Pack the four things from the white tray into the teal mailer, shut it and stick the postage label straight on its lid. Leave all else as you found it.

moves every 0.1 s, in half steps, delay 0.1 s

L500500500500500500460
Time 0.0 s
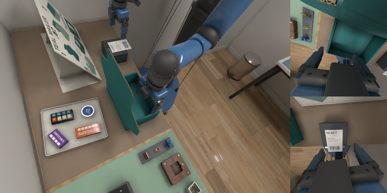C560 R490633414500600500441500581094e534600476 L527634318500600500441500581094e580591375

R496496493497494502500 L506498487498506504460
R492492484490484503460 L514494468495516508460
R487488475489476504460 L517494459493520509500
R485484467490468503460 L517494459493518509460
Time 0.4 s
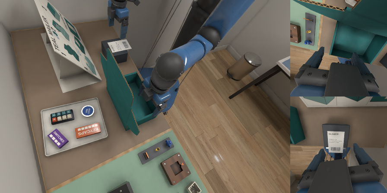C560 R488632411498600494432503574078e533600476 L529633312495600497449500586076e582591373

R483482464489464502460 L511496472497514507460
R482484462489464502462 L504498488
R480484463489466502500
R482484466488466503500
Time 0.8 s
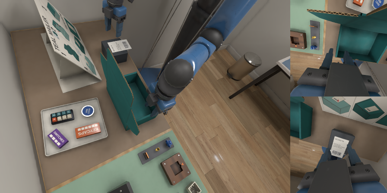C560 R484628402499599486415507552040e529598471 L530632308492600496454500589036e583591372

R482482466488466503500
R484482465488466503500
R486482464488466503500
R483482464488466503500
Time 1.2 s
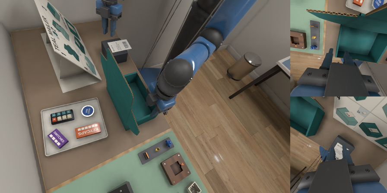C560 R480625395502597477404509527025e525596467 L530632308492600496454500589036e583591372

R483482464486464504500
R484482465486464504500
R485482467488466503500
R484482465488466503500
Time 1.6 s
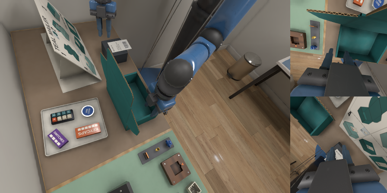C560 R476621387507595469400507499025e520593463 L530632308492600496454500589036e583591372

R484482465488466503500
R484482465488466503500
R486482464488466503500
R487482466488466503500
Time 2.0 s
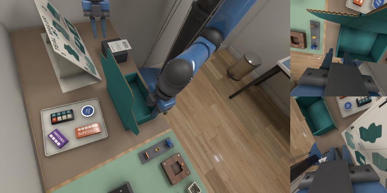C560 R473617379515592463404504472025e514589457 L530632308492600496454500589036e583591372

R487484471488470503500
R489488478489476502500
R494492487494484501500
hold
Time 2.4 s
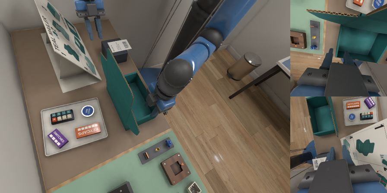C560 R470614374521589460411500454025e510585454 L530632308492600496454500589036e583591372

hold
hold
hold
L500502500
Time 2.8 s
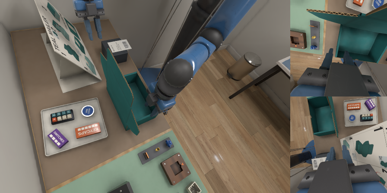C560 R470614374521589460411500454025e510585454 L530632308492600496454500589036e583591372

R500512500e500512500 L500512500e501512502
R500528500e500528500 L501526502e501530502
R500540500e500540500 L501540502e501540502
R500544500e500542500 L499544498e500542500
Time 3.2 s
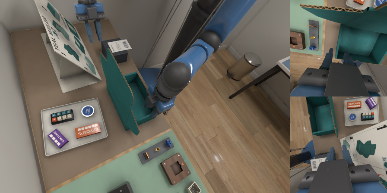C560 R470620374521589460411500454025e510590454 L531638308492600496454500589036e583597372

R500542500e500542500 L499540498e500542500
R500528500e499534498 L500528500e500536500
R500510500
hold
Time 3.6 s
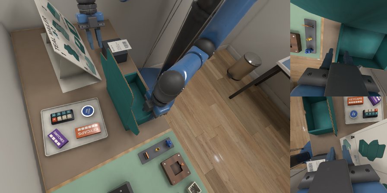C560 R470627373521589460411500454025e510597454 L530645308492600496454500589036e583604372

hold
L501502502
hold
L500504500
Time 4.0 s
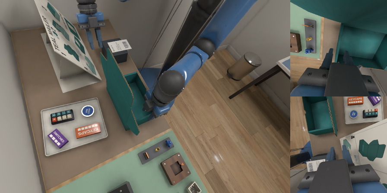C560 R470626374521589460411500454025e510597454 L530645308492600496454500589036e583603372

L503518501
L505534501500498500500
L504540502
L501540502
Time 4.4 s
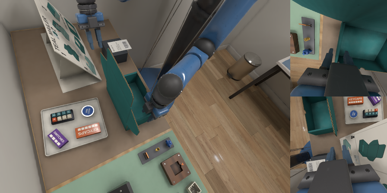C560 R470626374521589460411500454025e510597454 L531651308493600496453500589036e584604373

L500536500
L500530500
L501516502
hold
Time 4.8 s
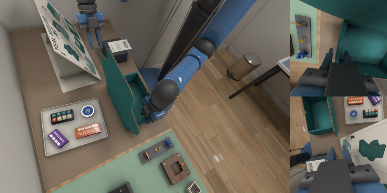C560 R470626373521589460411500454025e510597454 L531657308492600496453500589036e584605374

hold
L500500500498500501492
hold
hold
L500498500500500500492
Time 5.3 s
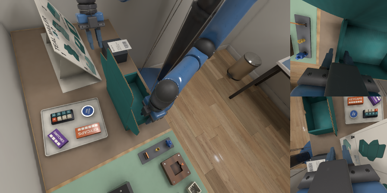C560 R470626374521589460411500454025e510597454 L531658309492600496453500589028e585605374

L500498500500500500492
L500498500500500500492
L500500500500500500492
L500500500500500500492
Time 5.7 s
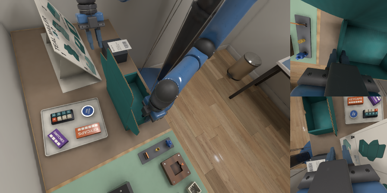C560 R470626374521589460411500454025e510597454 L531657308492600496453500589012e585605374

L500500500500500500495
hold
L500500500500502500500
L497500499500510500496
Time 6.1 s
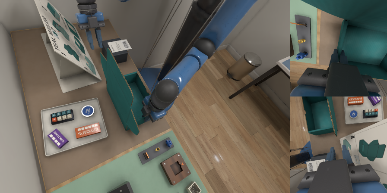C560 R470626374521589460411500454025e510597454 L531657308492600496454500589009e585605374

L492500498500518500500
L487500498500522500500
L485500498500524500500
L485500498500524500500
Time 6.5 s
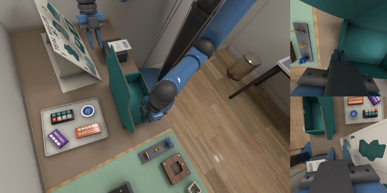C560 R470626374521589460411500454025e510597454 L528657308491600497468500595009e583603372

L486500499500524500500
L486500499500524500500
L484500500500524500500
L482500501500524500500
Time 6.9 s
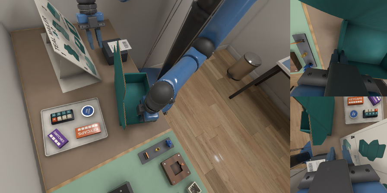C560 R470626374521589460411500454025e510597454 L525657308491600499486500599009e581602370

L482500501500526500500
L482500501500526500500
L480500502498524501500
L480500505498524501500
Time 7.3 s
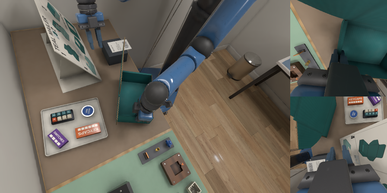C560 R470626374521589460411500454025e510597454 L521657308491600500505500600009e578600369

L480500505500524500500
L480500505500524500500
L478500506500524500500
L476500507500524500500
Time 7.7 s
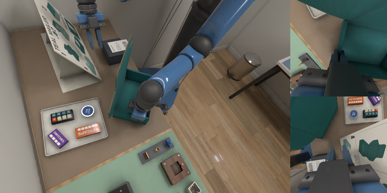C560 R470626374521589460411500454025e510597454 L516657309492600502523500597009e575598368

L476500507500524500500
L476500510500524500500
L477500512501524502500
L477500512501524502500
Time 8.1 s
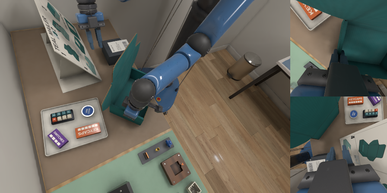C560 R470626374521589460411500454025e510597454 L511657312493600503541500591009e571595367

L475500513500524500500
L475500513500524500500
L475500513500524500500
L474500515500524500500
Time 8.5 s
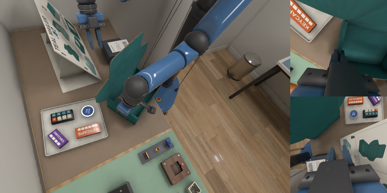C560 R470626374521589460411500454025e510597454 L506657314494600505557500582009e567593366

L476500514500524500500
L477500516501524502500
L475500517501524502500
L475500517500524500500
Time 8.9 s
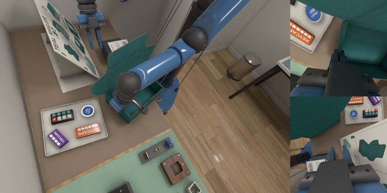C560 R470626374521589460411500454025e510597454 L500657318494600506571500570009e563591366

L476500519500524500500
L476500519500524500500
L476500519500524500500
L477500521501524502500
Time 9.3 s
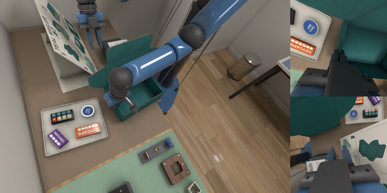C560 R470626374521589460411500454025e510597454 L495657322496600507583500556009e559588367

L478500522501524502500
L479500520500522500500
L483500518500518500519
L490500511500510500500
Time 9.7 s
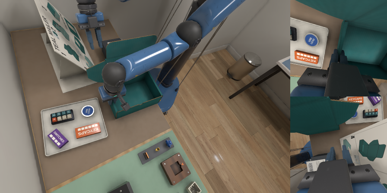C560 R470626374521589460411500454025e510597454 L490657326497600507591500541009e556586368

hold
hold
hold
hold
hold
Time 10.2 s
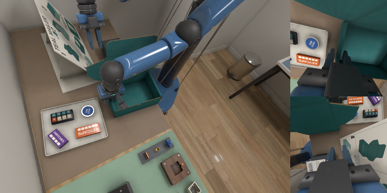C560 R470626374521589460411500454025e510597454 L490657327497600507592500540028e556586368

R527500510498492501500 L500466500
R558500519497484502500 L502434499500498500500
R580498524497478502500 L508436498500486500500
R592496529497474502500 L517456497500472500540
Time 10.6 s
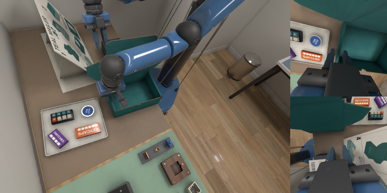C560 R481627377524589460417498445025e516601458 L490647326496600507590500544028e557588369

R596498528494472501500 L520476495501466497540
R596500528494470501500 L518488491501464497540
R595500529497470502500 L516494492501462497540
R589500528497474502500 L517496494501462497533
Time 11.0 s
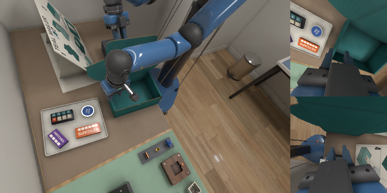C560 R502626383530588463431494428025e526608465 L495643325496600506574499567052e560590369

R574500523496478500500 L516496492499462498500
R554500516497484499500 L516494492499462498500
R528500509498490501500 L519494493499464498500
R507500503500496500500 L519496493499464498500
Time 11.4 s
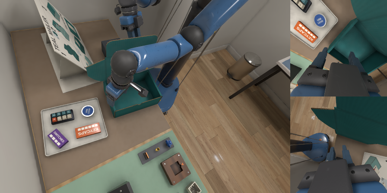C560 R515626387534587465440491420025e532610469 L499642323496600504552498586070e563592370

L516496492501462497500
L516496492501462497500
L517494494499464498500
L520494495499464498500
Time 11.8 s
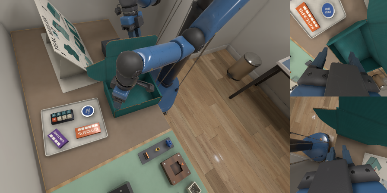C560 R514626387534587465441492420025e531610469 L502642321496600503525498597070e566594370

L519494493499462498500
L519494493501462497500
L519494493501464497500
L516496492499464498500
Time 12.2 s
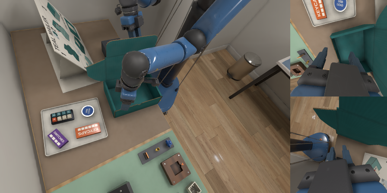C560 R514626387534587465441491420025e531610469 L507640320497600502496498600070e568596370

L516496492499462498500
L519494493499462498500
L519494493499462498500
L519494493501464497500
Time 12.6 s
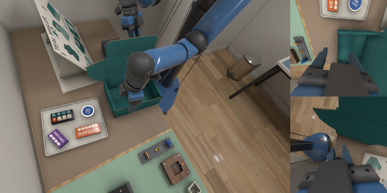C560 R514626387534587465441491420025e531610469 L510639318498600500467499594070e570597371

L519494493501464497500
L517494494499462498500
L517496494499462498500
L517494494501464497500
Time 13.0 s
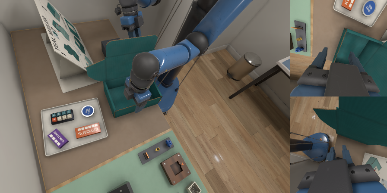C560 R514626387534587465441492420025e531610469 L515638317499600500441500581070e572598370

L515494493501470497500
L511496496500478500500
L506498499500488500500
hold
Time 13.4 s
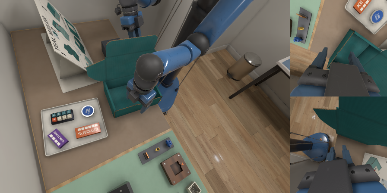C560 R514626387534587465441491420025e531610469 L517637316500600500428500569070e572598370

hold
hold
B503503495
B508509487
R501500497 B514515479
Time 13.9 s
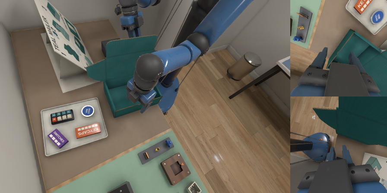C560 R513626387534587465440491421025e531610468 L515637316500600500428500570070e570598368

B519520471
B524525464
B528529458
B530532453
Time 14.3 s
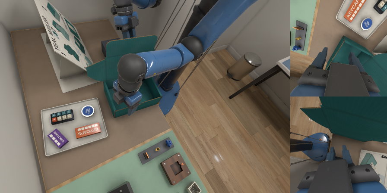C560 R505626382530587462432491427025e530610460 L500637311500600500436500577070e558598357

B532533450
B533534449
B533534449
B532533451
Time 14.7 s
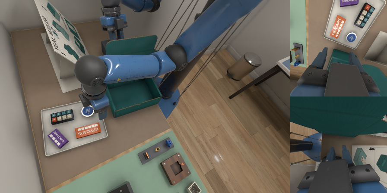C560 R490626376524587458422491438025e527610449 L474637306500600500448500586070e539598343

B530530454
B527527459
B522524465
B518519472
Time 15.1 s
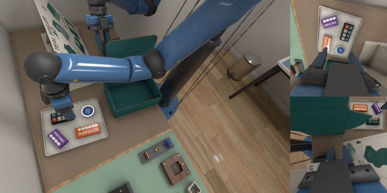C560 R475627372518587455414492450025e523610441 L450638306500600500461500592070e521598334

B512514480
B507508489
hold
hold
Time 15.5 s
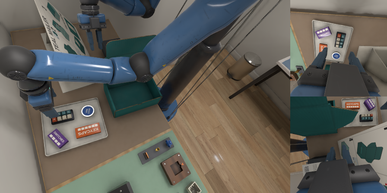C560 R470627372516587454411492454025e522610438 L441638306500600500465500594070e515598331

hold
hold
hold
hold
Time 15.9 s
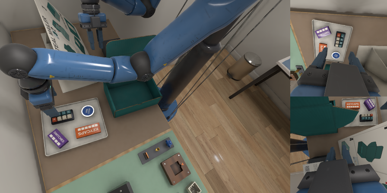C560 R471626373515587454412491454025e522610439 L442637307500600500465500594070e515598332

L497528499
L497552502
L498552504
L498538504
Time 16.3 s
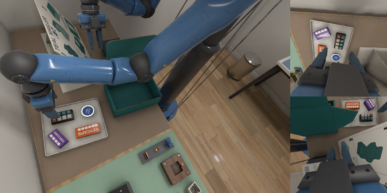C560 R470626372516587454412492454025e522610438 L441645307501600500465500594070e516598332

L499524503
L498514501
L500506500
hold
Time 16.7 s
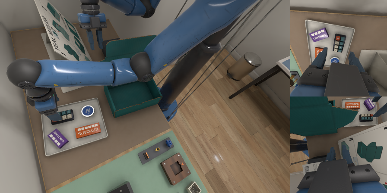C560 R471626372515587454412491454025e522610438 L441650307500600500465500594070e516599332

hold
hold
hold
L501498502
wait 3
L500526500500502500500
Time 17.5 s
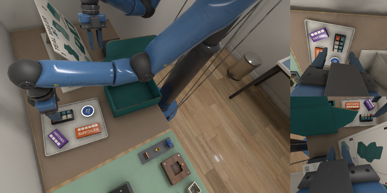C560 R471626372515587454412492454025e522610438 L441650308500600500465500594070e516599332

L500554500
L501574502
L500578500501500502500
L500564500
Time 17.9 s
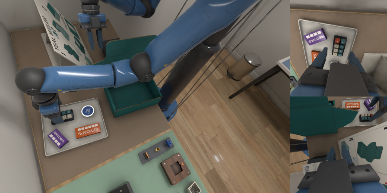C560 R471626372515587454412491454025e522610438 L441663308501600500466500594070e516599332

L500542500
L501520502
hold
hold
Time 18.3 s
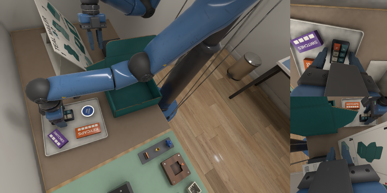C560 R471626372515587454412491454025e522610438 L441671308500600500466500594070e516598332

L502498499500500500493
hold
L500500500
hold
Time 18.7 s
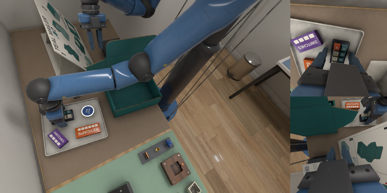C560 R471626372515587454412491454025e522610438 L441671308500600500466500594064e516599332

L500500500500500500493
hold
L500498500500500500493
hold
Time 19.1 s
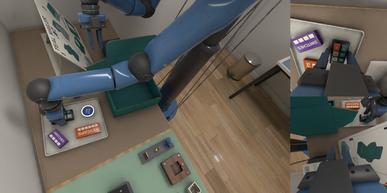C560 R471626372515587454412491454025e522610438 L441671308500600500466500594051e516598332

L500498500500500500493
hold
L500494500
L500470500
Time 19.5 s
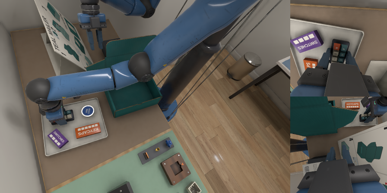C560 R471626372516587454412492454025e522610438 L441671308500600500466500594049e516598332

L500440500
L502416499
L503408501
L501420502
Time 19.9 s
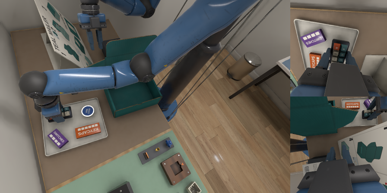C560 R470626372516587454412492454025e522610438 L441656307500600500466500594049e517599332

L498440501
L499468498
hold
L500500500
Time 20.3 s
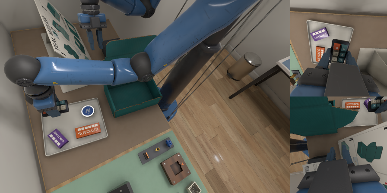C560 R471626372516587454412492454025e522610438 L441646307500600500466500594049e516599332

hold
L504498502500502500500
L524496509500512500500
L548494513498522501500
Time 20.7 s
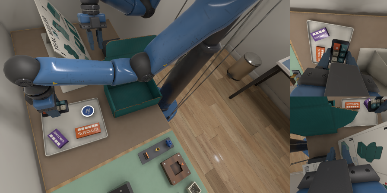C560 R470626372516587454412492454025e522610438 L442646308500600501468500595049e518600333

L564492517498528501500
L573490521499534503500
L573490521499536505500
L571492520495534508500
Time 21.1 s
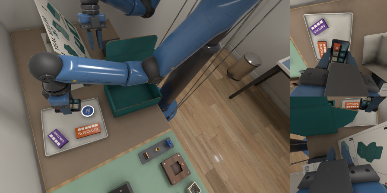C560 R471626372516587454412492454025e522610438 L456644312498600500491500600049e533608337

L570492519493532509500
L570492519493534509500
L571492520495534508500
L572492522494534506500
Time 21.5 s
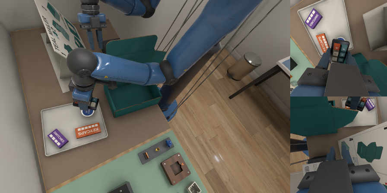C560 R470626372516587454412492454025e522610438 L472642316490599496517505598049e550613343

L573492524495534503500
L573494524494536501500
L571496529496536500500
L570498535496534498500
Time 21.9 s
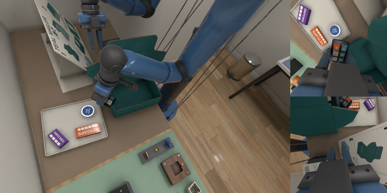C560 R471626372516587454412492454025e522610438 L488641321486599495543510590049e568615349

L568500539498534497500
L565502542499536494500
L566504547499536494500
L564504548500534493500
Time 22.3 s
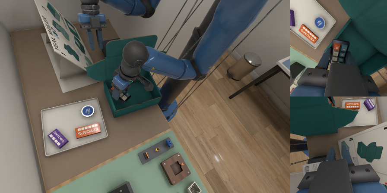C560 R471626372516587454412492454025e522610438 L503641330488599497566510574049e583613353

L562504549500534493500
L562506549501536490500
L564506548501534490500
L562508544501532490500
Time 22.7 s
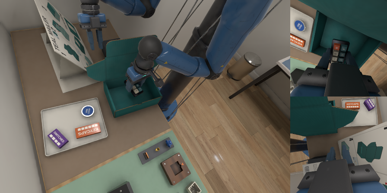C560 R471626372516587454412491454025e522610438 L517642341494600499584506554049e598609352

L551514535502522492500
L538518524501512495500
L523514514500506496500
L509508507
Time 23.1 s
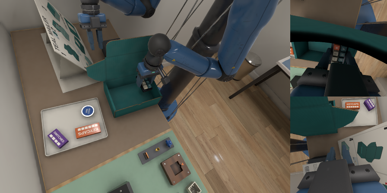C560 R471626372515587454412491454025e522610438 L528646348499600500591501541049e606605348

L504502502
L503500501
hold
hold
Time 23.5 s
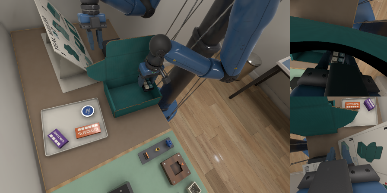C560 R471626372516587454412492454025e522610438 L529647348500600500591500540049e607605348

L499522505
L496548509
L495564510
L495572510502502499500
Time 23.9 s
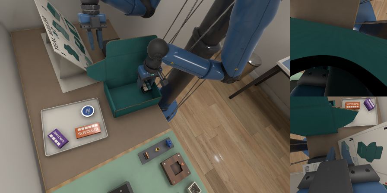C560 R471626372515587454412491454025e522610438 L528656350500600500591500540049e607604346

L497568507
L499558503
L500540500
L500526500499500503510
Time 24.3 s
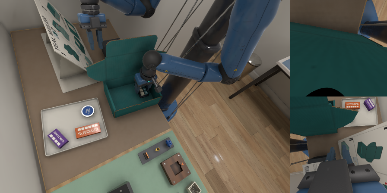C560 R471626372515587454412491454025e522610438 L527669351501600501592499540049e607605345

L500512500
L500502500500500500500
L500500500
hold
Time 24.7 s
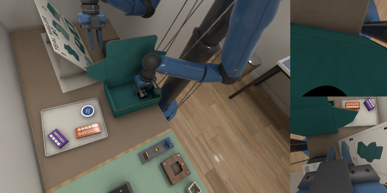C560 R471626372515587454412491454025e522610438 L527671351500600500592500540059e607605345

hold
hold
L502466499
L502428499
L502406496
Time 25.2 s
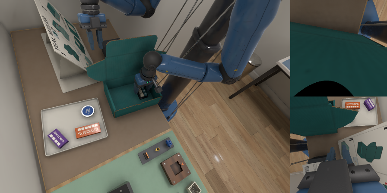C560 R471626372515587454412491454025e522610438 L528663351500600500592500540059e608604345

L501400490500498500500
L487414475499488503500
L470434462500476504504
L457462456500468504500
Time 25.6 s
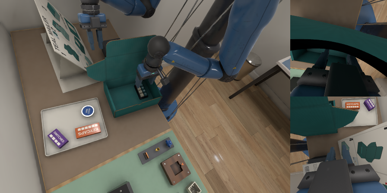C560 R471626372515587454412491454025e522610438 L525644346497600501588502548059e603607351

L449486454499466505500
L446496453498464508500
L447498450498462508500
L448498452500462507500
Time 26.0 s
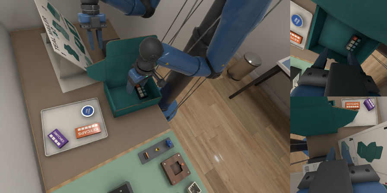C560 R470626372515587454412491454025e522610438 L513643335492600499571506570063e590611355

L448496452500464507500
L448496452499464505500
L448500452500462504500
L448502452502462503500
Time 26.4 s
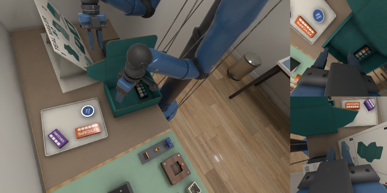C560 R471626372515587454412491454025e522610438 L501642324489599496547509588063e577614353

L448504452503462501500
L451508453503462498500
L451512453503464498500
L452512454503464498500
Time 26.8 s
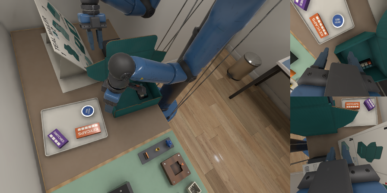C560 R471626372515587454412491454025e522610438 L490644314491599496520506598063e563615347

L453512456504464495500
L453512456506464494500
L453512456506464494500
L454514455505464492500
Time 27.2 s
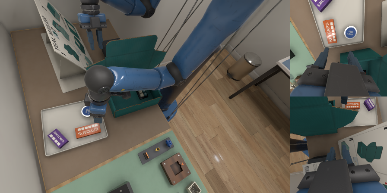C560 R471626372515587454412491454025e522610438 L479647304496600499492501600063e549613340

L455512457503464493500
L463508466502472496500
L475506478502482499500
L486504488500490500500
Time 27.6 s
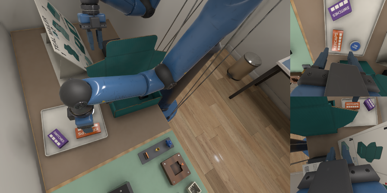C560 R470626372515587454412492454025e522610438 L470650296500600501471499596063e539609333

L494500494498494501500
L498498497
L499500498500500500500
hold
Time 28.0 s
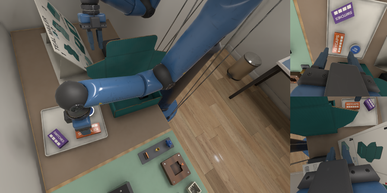C560 R471626372515587454412491454025e522610438 L470650295500600500468500595063e538609333

hold
hold
L501526502
L503554501
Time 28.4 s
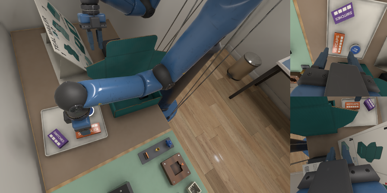C560 R471626372515587454412491454025e522610438 L469652295500600500468500595063e538609333

L503572501500498500500
L502578499
L502564499
L500542500498500501500
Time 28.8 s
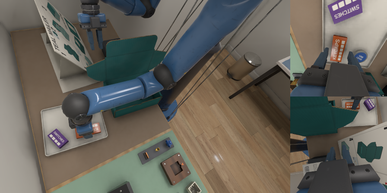C560 R471626372515587454412491454025e522610438 L470668295500600501467499594063e540610334

L500520500
L501506502
hold
L501498502500500500493
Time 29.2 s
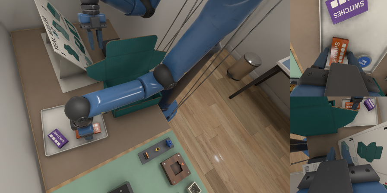C560 R471626372515587454412491454025e522610438 L470671295500600500467500594063e540610334

L500498500
hold
hold
L500500500500500500493
hold
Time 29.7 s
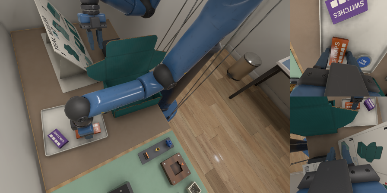C560 R471626372516587454412492454025e522610438 L470671295500600500467500594050e540610334

L500500500500500500493
hold
L500498500500500500493
hold
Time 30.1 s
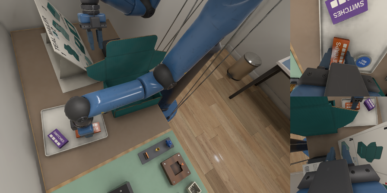C560 R471626372515587454412491454025e522610438 L470671295500600500467500594043e540610334

L500494500500500500493
L500470500
L500442500
L501418502
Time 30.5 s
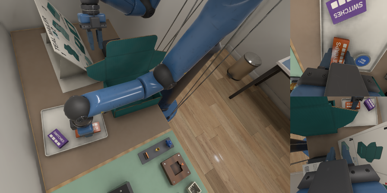C560 R471626372516587454412492454025e522610438 L470666295500600500467500594042e540610334

L501408502498500501500
L500420500
L500442500
L499470498500500500500
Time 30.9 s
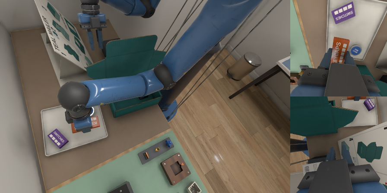C560 R471626372515587454412491454025e522610438 L470648295499600499467501594042e538609333

L499492498
hold
hold
L507496512499510503500
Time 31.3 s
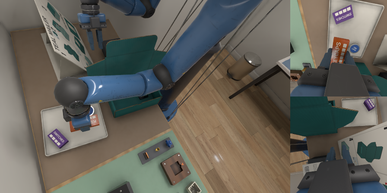C560 R471626372516587454412492454025e522610438 L470646295499600499467501594042e538609333

L514494524498522504500
L519494531496530505500
L521494534496534505500
L522494536495534503500
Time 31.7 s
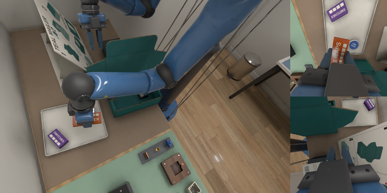C560 R471626372516587454412492454025e522610438 L473645300495600497485502599042e544612337

L522492536495536503500
L523492535495536503500
L522494536495534503500
L522494536497534502500
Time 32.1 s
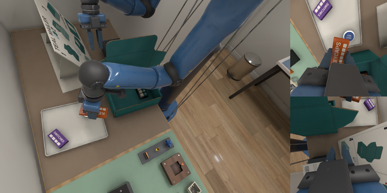C560 R471626372516587454412492454025e522610438 L478643308492600495512506599042e552614342

L522492536497536502500
L522492536497536502500
L522494536497536502500
L523494538497536502500
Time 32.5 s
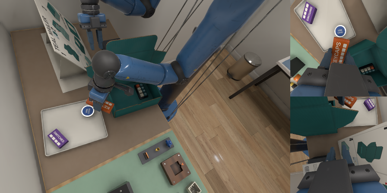C560 R471626372516587454412492454025e522610438 L483642316488599494538510592042e560615346

L524494537496534500500
L524496537497534499500
L526500536497536499500
L528502535496536498500
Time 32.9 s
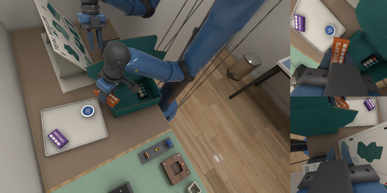C560 R471626372516587454412492454025e522610438 L488641325486599495562512578042e567615349

L527502533498536497500
L529506532500536496500
L530510534500534496500
L530518534499534494500
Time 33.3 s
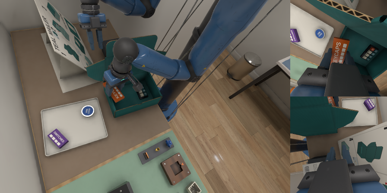C560 R471626372516587454412492454025e522610438 L494642332488599497581512557042e575614350

L527534530499532491500
L520564521503520486500
L509590511504508484500
L503594505503502489500
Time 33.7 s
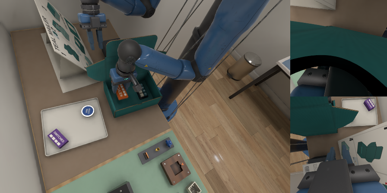C560 R471626372515587454412491454025e522610438 L499653338496600499591504541042e578614350

L501582502501500495500
L501560502
L501538502500500500512
L501516502
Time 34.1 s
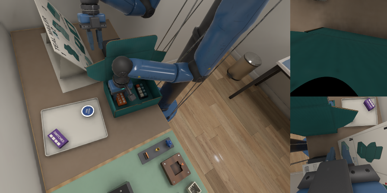C560 R470626372516587454412492454025e522610438 L499670338501600500592499540042e578614350

L500504500
hold
hold
hold
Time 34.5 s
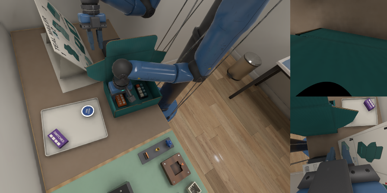C560 R471626372515587454412491454025e522610438 L500671338500600500592500540054e578614350

hold
hold
L500466500
L500428500499500503500
L500406496498500508500
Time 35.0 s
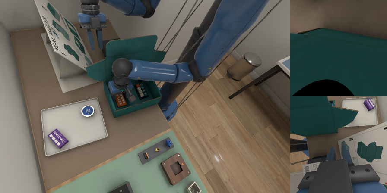C560 R471626372515587454412491454025e522610438 L499666338500600500592500540054e578614350

L496400489498498513500
L475414473498494513500
L449438454497490511505
L428468438499484505500
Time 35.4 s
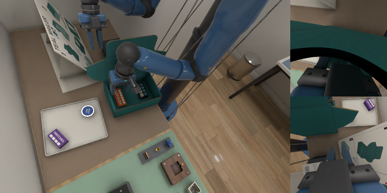C560 R471626372515587454412491454025e522610438 L496646334491600498590509543054e573614350

L418494430500482500500
L416506427502482496500
L419510427503480493500
L422510425500480493500
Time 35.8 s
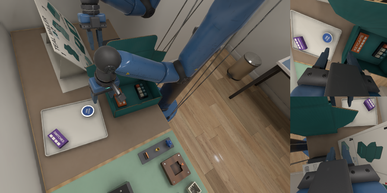C560 R470626372515587454412492454025e522610438 L478645318492600498583508555059e551613343

L424510424500482493500
L422510425501482495500
L421510424501480497500
L421512424501480497500
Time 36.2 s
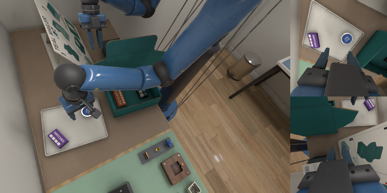C560 R471626372515587454412491454025e522610438 L460647302498600499575502566059e530606332

L424512429501482497500
L438508444501486497500
L457504460500490500500
L478502478498494501500
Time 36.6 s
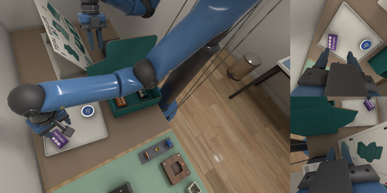C560 R470626372515587454412492454025e522610438 L445649287501600500566499575059e515596323

L489500490
L496500498500498500500
L497500499
hold
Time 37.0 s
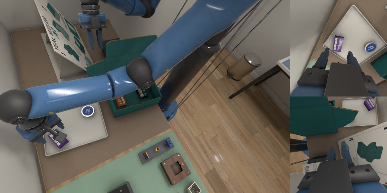C560 R471626372515587454412491454025e522610438 L443650285501600500564499577059e514594322

hold
hold
hold
L502526499
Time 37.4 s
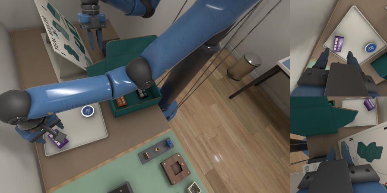C560 R470626372516587454412492454025e522610438 L443650285501600500564500577059e514594322

L502554499
L502572499499502503500
L501578497
L502566499500500500500
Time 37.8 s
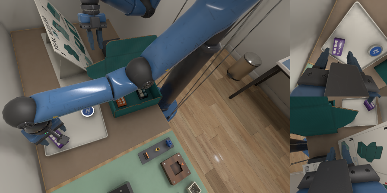C560 R471626372515587454412491454025e522610438 L443663285500600500565500576059e513593321

L500542500
L501520502
hold
hold
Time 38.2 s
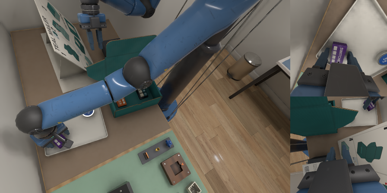C560 R470626372515587454412492454025e522610438 L443671285500600500565500576059e512592321

L500498500500500500493
hold
hold
hold
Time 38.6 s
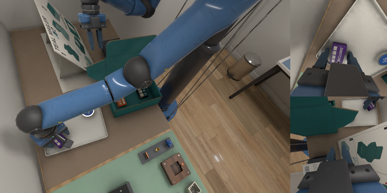C560 R471626372515587454412491454025e522610438 L443671285500600500565500576059e512592321

L500500500500500500493
hold
L502498499500500500493
hold
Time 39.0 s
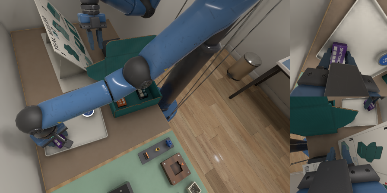C560 R471626372515587454412491454025e522610438 L443671285500600500565500576040e512592320

L501500502500500500493
hold
L500494500500500500493
L500470500
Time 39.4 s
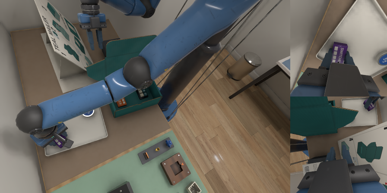C560 R471626372515587454412491454025e522610438 L443671285500600500565500576038e512592321

L500440500
L500418500
L503410501500500500500
L501420502
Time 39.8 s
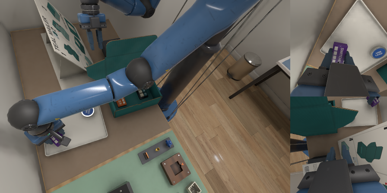C560 R471626372516587454412492454025e522610438 L443656285499600500564501576038e515595322

L501442502
L500470500
hold
hold
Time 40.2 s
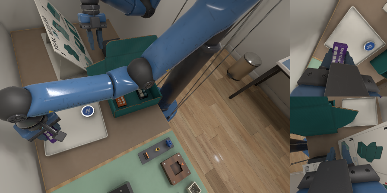C560 R471626372516587454412491454025e522610438 L443646285500600500564500576038e514594322

L500498500
L505498504
L522496522498506501500
L543494540499510503500
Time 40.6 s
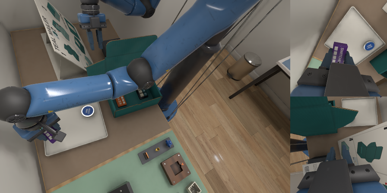C560 R470626372516587454412492454025e522610438 L444646286499600500565501576038e516596323

L560492557499514503500
L569492568499516503500
L573492571498518504500
L572492569499518505500
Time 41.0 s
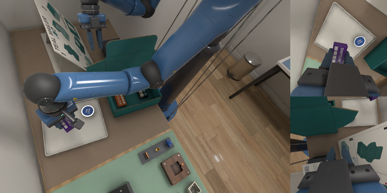C560 R471626372516587454412492454025e522610438 L458644299496600498573504568038e532607333

L572492569498516508500
L570492570496518509500
L570492570496518509500
L572494569497516507500
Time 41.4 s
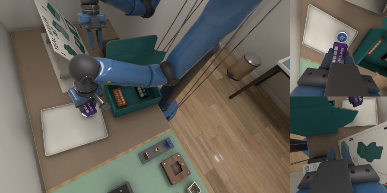C560 R471626372516587454412492454025e522610438 L474642314489599496581511557038e552614343

L574498568498518504500
L574504568500518500500
L575514567502516496500
L569528561502516492500
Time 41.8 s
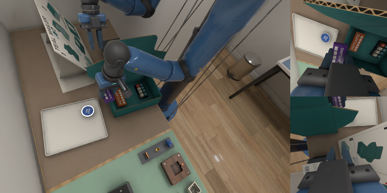C560 R471626372516587454412492454025e522610438 L490642329486599496588514546038e572614350

L549556543504512484500
L526582524505504481500
L509588511503500486500
L500580504500500493500
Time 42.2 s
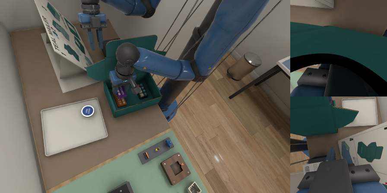C560 R471626372515587454412491454025e522610438 L500656337498600499591502540038e578614350

L498558501
L502536499500500500512
L503516501
hold
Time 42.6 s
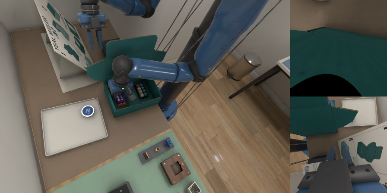C560 R471626372515587454412491454025e522610438 L499668338500600500592500540038e579614350

L500502500
hold
hold
hold
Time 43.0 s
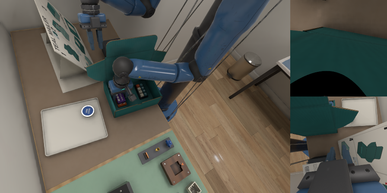C560 R471626372516587454412492454025e522610438 L499668338500600500592500540050e579614350

hold
L500464500
L500430500501500502500
L499408494498500508500
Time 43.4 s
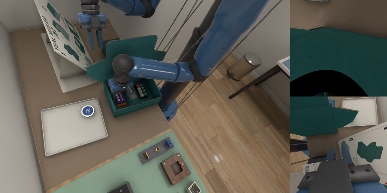C560 R471626372515587454412491454025e522610438 L500660338499600500592501540050e578614350

L493402488498496515500
L476424479498484515500
L455452469498472513529
L443476464500466507500
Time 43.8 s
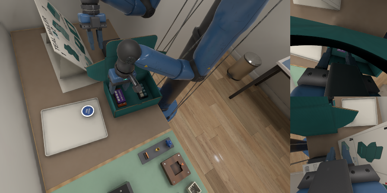C560 R471626372515587454412491454025e522610438 L494644333488599497586512550050e574614350

L441492463502462503500
L441500463504462500500
L444506466503464498500
L446512469504464495500
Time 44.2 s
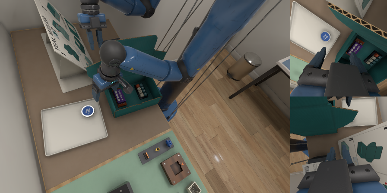C560 R470626372515587454412492454025e522610438 L481644325489599496568510573079e560615347

L449516470505464492500
L451518469507464491500
L453520472505466490500
L463518478502474492500
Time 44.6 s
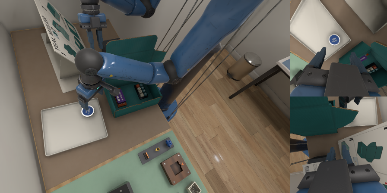C560 R471626372515587454412491454025e522610438 L470648319497600499546502589079e545612342

L475512485502482496500
L486506492502488499500
L493500497
L499500498500498500500
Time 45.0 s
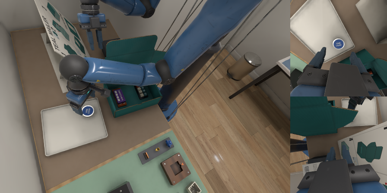C560 R471626372515587454412491454025e522610438 L466650316499600500537500593079e540611340

hold
hold
hold
L500526500
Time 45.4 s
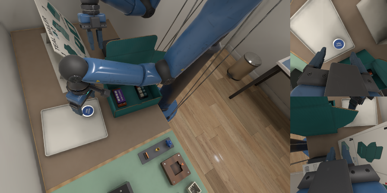C560 R471626372516587454412492454025e522610438 L466650316499600500536500593079e540611340

L501554502
L501572502499500498500
L500578500
L500564500
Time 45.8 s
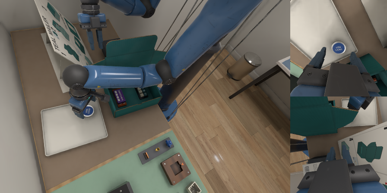C560 R471626372515587454412491454025e522610438 L466665316500600500536500593079e542611341

L502544499
L500520500
L500504500
hold
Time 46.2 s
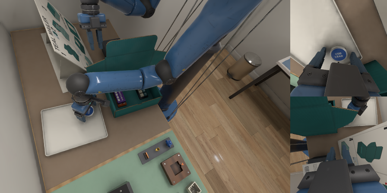C560 R471626372515587454412491454025e522610438 L466671316500600499536500593079e542611341

L500498500500500500493
hold
L500500500
hold
L500500500500500500493
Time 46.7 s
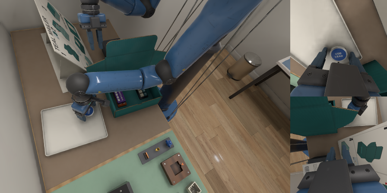C560 R471626372516587454412492454025e522610438 L466671316500600499536500593072e542611341

hold
L500498500500500500493
hold
L500500500500500500493
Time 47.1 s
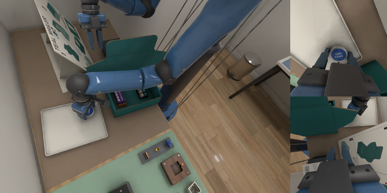C560 R471626372515587454412491454025e522610438 L466671316500600500536500593058e542611341

hold
hold
L503500501500500500493
L503494501
L500470500
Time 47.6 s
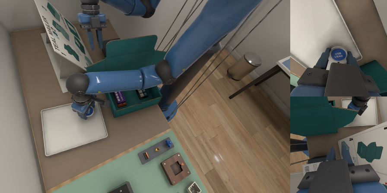C560 R471626372515587454412491454025e522610438 L466671316500600500536500593055e542611341

L497440499501500502500
L498418501499500503500
L500410500498500504500
L500422500498500504500
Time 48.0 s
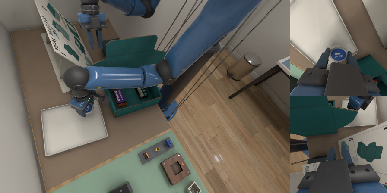C560 R471626372516587454412492454025e522610438 L466656316498600499536502593055e542611341

L500442500499500503500
L500468500
hold
hold
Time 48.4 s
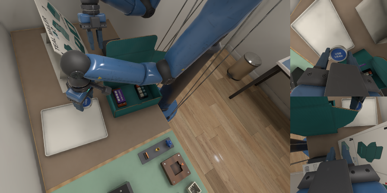C560 R471626372515587454412491454025e522610438 L466646316497600498536503593055e540611340

hold
L521496511500490504500
L545490524501480509500
L562486533499472510500
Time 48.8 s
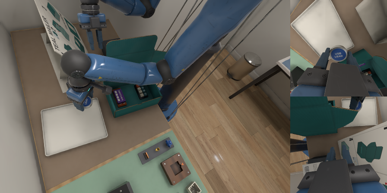C560 R470626372516587454412492454025e522610438 L469645318495600498531503595055e546613342

L571486537501466509500
L574488537502466508500
L575488539504466507500
L577492538505464504500
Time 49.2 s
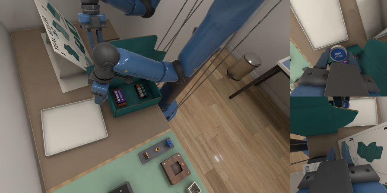C560 R471626372516587454412491454025e522610438 L484642326488599497506504600055e565615348

L577496538505464501500
L579500539507464496500
L579506539508466493500
L577518535507466491500
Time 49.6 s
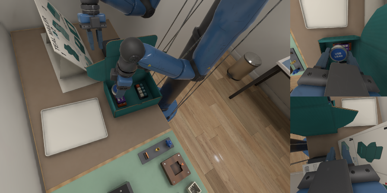C560 R471626372516587454412492454025e522610438 L502642334489599498478500598055e583613352

L571534532505470490500
L547564521504480488500
L521590508502492487500
L505594501502498492500
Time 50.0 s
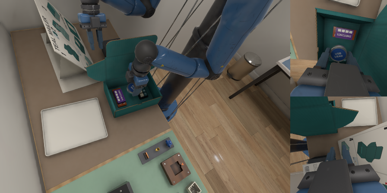C560 R471626372515587454412491454025e522610438 L515653340497600500460499592055e594610353

L500584500501500497500
L500562500
L500538500500500500512
L500518500
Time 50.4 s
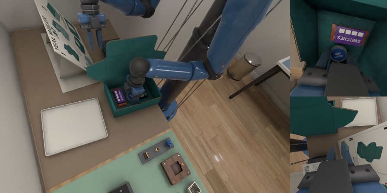C560 R470626372516587454412492454025e522610438 L515670340500600500460500592055e594610353

hold
hold
L500500500
hold
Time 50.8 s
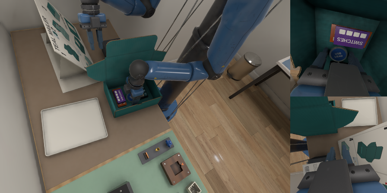C560 R471626372515587454412491454025e522610438 L515671340500600500460500592067e594610353

hold
hold
R499470498492500507500 L500464500
R498440497485500514500 L500430500
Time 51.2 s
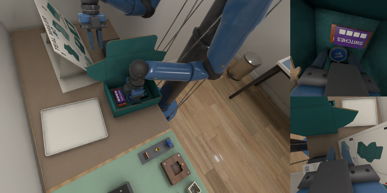C560 R470624372514587452412489454025e522610439 L515668340500600500460500592067e594610353

R496418498481500519500 L500408500498500504500
R495406496479500520500 L498400501498500508500
R496400493477500521500 L498412501500500507500
R496400493478500522500 L499434498499500505500
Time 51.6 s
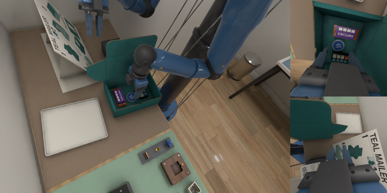C560 R470604371501579439415468458025e521610439 L515648340495600499460499592067e594610353

R494400494477500521500 L499466498
R495404496479500520500 L500490500
R498422497483500515500
R498444497489500509500
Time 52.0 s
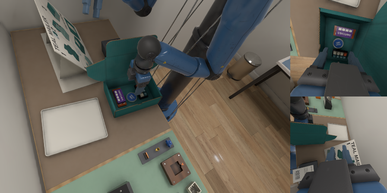C560 R469583370490568428421450464025e516608436 L515643340494600499460499592067e593610352

R499470498494500506500
L500500500501500502500
hold
hold
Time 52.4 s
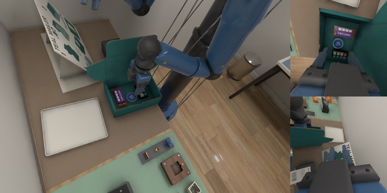C560 R469580370488566426422447465025e514607436 L515643340493600499460498592067e593610353

B499500500
B496502500
B490505501
B483510502
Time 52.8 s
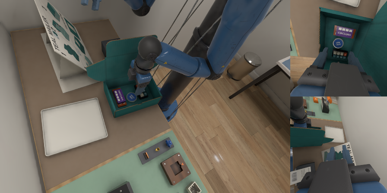C560 R470580370488566426422448465025e516607435 L516644339494600499460499592067e595610352

B476514503
B471518504
B466521505
B461523505
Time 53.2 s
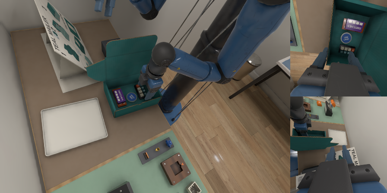C560 R485580363489566426423448464025e530607429 L531643333494600499459498591067e610610347

B458524505
B456526506
B455527506
B455527506
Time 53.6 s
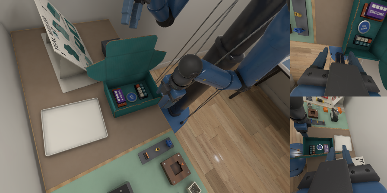C560 R507580354490566426423447463025e551607421 L554643325494600499457498590067e632610340

B456526506
B457525506
B460524505
B465521504
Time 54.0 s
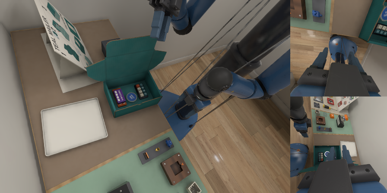C560 R529580344491566426424447462025e571607412 L577643316493600499456498590067e654610333

B470518504
B475515503
B481511502
B488507502
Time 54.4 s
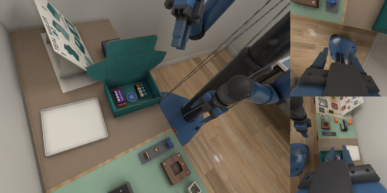C560 R543580339492566426425447461025e584607408 L590643312493600499455498589067e668610330

hold
hold
hold
hold
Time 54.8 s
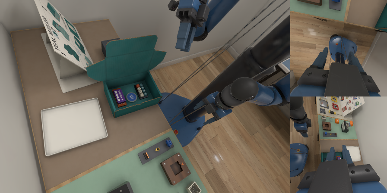C560 R543580339492566426424447461025e585607407 L591643312493600499454498589067e669610329

hold
hold
hold
hold
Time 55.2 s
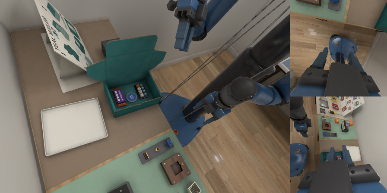C560 R544580339492566426425447461025e585607407 L591643311493600499454498589067e669610329

hold
hold
R472498519498500501500 L474500504499512503500
R447496539498502504500 L450500507499524503493
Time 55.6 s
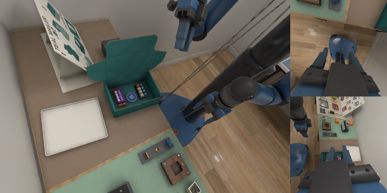C560 R541580340492566425425447461025e584607408 L589643312492600499458498591067e667611328

R426494552499502505500 L432500511499530503500
R412494560498502508500 L420500511499534505500
R407496563501502509500 L418502512499538505500
R409498562502502508500 L420500511499538503493
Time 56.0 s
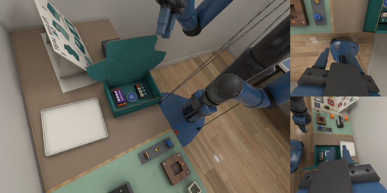C560 R523579353488565425427443463025e576604413 L572644314489599500483498598060e653614324

R411508558507504508500 L420500511498536501500
R413522553509506504500 L420500511498536501493
R416542543514504496500 L423500511498538501500
R420560534517504490500 L423500511500538500493
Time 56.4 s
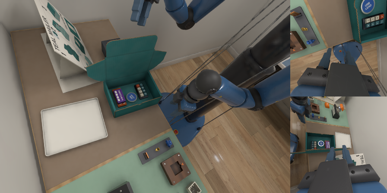C560 R503584365485570430427444460025e567600418 L555644317490599502512499599046e635615322

R427574523520506483500 L421500512501536497500
R435584516522506475500 L422500510500536496497
R444582512523504472500 L422500510499536498500
R451576511522502470500 L422500510500536500500
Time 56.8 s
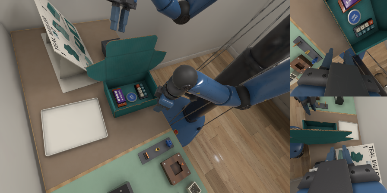C560 R488601370497581442418465455025e558594417 L537644319493600504539499592036e617611321

R459566509521502469500 L423500511500538500500
R465556507519504470500 L423500511501536502500
R465556507517504478500 L429500510499532503500
R457560507514502485500 L438498509499530503500
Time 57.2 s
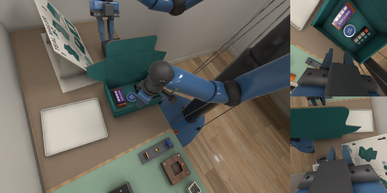C560 R479615372515587453412490454025e547582414 L520645322494600506563499578036e601605321

R459558506512500488500 L438498509501530502500
R465548507509502492500 L433500510500532500500
R473538505507502496500 L429500510498534501500
R486520504 L425500510499534503500
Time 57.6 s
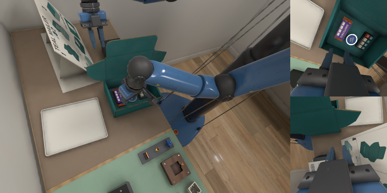C560 R471626373521589459411500454025e537567412 L505645324496600507580499560036e587596322

L429500510501532502500
L446498507501526502500
L464496506499518503500
R502500499 L480498502499510503500
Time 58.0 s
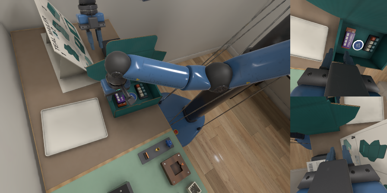C560 R471627373521589460411500454025e537567412 L492645326497600508591500542036e574585322

L491500501
L496500500500502500500
L497498499
hold
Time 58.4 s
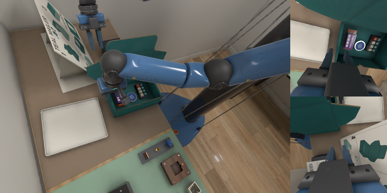C560 R471627373521589460411500454025e537567412 L491645326497600508592500540036e572583322

hold
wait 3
R502498499 L502500499
hold
hold
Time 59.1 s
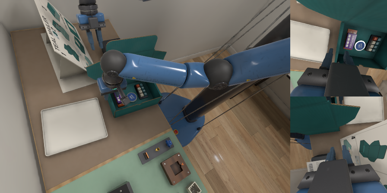C560 R471627373521589460411500454025e537567412 L491645326497600508592500540036e573584322

L500526500
L500550500501498502500
L500554500
L499546498
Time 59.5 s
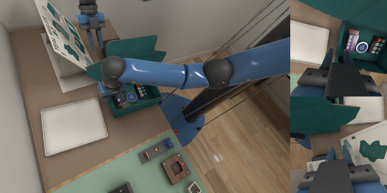C560 R471627373521589460411500454025e537567412 L491654326496600508591500541036e572583322

L500526500
hold
hold
L502498499500500500492
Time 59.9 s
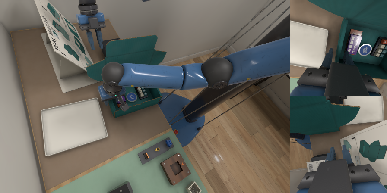C560 R471627373521589460411500454025e537567412 L491657326496600508591500541036e571582322

hold
hold
hold
hold
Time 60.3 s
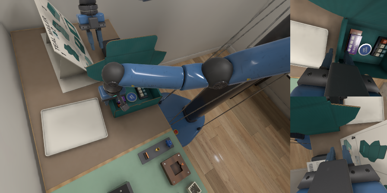C560 R471627373521589460411500454025e537567412 L491657326496600508591500541028e571582322

L500500500500500500492
hold
L500498500500500500492
hold
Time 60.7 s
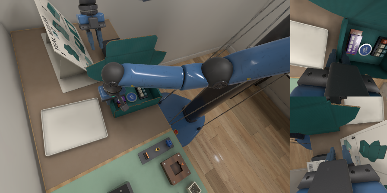C560 R471627373521589460411500454025e537567412 L491657326496600508591500541012e571582322

L500498500500500500495
hold
L501500502500500500496
L503500501
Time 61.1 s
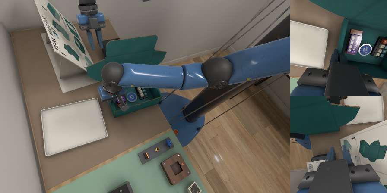C560 R471627373521589460411500454025e537567412 L491657326496600508591500541009e571582322

L508500493500492500500
L513500487500482500500
L517498482500476500500
L519498481500476500500
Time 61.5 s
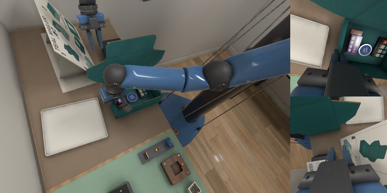C560 R471627373521589460411500454025e537567412 L493657323495600508586500551009e575586321

L519500481500476500500
L517500482500476500500
L517498482500476500500
L518500484500476500500
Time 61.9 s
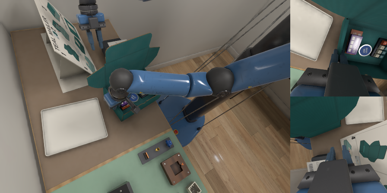C560 R471627373521589460411500454025e537567412 L497657319494600507576500565009e580591320

L520500486500476500500
L521500485500476500500
L521500485500476500500
L521500485500476500500
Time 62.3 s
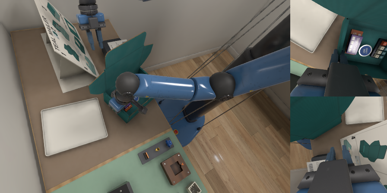C560 R471627373521589460411500454025e537567412 L501657316493600506563500578009e585595319

L520500486500474500500
L521500488500476500500
L522500487500476500500
L522500487500476500500
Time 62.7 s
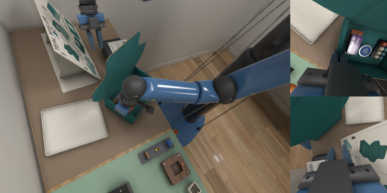C560 R471627373521589460411500454025e537567412 L506657313492600504548500588009e590599318

L523500488500476500500
L523498488500476500500
L522498489500476500500
L522500489500476500500
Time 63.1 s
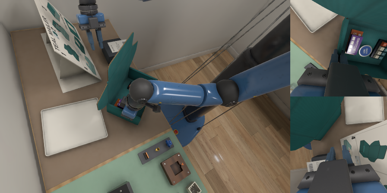C560 R471627373521589460411500454025e537567412 L511657310491600503531500595009e595602318

L523500491500476500500
L523498491500476500500
L524500493500476500500
L522500494500476500500
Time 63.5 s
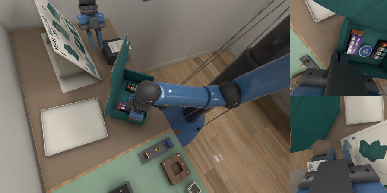C560 R471627373521589460411500454025e537567412 L516657308491600501513500599009e600605318

L522500494500476500500
L520500495500476500500
L520500495500476500500
L521500497500476500500
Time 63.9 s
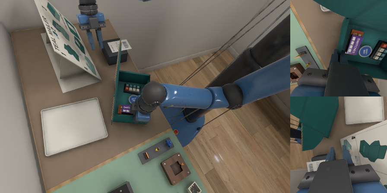C560 R471627373521589460411500454025e537567412 L521657307491600500495500600009e605607318

L521500497500476500500
L520500498500476500500
L518500499500474500500
L519500500500474500500
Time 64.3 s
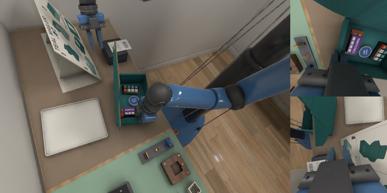C560 R471627373521589460411500454025e537567412 L525657306491600498477500597009e609609318

L517500501500476500500
L517500501500476500500
L515500502500476500500
L514500503500476500500
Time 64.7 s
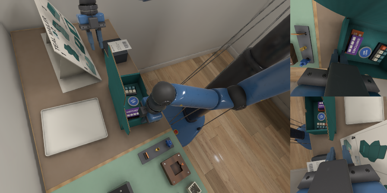C560 R471627373521589460411500454025e537567412 L528657307491600497460500592009e612610319

L514500503500478500500
L511500503500480500519
L507500503500488500500
hold
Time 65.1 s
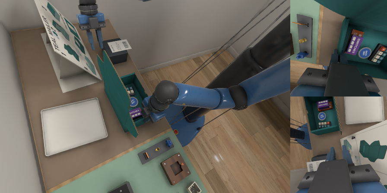C560 R471627373521589460411500454025e537567412 L531657307492600496449500586009e614610320

hold
hold
hold
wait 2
R491498493497498507500 L500464500
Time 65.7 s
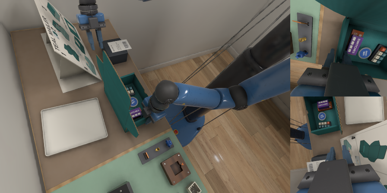C560 R471627373521589460411500454025e537567412 L531657307492600496448500586028e614610320

R479498485495494515500 L501434497500502500500
R478500483495494515500 L499436487500512504500
R482500485496496512500 L498452478503524510497
R488498491498498508500 L498470473506532513500
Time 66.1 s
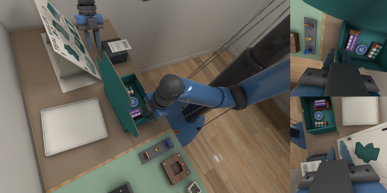C560 R467627370514589457413491451025e537566411 L530645306489599497454498589028e613610318

L499482471504534514500
L498488469502534515500
L496488470502536515500
L497488472503536512500
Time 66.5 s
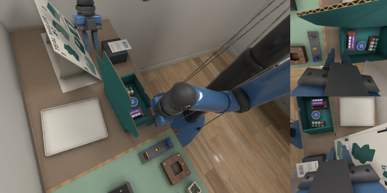C560 R466627370512589457414488451025e537566411 L530641299478598504480491598025e616611316

L497486472503534512500
L497486472504534514500
L499488471504534514500
R502498499 L500488472504534514500
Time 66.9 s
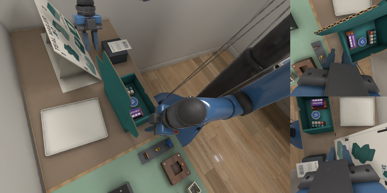C560 R466627370512589457414488451025e537566411 L529639293471595514508488599025e616610312

L500486472502534515500
L499486471502534515500
L500488472504534514500
L498488473504534514500
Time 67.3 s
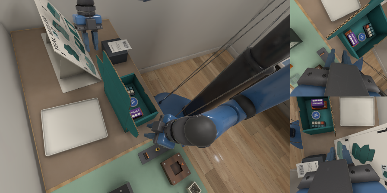C560 R466626370512589457414488451025e537566411 L529636286465591525535488593025e615609308

L493488474504534514500
L492488472503534512500
L491488473503534512500
L489490474504534514500
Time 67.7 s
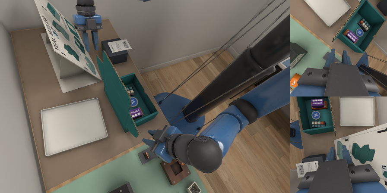C560 R466627369512589457414488451025e537566411 L527633280465586537560491580025e610606301

L487490475504534514500
L487490475502534515500
L489490474502534515500
L492492479502526511500
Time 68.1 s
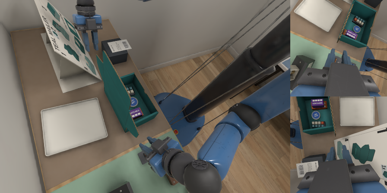C560 R466627369512589457414488451025e537566411 L524631274466581548579497561025e604602293

L494492487502518508500
L497496495500512504500
L499498498
L499498498
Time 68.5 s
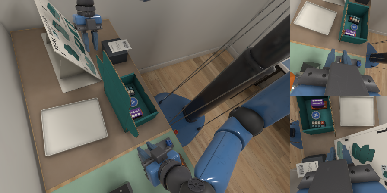C560 R466627369512589457414488451025e537566411 L523630272469579553587500550025e602599290

L500498500500500500500
hold
L500500500
R501500502
R499500510 L497500507 B500502502
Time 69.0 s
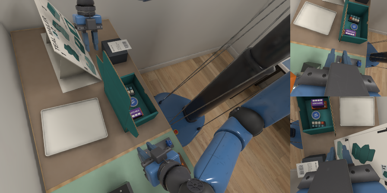C560 R466627370512589457414488451025e537566411 L523630272469579553587500550025e602599290

R497500523 L491500520500502500500 B500504505
R497498534500502500500 L485500530500504500500 B500507508
R497498546500506500500 L482500536500504500500 B501510511
R495500554500506500500 L479498543500506500500 B501512513
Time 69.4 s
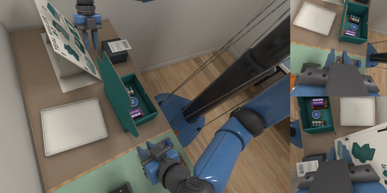C560 R466627370512589457414488451025e537569410 L523630272469579553587500550025e603599289

R494500560500506500500 L475500548501506502500 B501513515
R495500566500506500500 L471500553501506502500 B501514516
R496500568500506500500 L473498556500506500500 B501514516
R494500564500506500500 L475498552500506500500 B500513515
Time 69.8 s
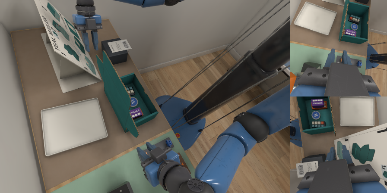C560 R466627370512589457414488451025e538573406 L523630272469579553587500550025e606599285

R496500559500504500500 L478500548500506500500 B500512514
R495498550500504500500 L481498542500504500500 B501510512
R496498540500504500500 L484498531500502500500 B501508509
R497500525 L489500521500502500500 B500506506
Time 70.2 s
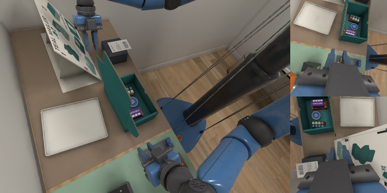C560 R466626369512589457414488450025e538574403 L523630271469579553586500550025e608599282

R498502513 L496500512
R500500504
R502498503
L499498503
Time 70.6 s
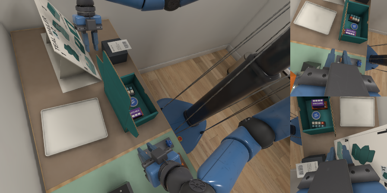C560 R466626369513589457414488450025e538574403 L523630271469579553586500550025e608599282

hold
hold
L501500497
hold
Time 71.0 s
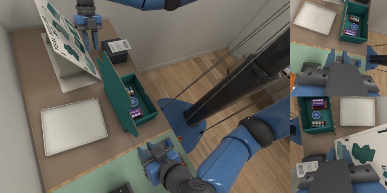C560 R466627369513589457414488450025e538574403 L523630272469579553586500550025e608599282

hold
hold
hold
R500498500e500508500 L500498500e499506498
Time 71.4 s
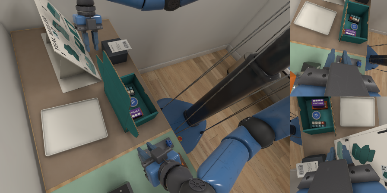C560 R466627369513589457414488450025e538574403 L523630272469579553586500550025e608599282

Re500516500 Le497514499
Re500520500 Le496518498
R500500500 L500500500
hold
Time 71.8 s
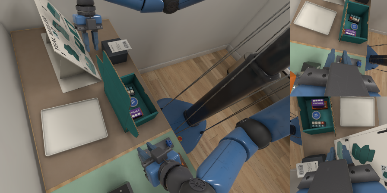C560 R466627369513589457414488450025e538578403 L523630271469579553586500550025e608602281

hold
hold
R518498480504500491500 L492498519
R533498457508500481500 L482498536
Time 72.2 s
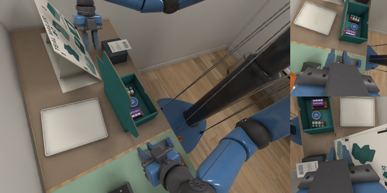C560 R468627368515589458414491450025e538577401 L522630273469579553586500550025e607602282

R535498446507500484500 L476500542
R534498444504502491483 L476500542500500500483
R534500447 L479498538
R529500455 L485498530500498500500
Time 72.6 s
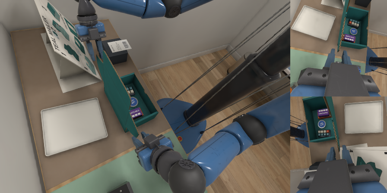C560 R475626356522589461413500451025e540579395 L517630282469579553586500550025e605602286

R521498476500510500500 L497498518500488500500
R514498496500522500500 L507500512501478502500
R512500504499530498500 L513500511501472502500
R512500504497534499500 L514500512500466500497
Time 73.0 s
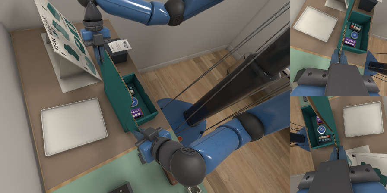C560 R478626353516589458407500464008e546586395 L518630285461579548578500562007e610606290

R512500504500536500500 L514500515500464500500
R514500503500536500500 L512500516500464500500
R514498501500536500500 L510500517500464500500
R513498499500536500500 L510500517500464500500
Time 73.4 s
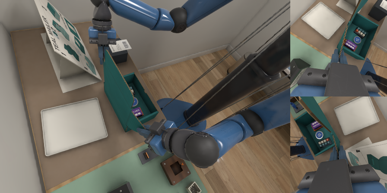C560 R481626354504589455400500491008e554595397 L521630288450579536558500582006e620611296

R515500498500536500500 L509500518500464500500
R515500498500536500500 L509500518500464500500
R514498496500536500500 L507500519500464500500
R513498494500536500500 L505500520500464500500
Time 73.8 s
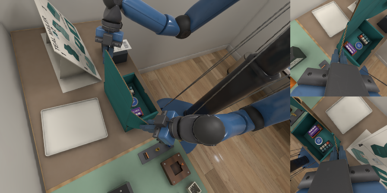C560 R484626354491589456402500518007e563601397 L523630292442579520533500594006e627615301

R513500494500536500500 L505500520500464500500
R513500494500536500500 L502500520500464500500
R512500493500536500500 L500500519500464500500
R511500491498536501500 L500500519500464500500
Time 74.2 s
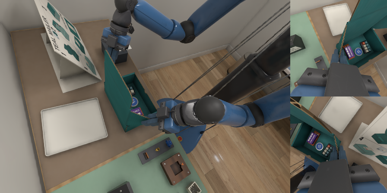C560 R487626353479589460411500545007e570605397 L523630296438579504506500600006e632616305

R511500491500536500500 L500500519500464500500
R511500491500536500500 L498500520500464500500
R510500489500536500500 L497500518500464500500
R510500489500536500500 L494500518500464500500
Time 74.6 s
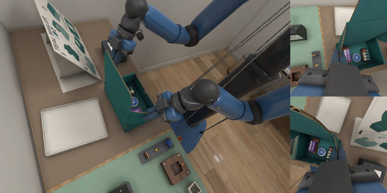C560 R489626351469589467427500568007e576608396 L523630300440579486478500597006e632616308

R509500488500536500500 L492500519500464500500
R509500488500536500500 L492500519500464500500
R510500489498534501500 L494502518499466503500
R511502491496532505500 L496504516497468507500
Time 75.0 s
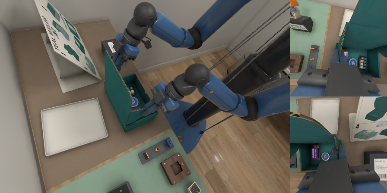C560 R491626349461589476448500586007e580610394 L522630304445578470452500588006e627615312

R516508500490522515500 L507512515490478515500
R523514507485510525500 L515518514485490525500
R526518512484502531500 L521524511483498529500
R524520513482498532500 L520526509483504529500
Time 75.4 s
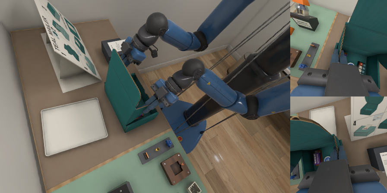C560 R496629350444578472458502591007e594615400 L524633307437564457443498582006e636617313

R522524513484494531500 L519528508481506530500
R517526513485492533500 L516530504481506530500
R515528514486492534500 L515530502480508529500
R514528512486492532500 L514530501479510524500
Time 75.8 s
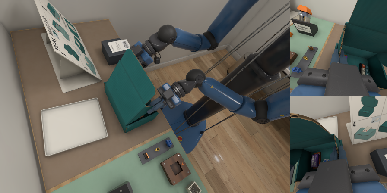C560 R500634353428558461453502588008e613618409 L528639309422540452447498585006e649618309

R513524511489494525500 L510526501482508520500
R508520509494496520500 L505520501486506515500
R503512505496496512500 L503512501
L502504499498500501500
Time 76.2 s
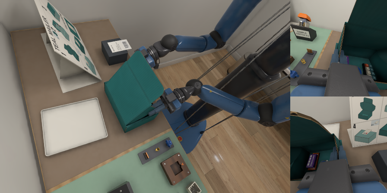C560 R502637355422544455450500586008e621618413 L530643309416526452451501587006e653618308

hold
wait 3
L497500499
hold
hold
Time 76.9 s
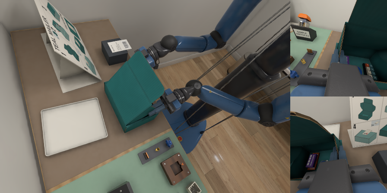C560 R502637355422544454449500586008e621618413 L530643309416526452451501587006e653618308

L498502501
hold
hold
hold
R500500500500500500514
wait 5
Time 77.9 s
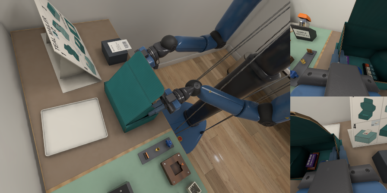C560 R502638355422544454449500586022e621618413 L530643309416526452451501587006e653618308

R512492509
R537478522
R552464525505498501500
R553454517516490507500 L500500500
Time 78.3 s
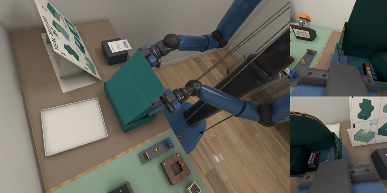C560 R508634358422544455449499586021e628617416 L530643309416526452451501587006e653618308

R543452505525484511500
R531456493528482511500
R525458487529480513536
R523460488531480512500
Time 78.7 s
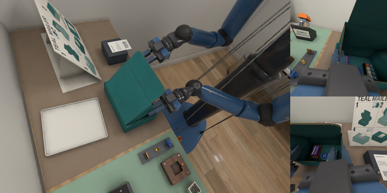C560 R517624358424547454440479577021e632616418 L530643309416526452451501587006e653618308

R525460487531480512500
R525458487529480513500
R525458487529480513500
R523458488531482512500
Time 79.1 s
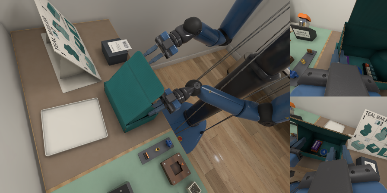C560 R523615356427550454433457560041e630616419 L530643309416526452451501587006e653618308

R518458484531482512500
R514460477529480513500
R507462470529480513500
R501464462531480512500
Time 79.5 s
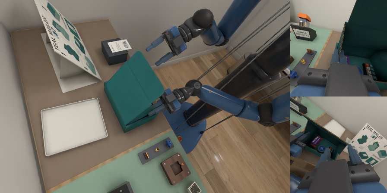C560 R527606351428554455431438537057e622617416 L530643309416526452451501587006e653618308

R498464457530480510500
R496464455530480510500
R495464456531480512500
R495464456529480513500
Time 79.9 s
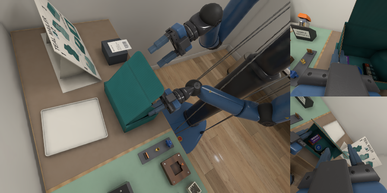C560 R526598342430558458433427510057e609618405 L530643309416526452451501587006e653618308

R495466456529480513500
R492472456531482512500
R486496453528482511500
R476534449524484509500
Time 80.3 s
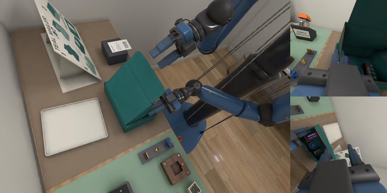C560 R525591332431561461441421483057e600615394 L530643309416526452451501587006e653618308

R483556464516488507500
R502558487508494505500
R515554505503498501500
R518548510503500493500
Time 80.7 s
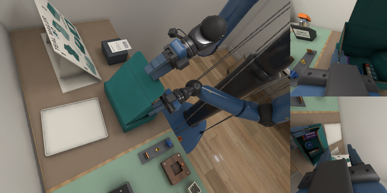C560 R523603326431562463446421470057e604616397 L530643309416526452451501587006e653618308

R512542509504500488500
R506542506507500484500
R501542502509500483500
R497542499509500483500
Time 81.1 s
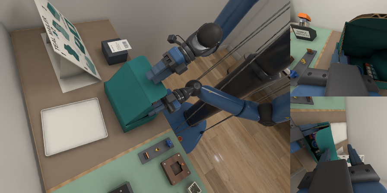C560 R525611327437569465439428467057e604617398 L530643309416526452451501587006e653618308

R495538499509502483500
R492534498508502486500
R493526497505500490500
R497514499
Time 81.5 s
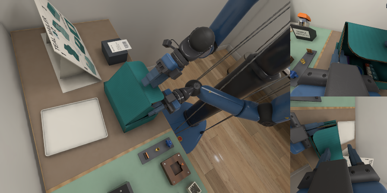C560 R524618327445578470432437463057e601616395 L530643309416526452451501587006e653618308

hold
hold
hold
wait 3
L501496502
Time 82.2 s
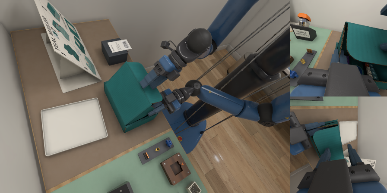C560 R524619327446578470431438462057e601616395 L530643309416526452451501587006e653618308

hold
hold
L500498500
L500498500501500502511
hold
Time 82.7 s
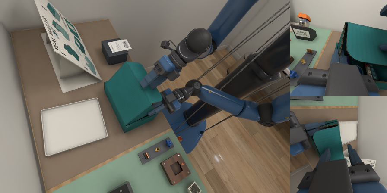C560 R524619327446578470431438462057e601616395 L530643309416526452451500587006e653618308

hold
hold
hold
hold
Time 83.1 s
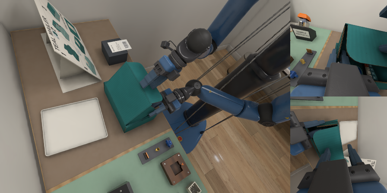C560 R524619327446579470431438462057e601616395 L530643309416526452451500587017e653618308

L517498509501500497500
L542492524505502492500
L555488521506506487500
L549494501508512479500
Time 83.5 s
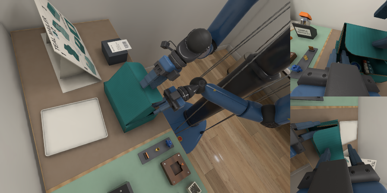C560 R524619327446579470431438462057e601616395 L537641313416532455453500588017e659618305

L536502478510516473500
L523506461511520472500
L513508452511524472493
L511508452510524473500
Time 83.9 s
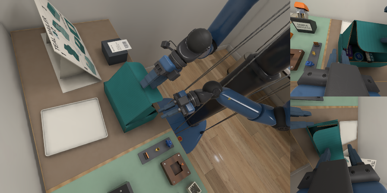C560 R524619327446579471431438462057e601616395 L543642305420552471467501594017e668616305

L505508455508526474500
L499508459507528477495
R497502499 L484506465504532484500
L470508474501536490497
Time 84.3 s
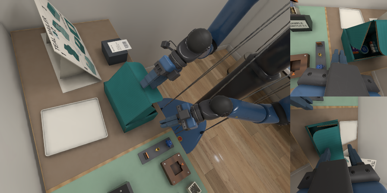C560 R524619327446579471431438462057e601616395 L543644295425566490488501599005e665617310

L460508480501538495500
L456506482500538496500
L457506484499538498500
L457506484499538498500
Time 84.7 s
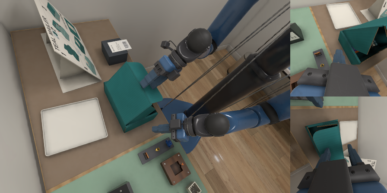C560 R524619327446579471431438462057e601616395 L534645291428568512517500599000e651618309

L457506484499538498500
L459506483499538498500
L459508483499538498500
L459506483499538498500
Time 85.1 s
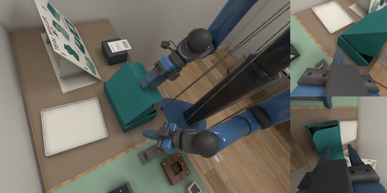C560 R524619327446579471431438462057e601616395 L524647287435569532545501589000e635616301

L461506482498538497500
L460506480498538497500
L458508488499538498500
L454512502500536500500
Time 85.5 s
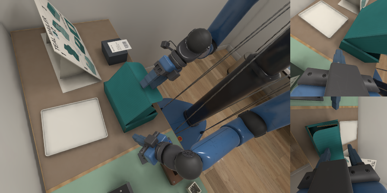C560 R524619327446579471431438462057e601616395 L515648284448570549569500572000e617609291

L449518524500536500500
L443526548500536500500
L445528564500532500500
L458526565502526499500
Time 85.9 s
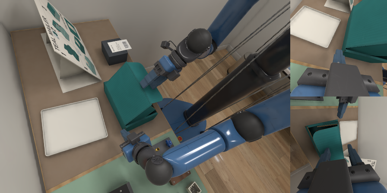C560 R524619327446579471431438462057e601616395 L503653293463570562586500551000e598597287

R497510499499500498500 L474522558500522500500e442458505
R497526499501500497500 L488514547500516500500e464476510
R497536499502500496500 L496508533500510500500
R497540499502500496500 L499504514
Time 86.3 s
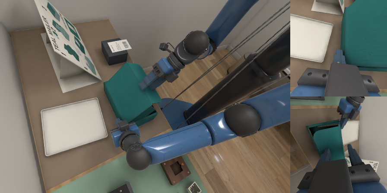C560 R524624327448580471430440461057e601616395 L500657304472569566592500539000e588590288

R497544499502500496500
R496544498502500496500
R497542499502500496500
R498544501500502496500
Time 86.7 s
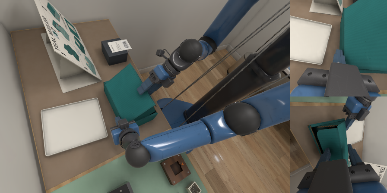C560 R524633326450583473428444459058e602617396 L499657304472569566592500539000e588590288

R501542502500502496500
R508542505501500495500
R511540507502500496500
R512536509
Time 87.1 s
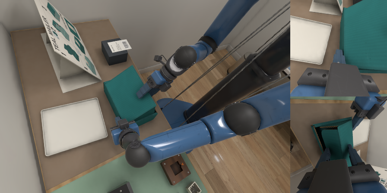C560 R525641327453584474426446459059e604617399 L500657304472569566592500539000e588590288

R511528507502500496500
R506516506505500490500
R502506503506500487500
R501502502508500486500
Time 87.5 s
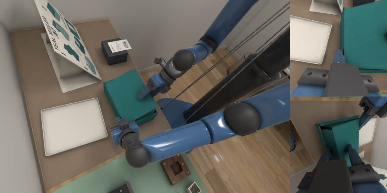C560 R527644328458587476423451458058e603617398 L500657304472569566592500539000e588590288

R504502502508500486500 L502494492
R504502502508500486500 L508480474500496500500
R505504504508500486500 L517466459500492500500
R505504501508502486500 L527456449500488500500
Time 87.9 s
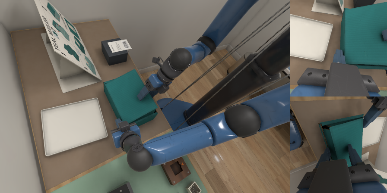C560 R527645329467592481419462455058e599616394 L501653299470569565591500542000e593594287

R507506503508502486500 L533452443502486499500
R505506504508500486500 L538452447503482501500
R505508504508500486500 L539456456503482501500
R504508502508500486500 L532466467501486502500
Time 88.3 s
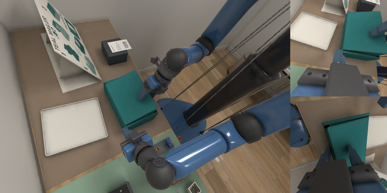C560 R528646329477596487415473454058e595615391 L510642287461569562585500553000e604602286

R507514503508500486500 L518478480501490502500
R507524503507500489500 L508492493
R507530503505500492500
R504528502
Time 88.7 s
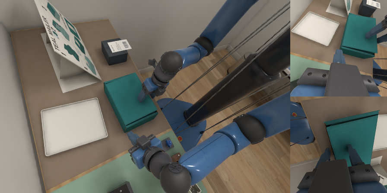C560 R529651330484598492414482453058e593614389 L512640284458568560582500557000e607604286

R501520502
hold
R501502502
hold
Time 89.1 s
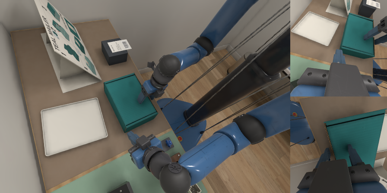C560 R530653330484598491414482453058e594614390 L512640284458568560582500557000e607604286

L500500500
hold
R501498502
R501472502499500503500 L503500510490498499500
R497440507495500508500 L507498519477498497500
R489442539492500514500 L508496525470498497500
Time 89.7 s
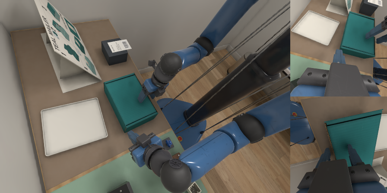C560 R529647330482598490414479453057e594614390 L513640286458573554582504557000e609606289

R479466578490500518508 L511496531466496497500
R476486601490502518500 L512494532463496497500
R475496606491502520500 L512494532462498495500
R475500606491500520500 L511496531464498494500
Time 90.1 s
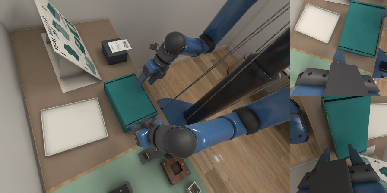C560 R525642351468593483418464456065e604618403 L515639293459586531581518556000e613609297

R474502604491500520500 L512496528465496496500
R474502604491502520500 L512496528463496497500
R475500606491502520500 L512494528463498497500
R475500606491502520500 L513492529465498496500
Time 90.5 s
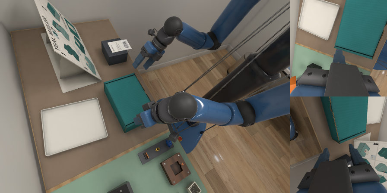C560 R519642374455586476424449459065e617619411 L518638299461592504580531551000e615611305

R475500606490502518500 L510492529465496496500
R475500606491502517500 L507492524470496497500
R475502606492502519500 L508494516477498497500
R476500603491502520500 L505498509487500498500
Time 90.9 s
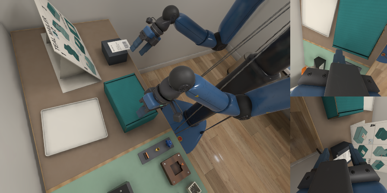C560 R514642398444577470432436464065e624618409 L520636305464592482580540545000e616611311

R476500601491502520500
R481500581495502515500
R486500558496502509500 L500500500500500500500
R491500536497500507500
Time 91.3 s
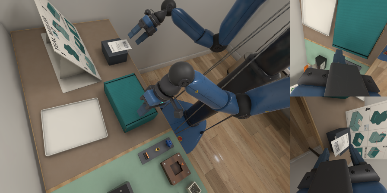C560 R510642416435568467439427469065e621618407 L520636305464591480580541544000e616611311

R496500516
R499500505
R499498503
hold
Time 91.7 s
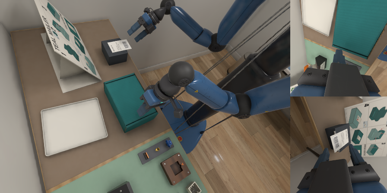C560 R509642419434567466440426469065e620618407 L520636305464591480580541544000e616611311

hold
hold
R487514494
R476526487
R475526485
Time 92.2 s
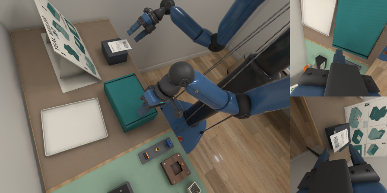C560 R507644418434567466440426469065e618618408 L520636305464591480580541544000e616611311

R479522489498502501500
R480518491
R486514492500500500500
R492508495
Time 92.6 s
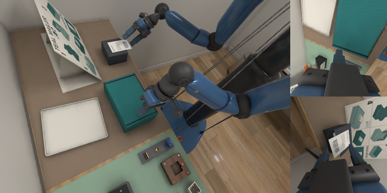C560 R502649415433567466440425470065e616619409 L520636305464591480580541544000e616611311

hold
hold
R501500502500500500460
R500500500500500500460
R500500500500500500460
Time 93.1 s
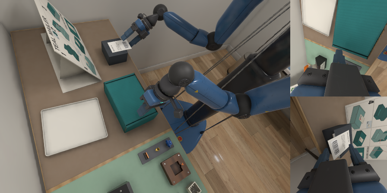C560 R501650415434567466440426470065e616619409 L520636305464591480580541544000e616611311

hold
R502500499500500500460
R500500500500500500460
R500500500500500500472
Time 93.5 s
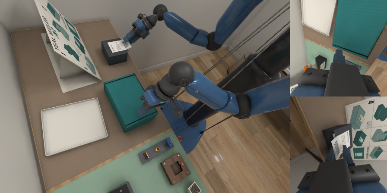C560 R501650415434567466440426470024e616619409 L520636305464591480580541544000e616611311

hold
hold
hold
R503498501
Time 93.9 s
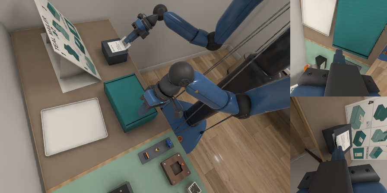C560 R501650415433566466441425470000e616619409 L520636305464591480580541544000e616611311

R503482501
R504464502
R504450502
R504442502
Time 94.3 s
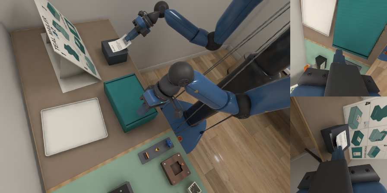C560 R502643415434567466440426470000e615619409 L520636305464591480580541544000e616611311

R508428505
R513420506
R513432506
R508452505
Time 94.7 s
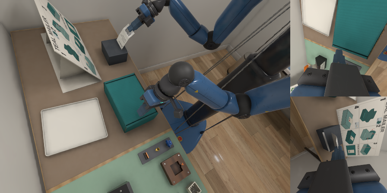C560 R504627417434567466440426470000e613619410 L520636305464591480580541544000e616611311

R504474502
hold
hold
hold
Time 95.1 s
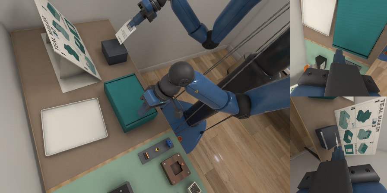C560 R505624417434567466440426470000e612619411 L520636305464591480580541544000e616611311

hold
R500500500
hold
R497500499
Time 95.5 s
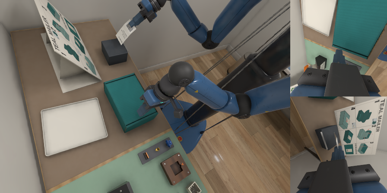C560 R505624417434567466440426470000e612619411 L520636305464591480580541544000e616611311

hold
R500500500
hold
R502500496
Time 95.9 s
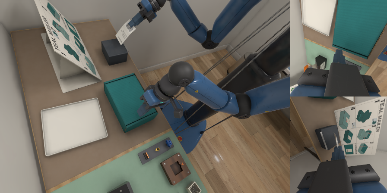C560 R504624417434567466440426470000e611619411 L520636305464591480580541544000e616611311

R506500471498500504500
R509500441497500507500
R513500417496500509500
R515500405495498510500
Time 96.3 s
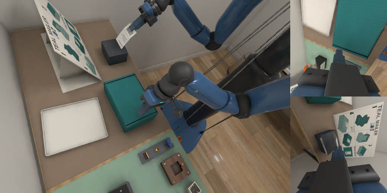C560 R506625405431563465444423471000e619618409 L520636305464591480580541544000e616611311

R517500401493498511500
R516500402493498511500
R516500402493498511500
R515500400493498511500
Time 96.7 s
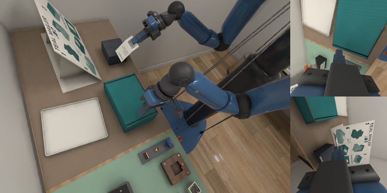C560 R509625383426556461451417475000e628617411 L520636305464591480580541544000e616611311

R516504402494500513500
R517506401494500513500
R517510401495498510500
R516514402495498510500
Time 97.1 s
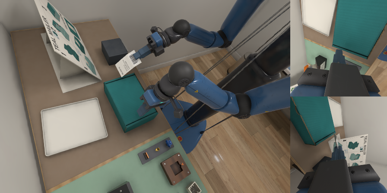C560 R513626361422547459458412478000e630617417 L520636305464591480580541544000e616611311

R514520403493498511500
R513524408493498511500
R512520430495498508500
R510514450496498505500
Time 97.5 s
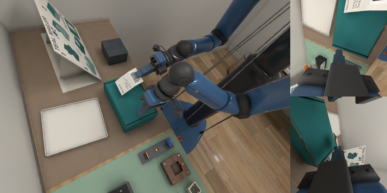C560 R515631342419539456466408482000e624618418 L520636305464591480580541544000e616611311

R507508473
R503504489
R501502497500500500500
hold
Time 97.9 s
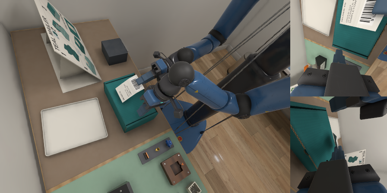C560 R516632338419538456467407482000e623618418 L520636305464591480580541544000e616611311

hold
R501518502499498503500 L488504514502500496500
R504536502499498505500 L473508533504500491500
R505542504 L462512549506500487500
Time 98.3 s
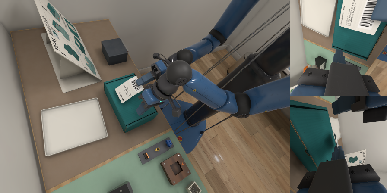C560 R517636338418536455469407483000e623618419 L517637308467593482581538545000e612609312

R505540504498498504500 L457516556508500486500
R505534504 L454516560510500485500
R505526504 L454516560510500485500
R504520502 L457520556508500486500
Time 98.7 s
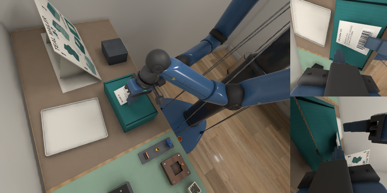C560 R518644339418534454471406483000e625617420 L507641322478597488585525547000e597601317

R504518502 L461524552507500489500
L476532533505500492500
L489540516502500496500
L498534504
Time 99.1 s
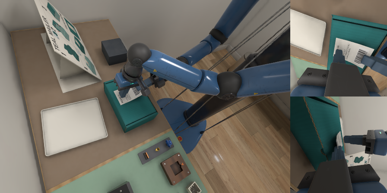C560 R518646339418534454471406483000e625617420 L501648329485598491586517548000e589593320

R502500499500500500512 L502520499
L502510499
hold
hold
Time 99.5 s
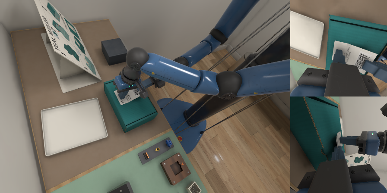C560 R518646339418534454471406483007e625617420 L501651329485598491586518548000e589593320

hold
hold
R504498502
R521496511
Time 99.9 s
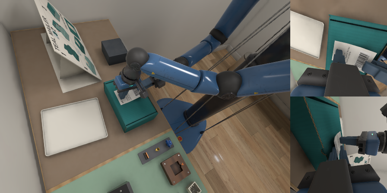C560 R519646339418534454471406483012e625617420 L501651330485598491586518547000e589593320

R534496526
R518496550
R491494571
R473494572502502499500
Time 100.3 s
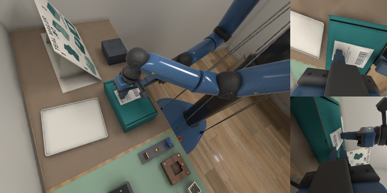C560 R522645349418534454470406483012e633615424 L501651330485598491586518547000e589593320

R465492566
R460488566502500496500 L503498501
R455474569505500490500 L512484504
R456462566508500486500 L523474512
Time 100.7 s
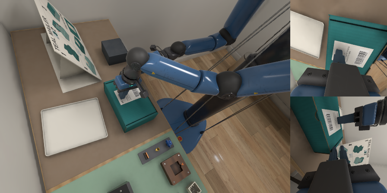C560 R513642365419539455466408481012e636616418 L502649330485598491586517548000e590594320

R468464555508500486500 L537484522
R479474538507500489500 L542504524
R490486518 L527520514
R498496504 L507524503
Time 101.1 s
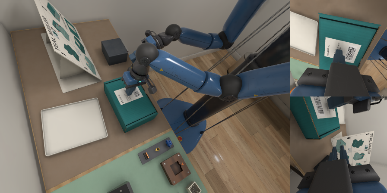C560 R508636373423547457459412477012e632617413 L510649334485598491586518548000e596599321

L500516500
L503500501
L510482505
L523474514
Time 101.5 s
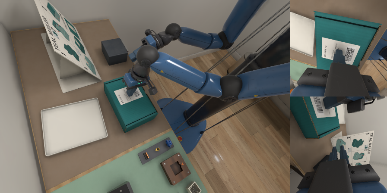C560 R508636373423547457459412477012e632617413 L511650334485598491586517548000e597600321

L537484522
L542504524
L527520514
L509526504
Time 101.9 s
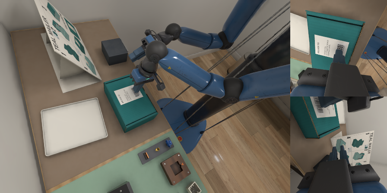C560 R508636373423547457459412477012e632617413 L518650339485598491586518548000e603604322

hold
L497504499
hold
hold
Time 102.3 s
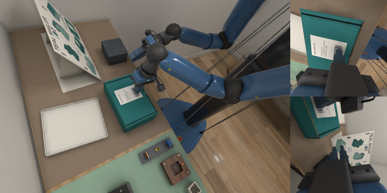C560 R508636373423547457459412477012e632617413 L518651339485598491586517548000e603604322

R500490507500500500540 L498472497498500504500
R498480515500500500540 L504444491496500509540
R499476517500500500540 L521438469494500513540
R500474516500500500540 L542446442492500514540
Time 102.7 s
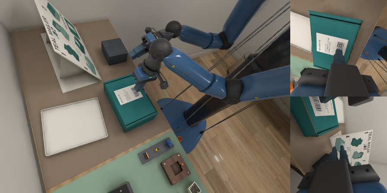C560 R508633376423547457459412477014e632617412 L520642336479597489585524547000e607606321

R500474516500500500540 L553454426490500515540
R501478513500500500540 L559462423490500515540
R500488507500500500527 L557466421490500515540
L557468421490500515527
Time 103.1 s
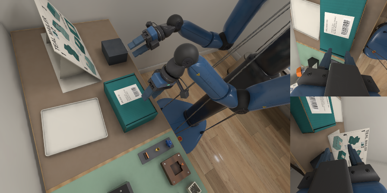C560 R508628379423547457459412477070e631617411 L532633319467593482581537545057e621613315

L557468421492498514500
L555468425491498512500
L546472437490500511500
L535480453493500509500
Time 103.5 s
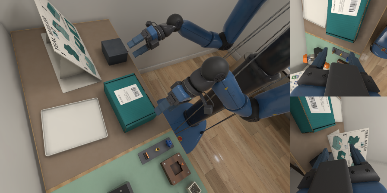C560 R508628379423547457459412477070e631617411 L543626303458588477577548543070e635617310

L518490475
L505496492498500501500
hold
hold
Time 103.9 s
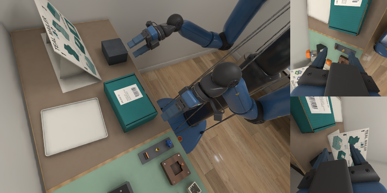C560 R508628379423547457459412477070e631617411 L546625300456587476576550542070e638618309

hold
hold
hold
L500502500
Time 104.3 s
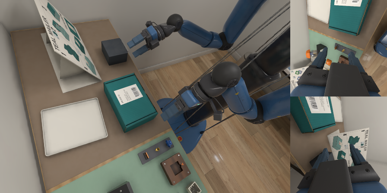C560 R508628379423547457459412477070e631617411 L546625300456587476576550542070e638618309

hold
hold
hold
hold
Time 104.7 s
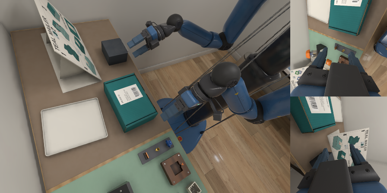C560 R508628379423547457459412477070e631617411 L546625300456587476576550542070e638618309

hold
hold
hold
hold
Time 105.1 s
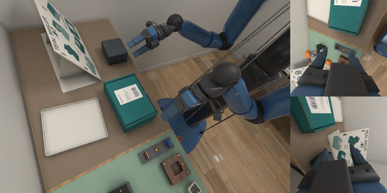C560 R508628379423547457459412477070e631617411 L546625300456587476576550542070e638618309

hold
hold
hold
hold
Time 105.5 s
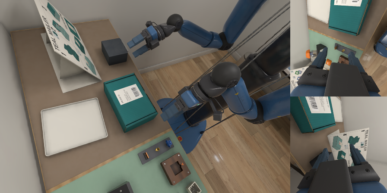C560 R508628379423547457459412477070e631617411 L546625300456587476576550542070e638618309

done
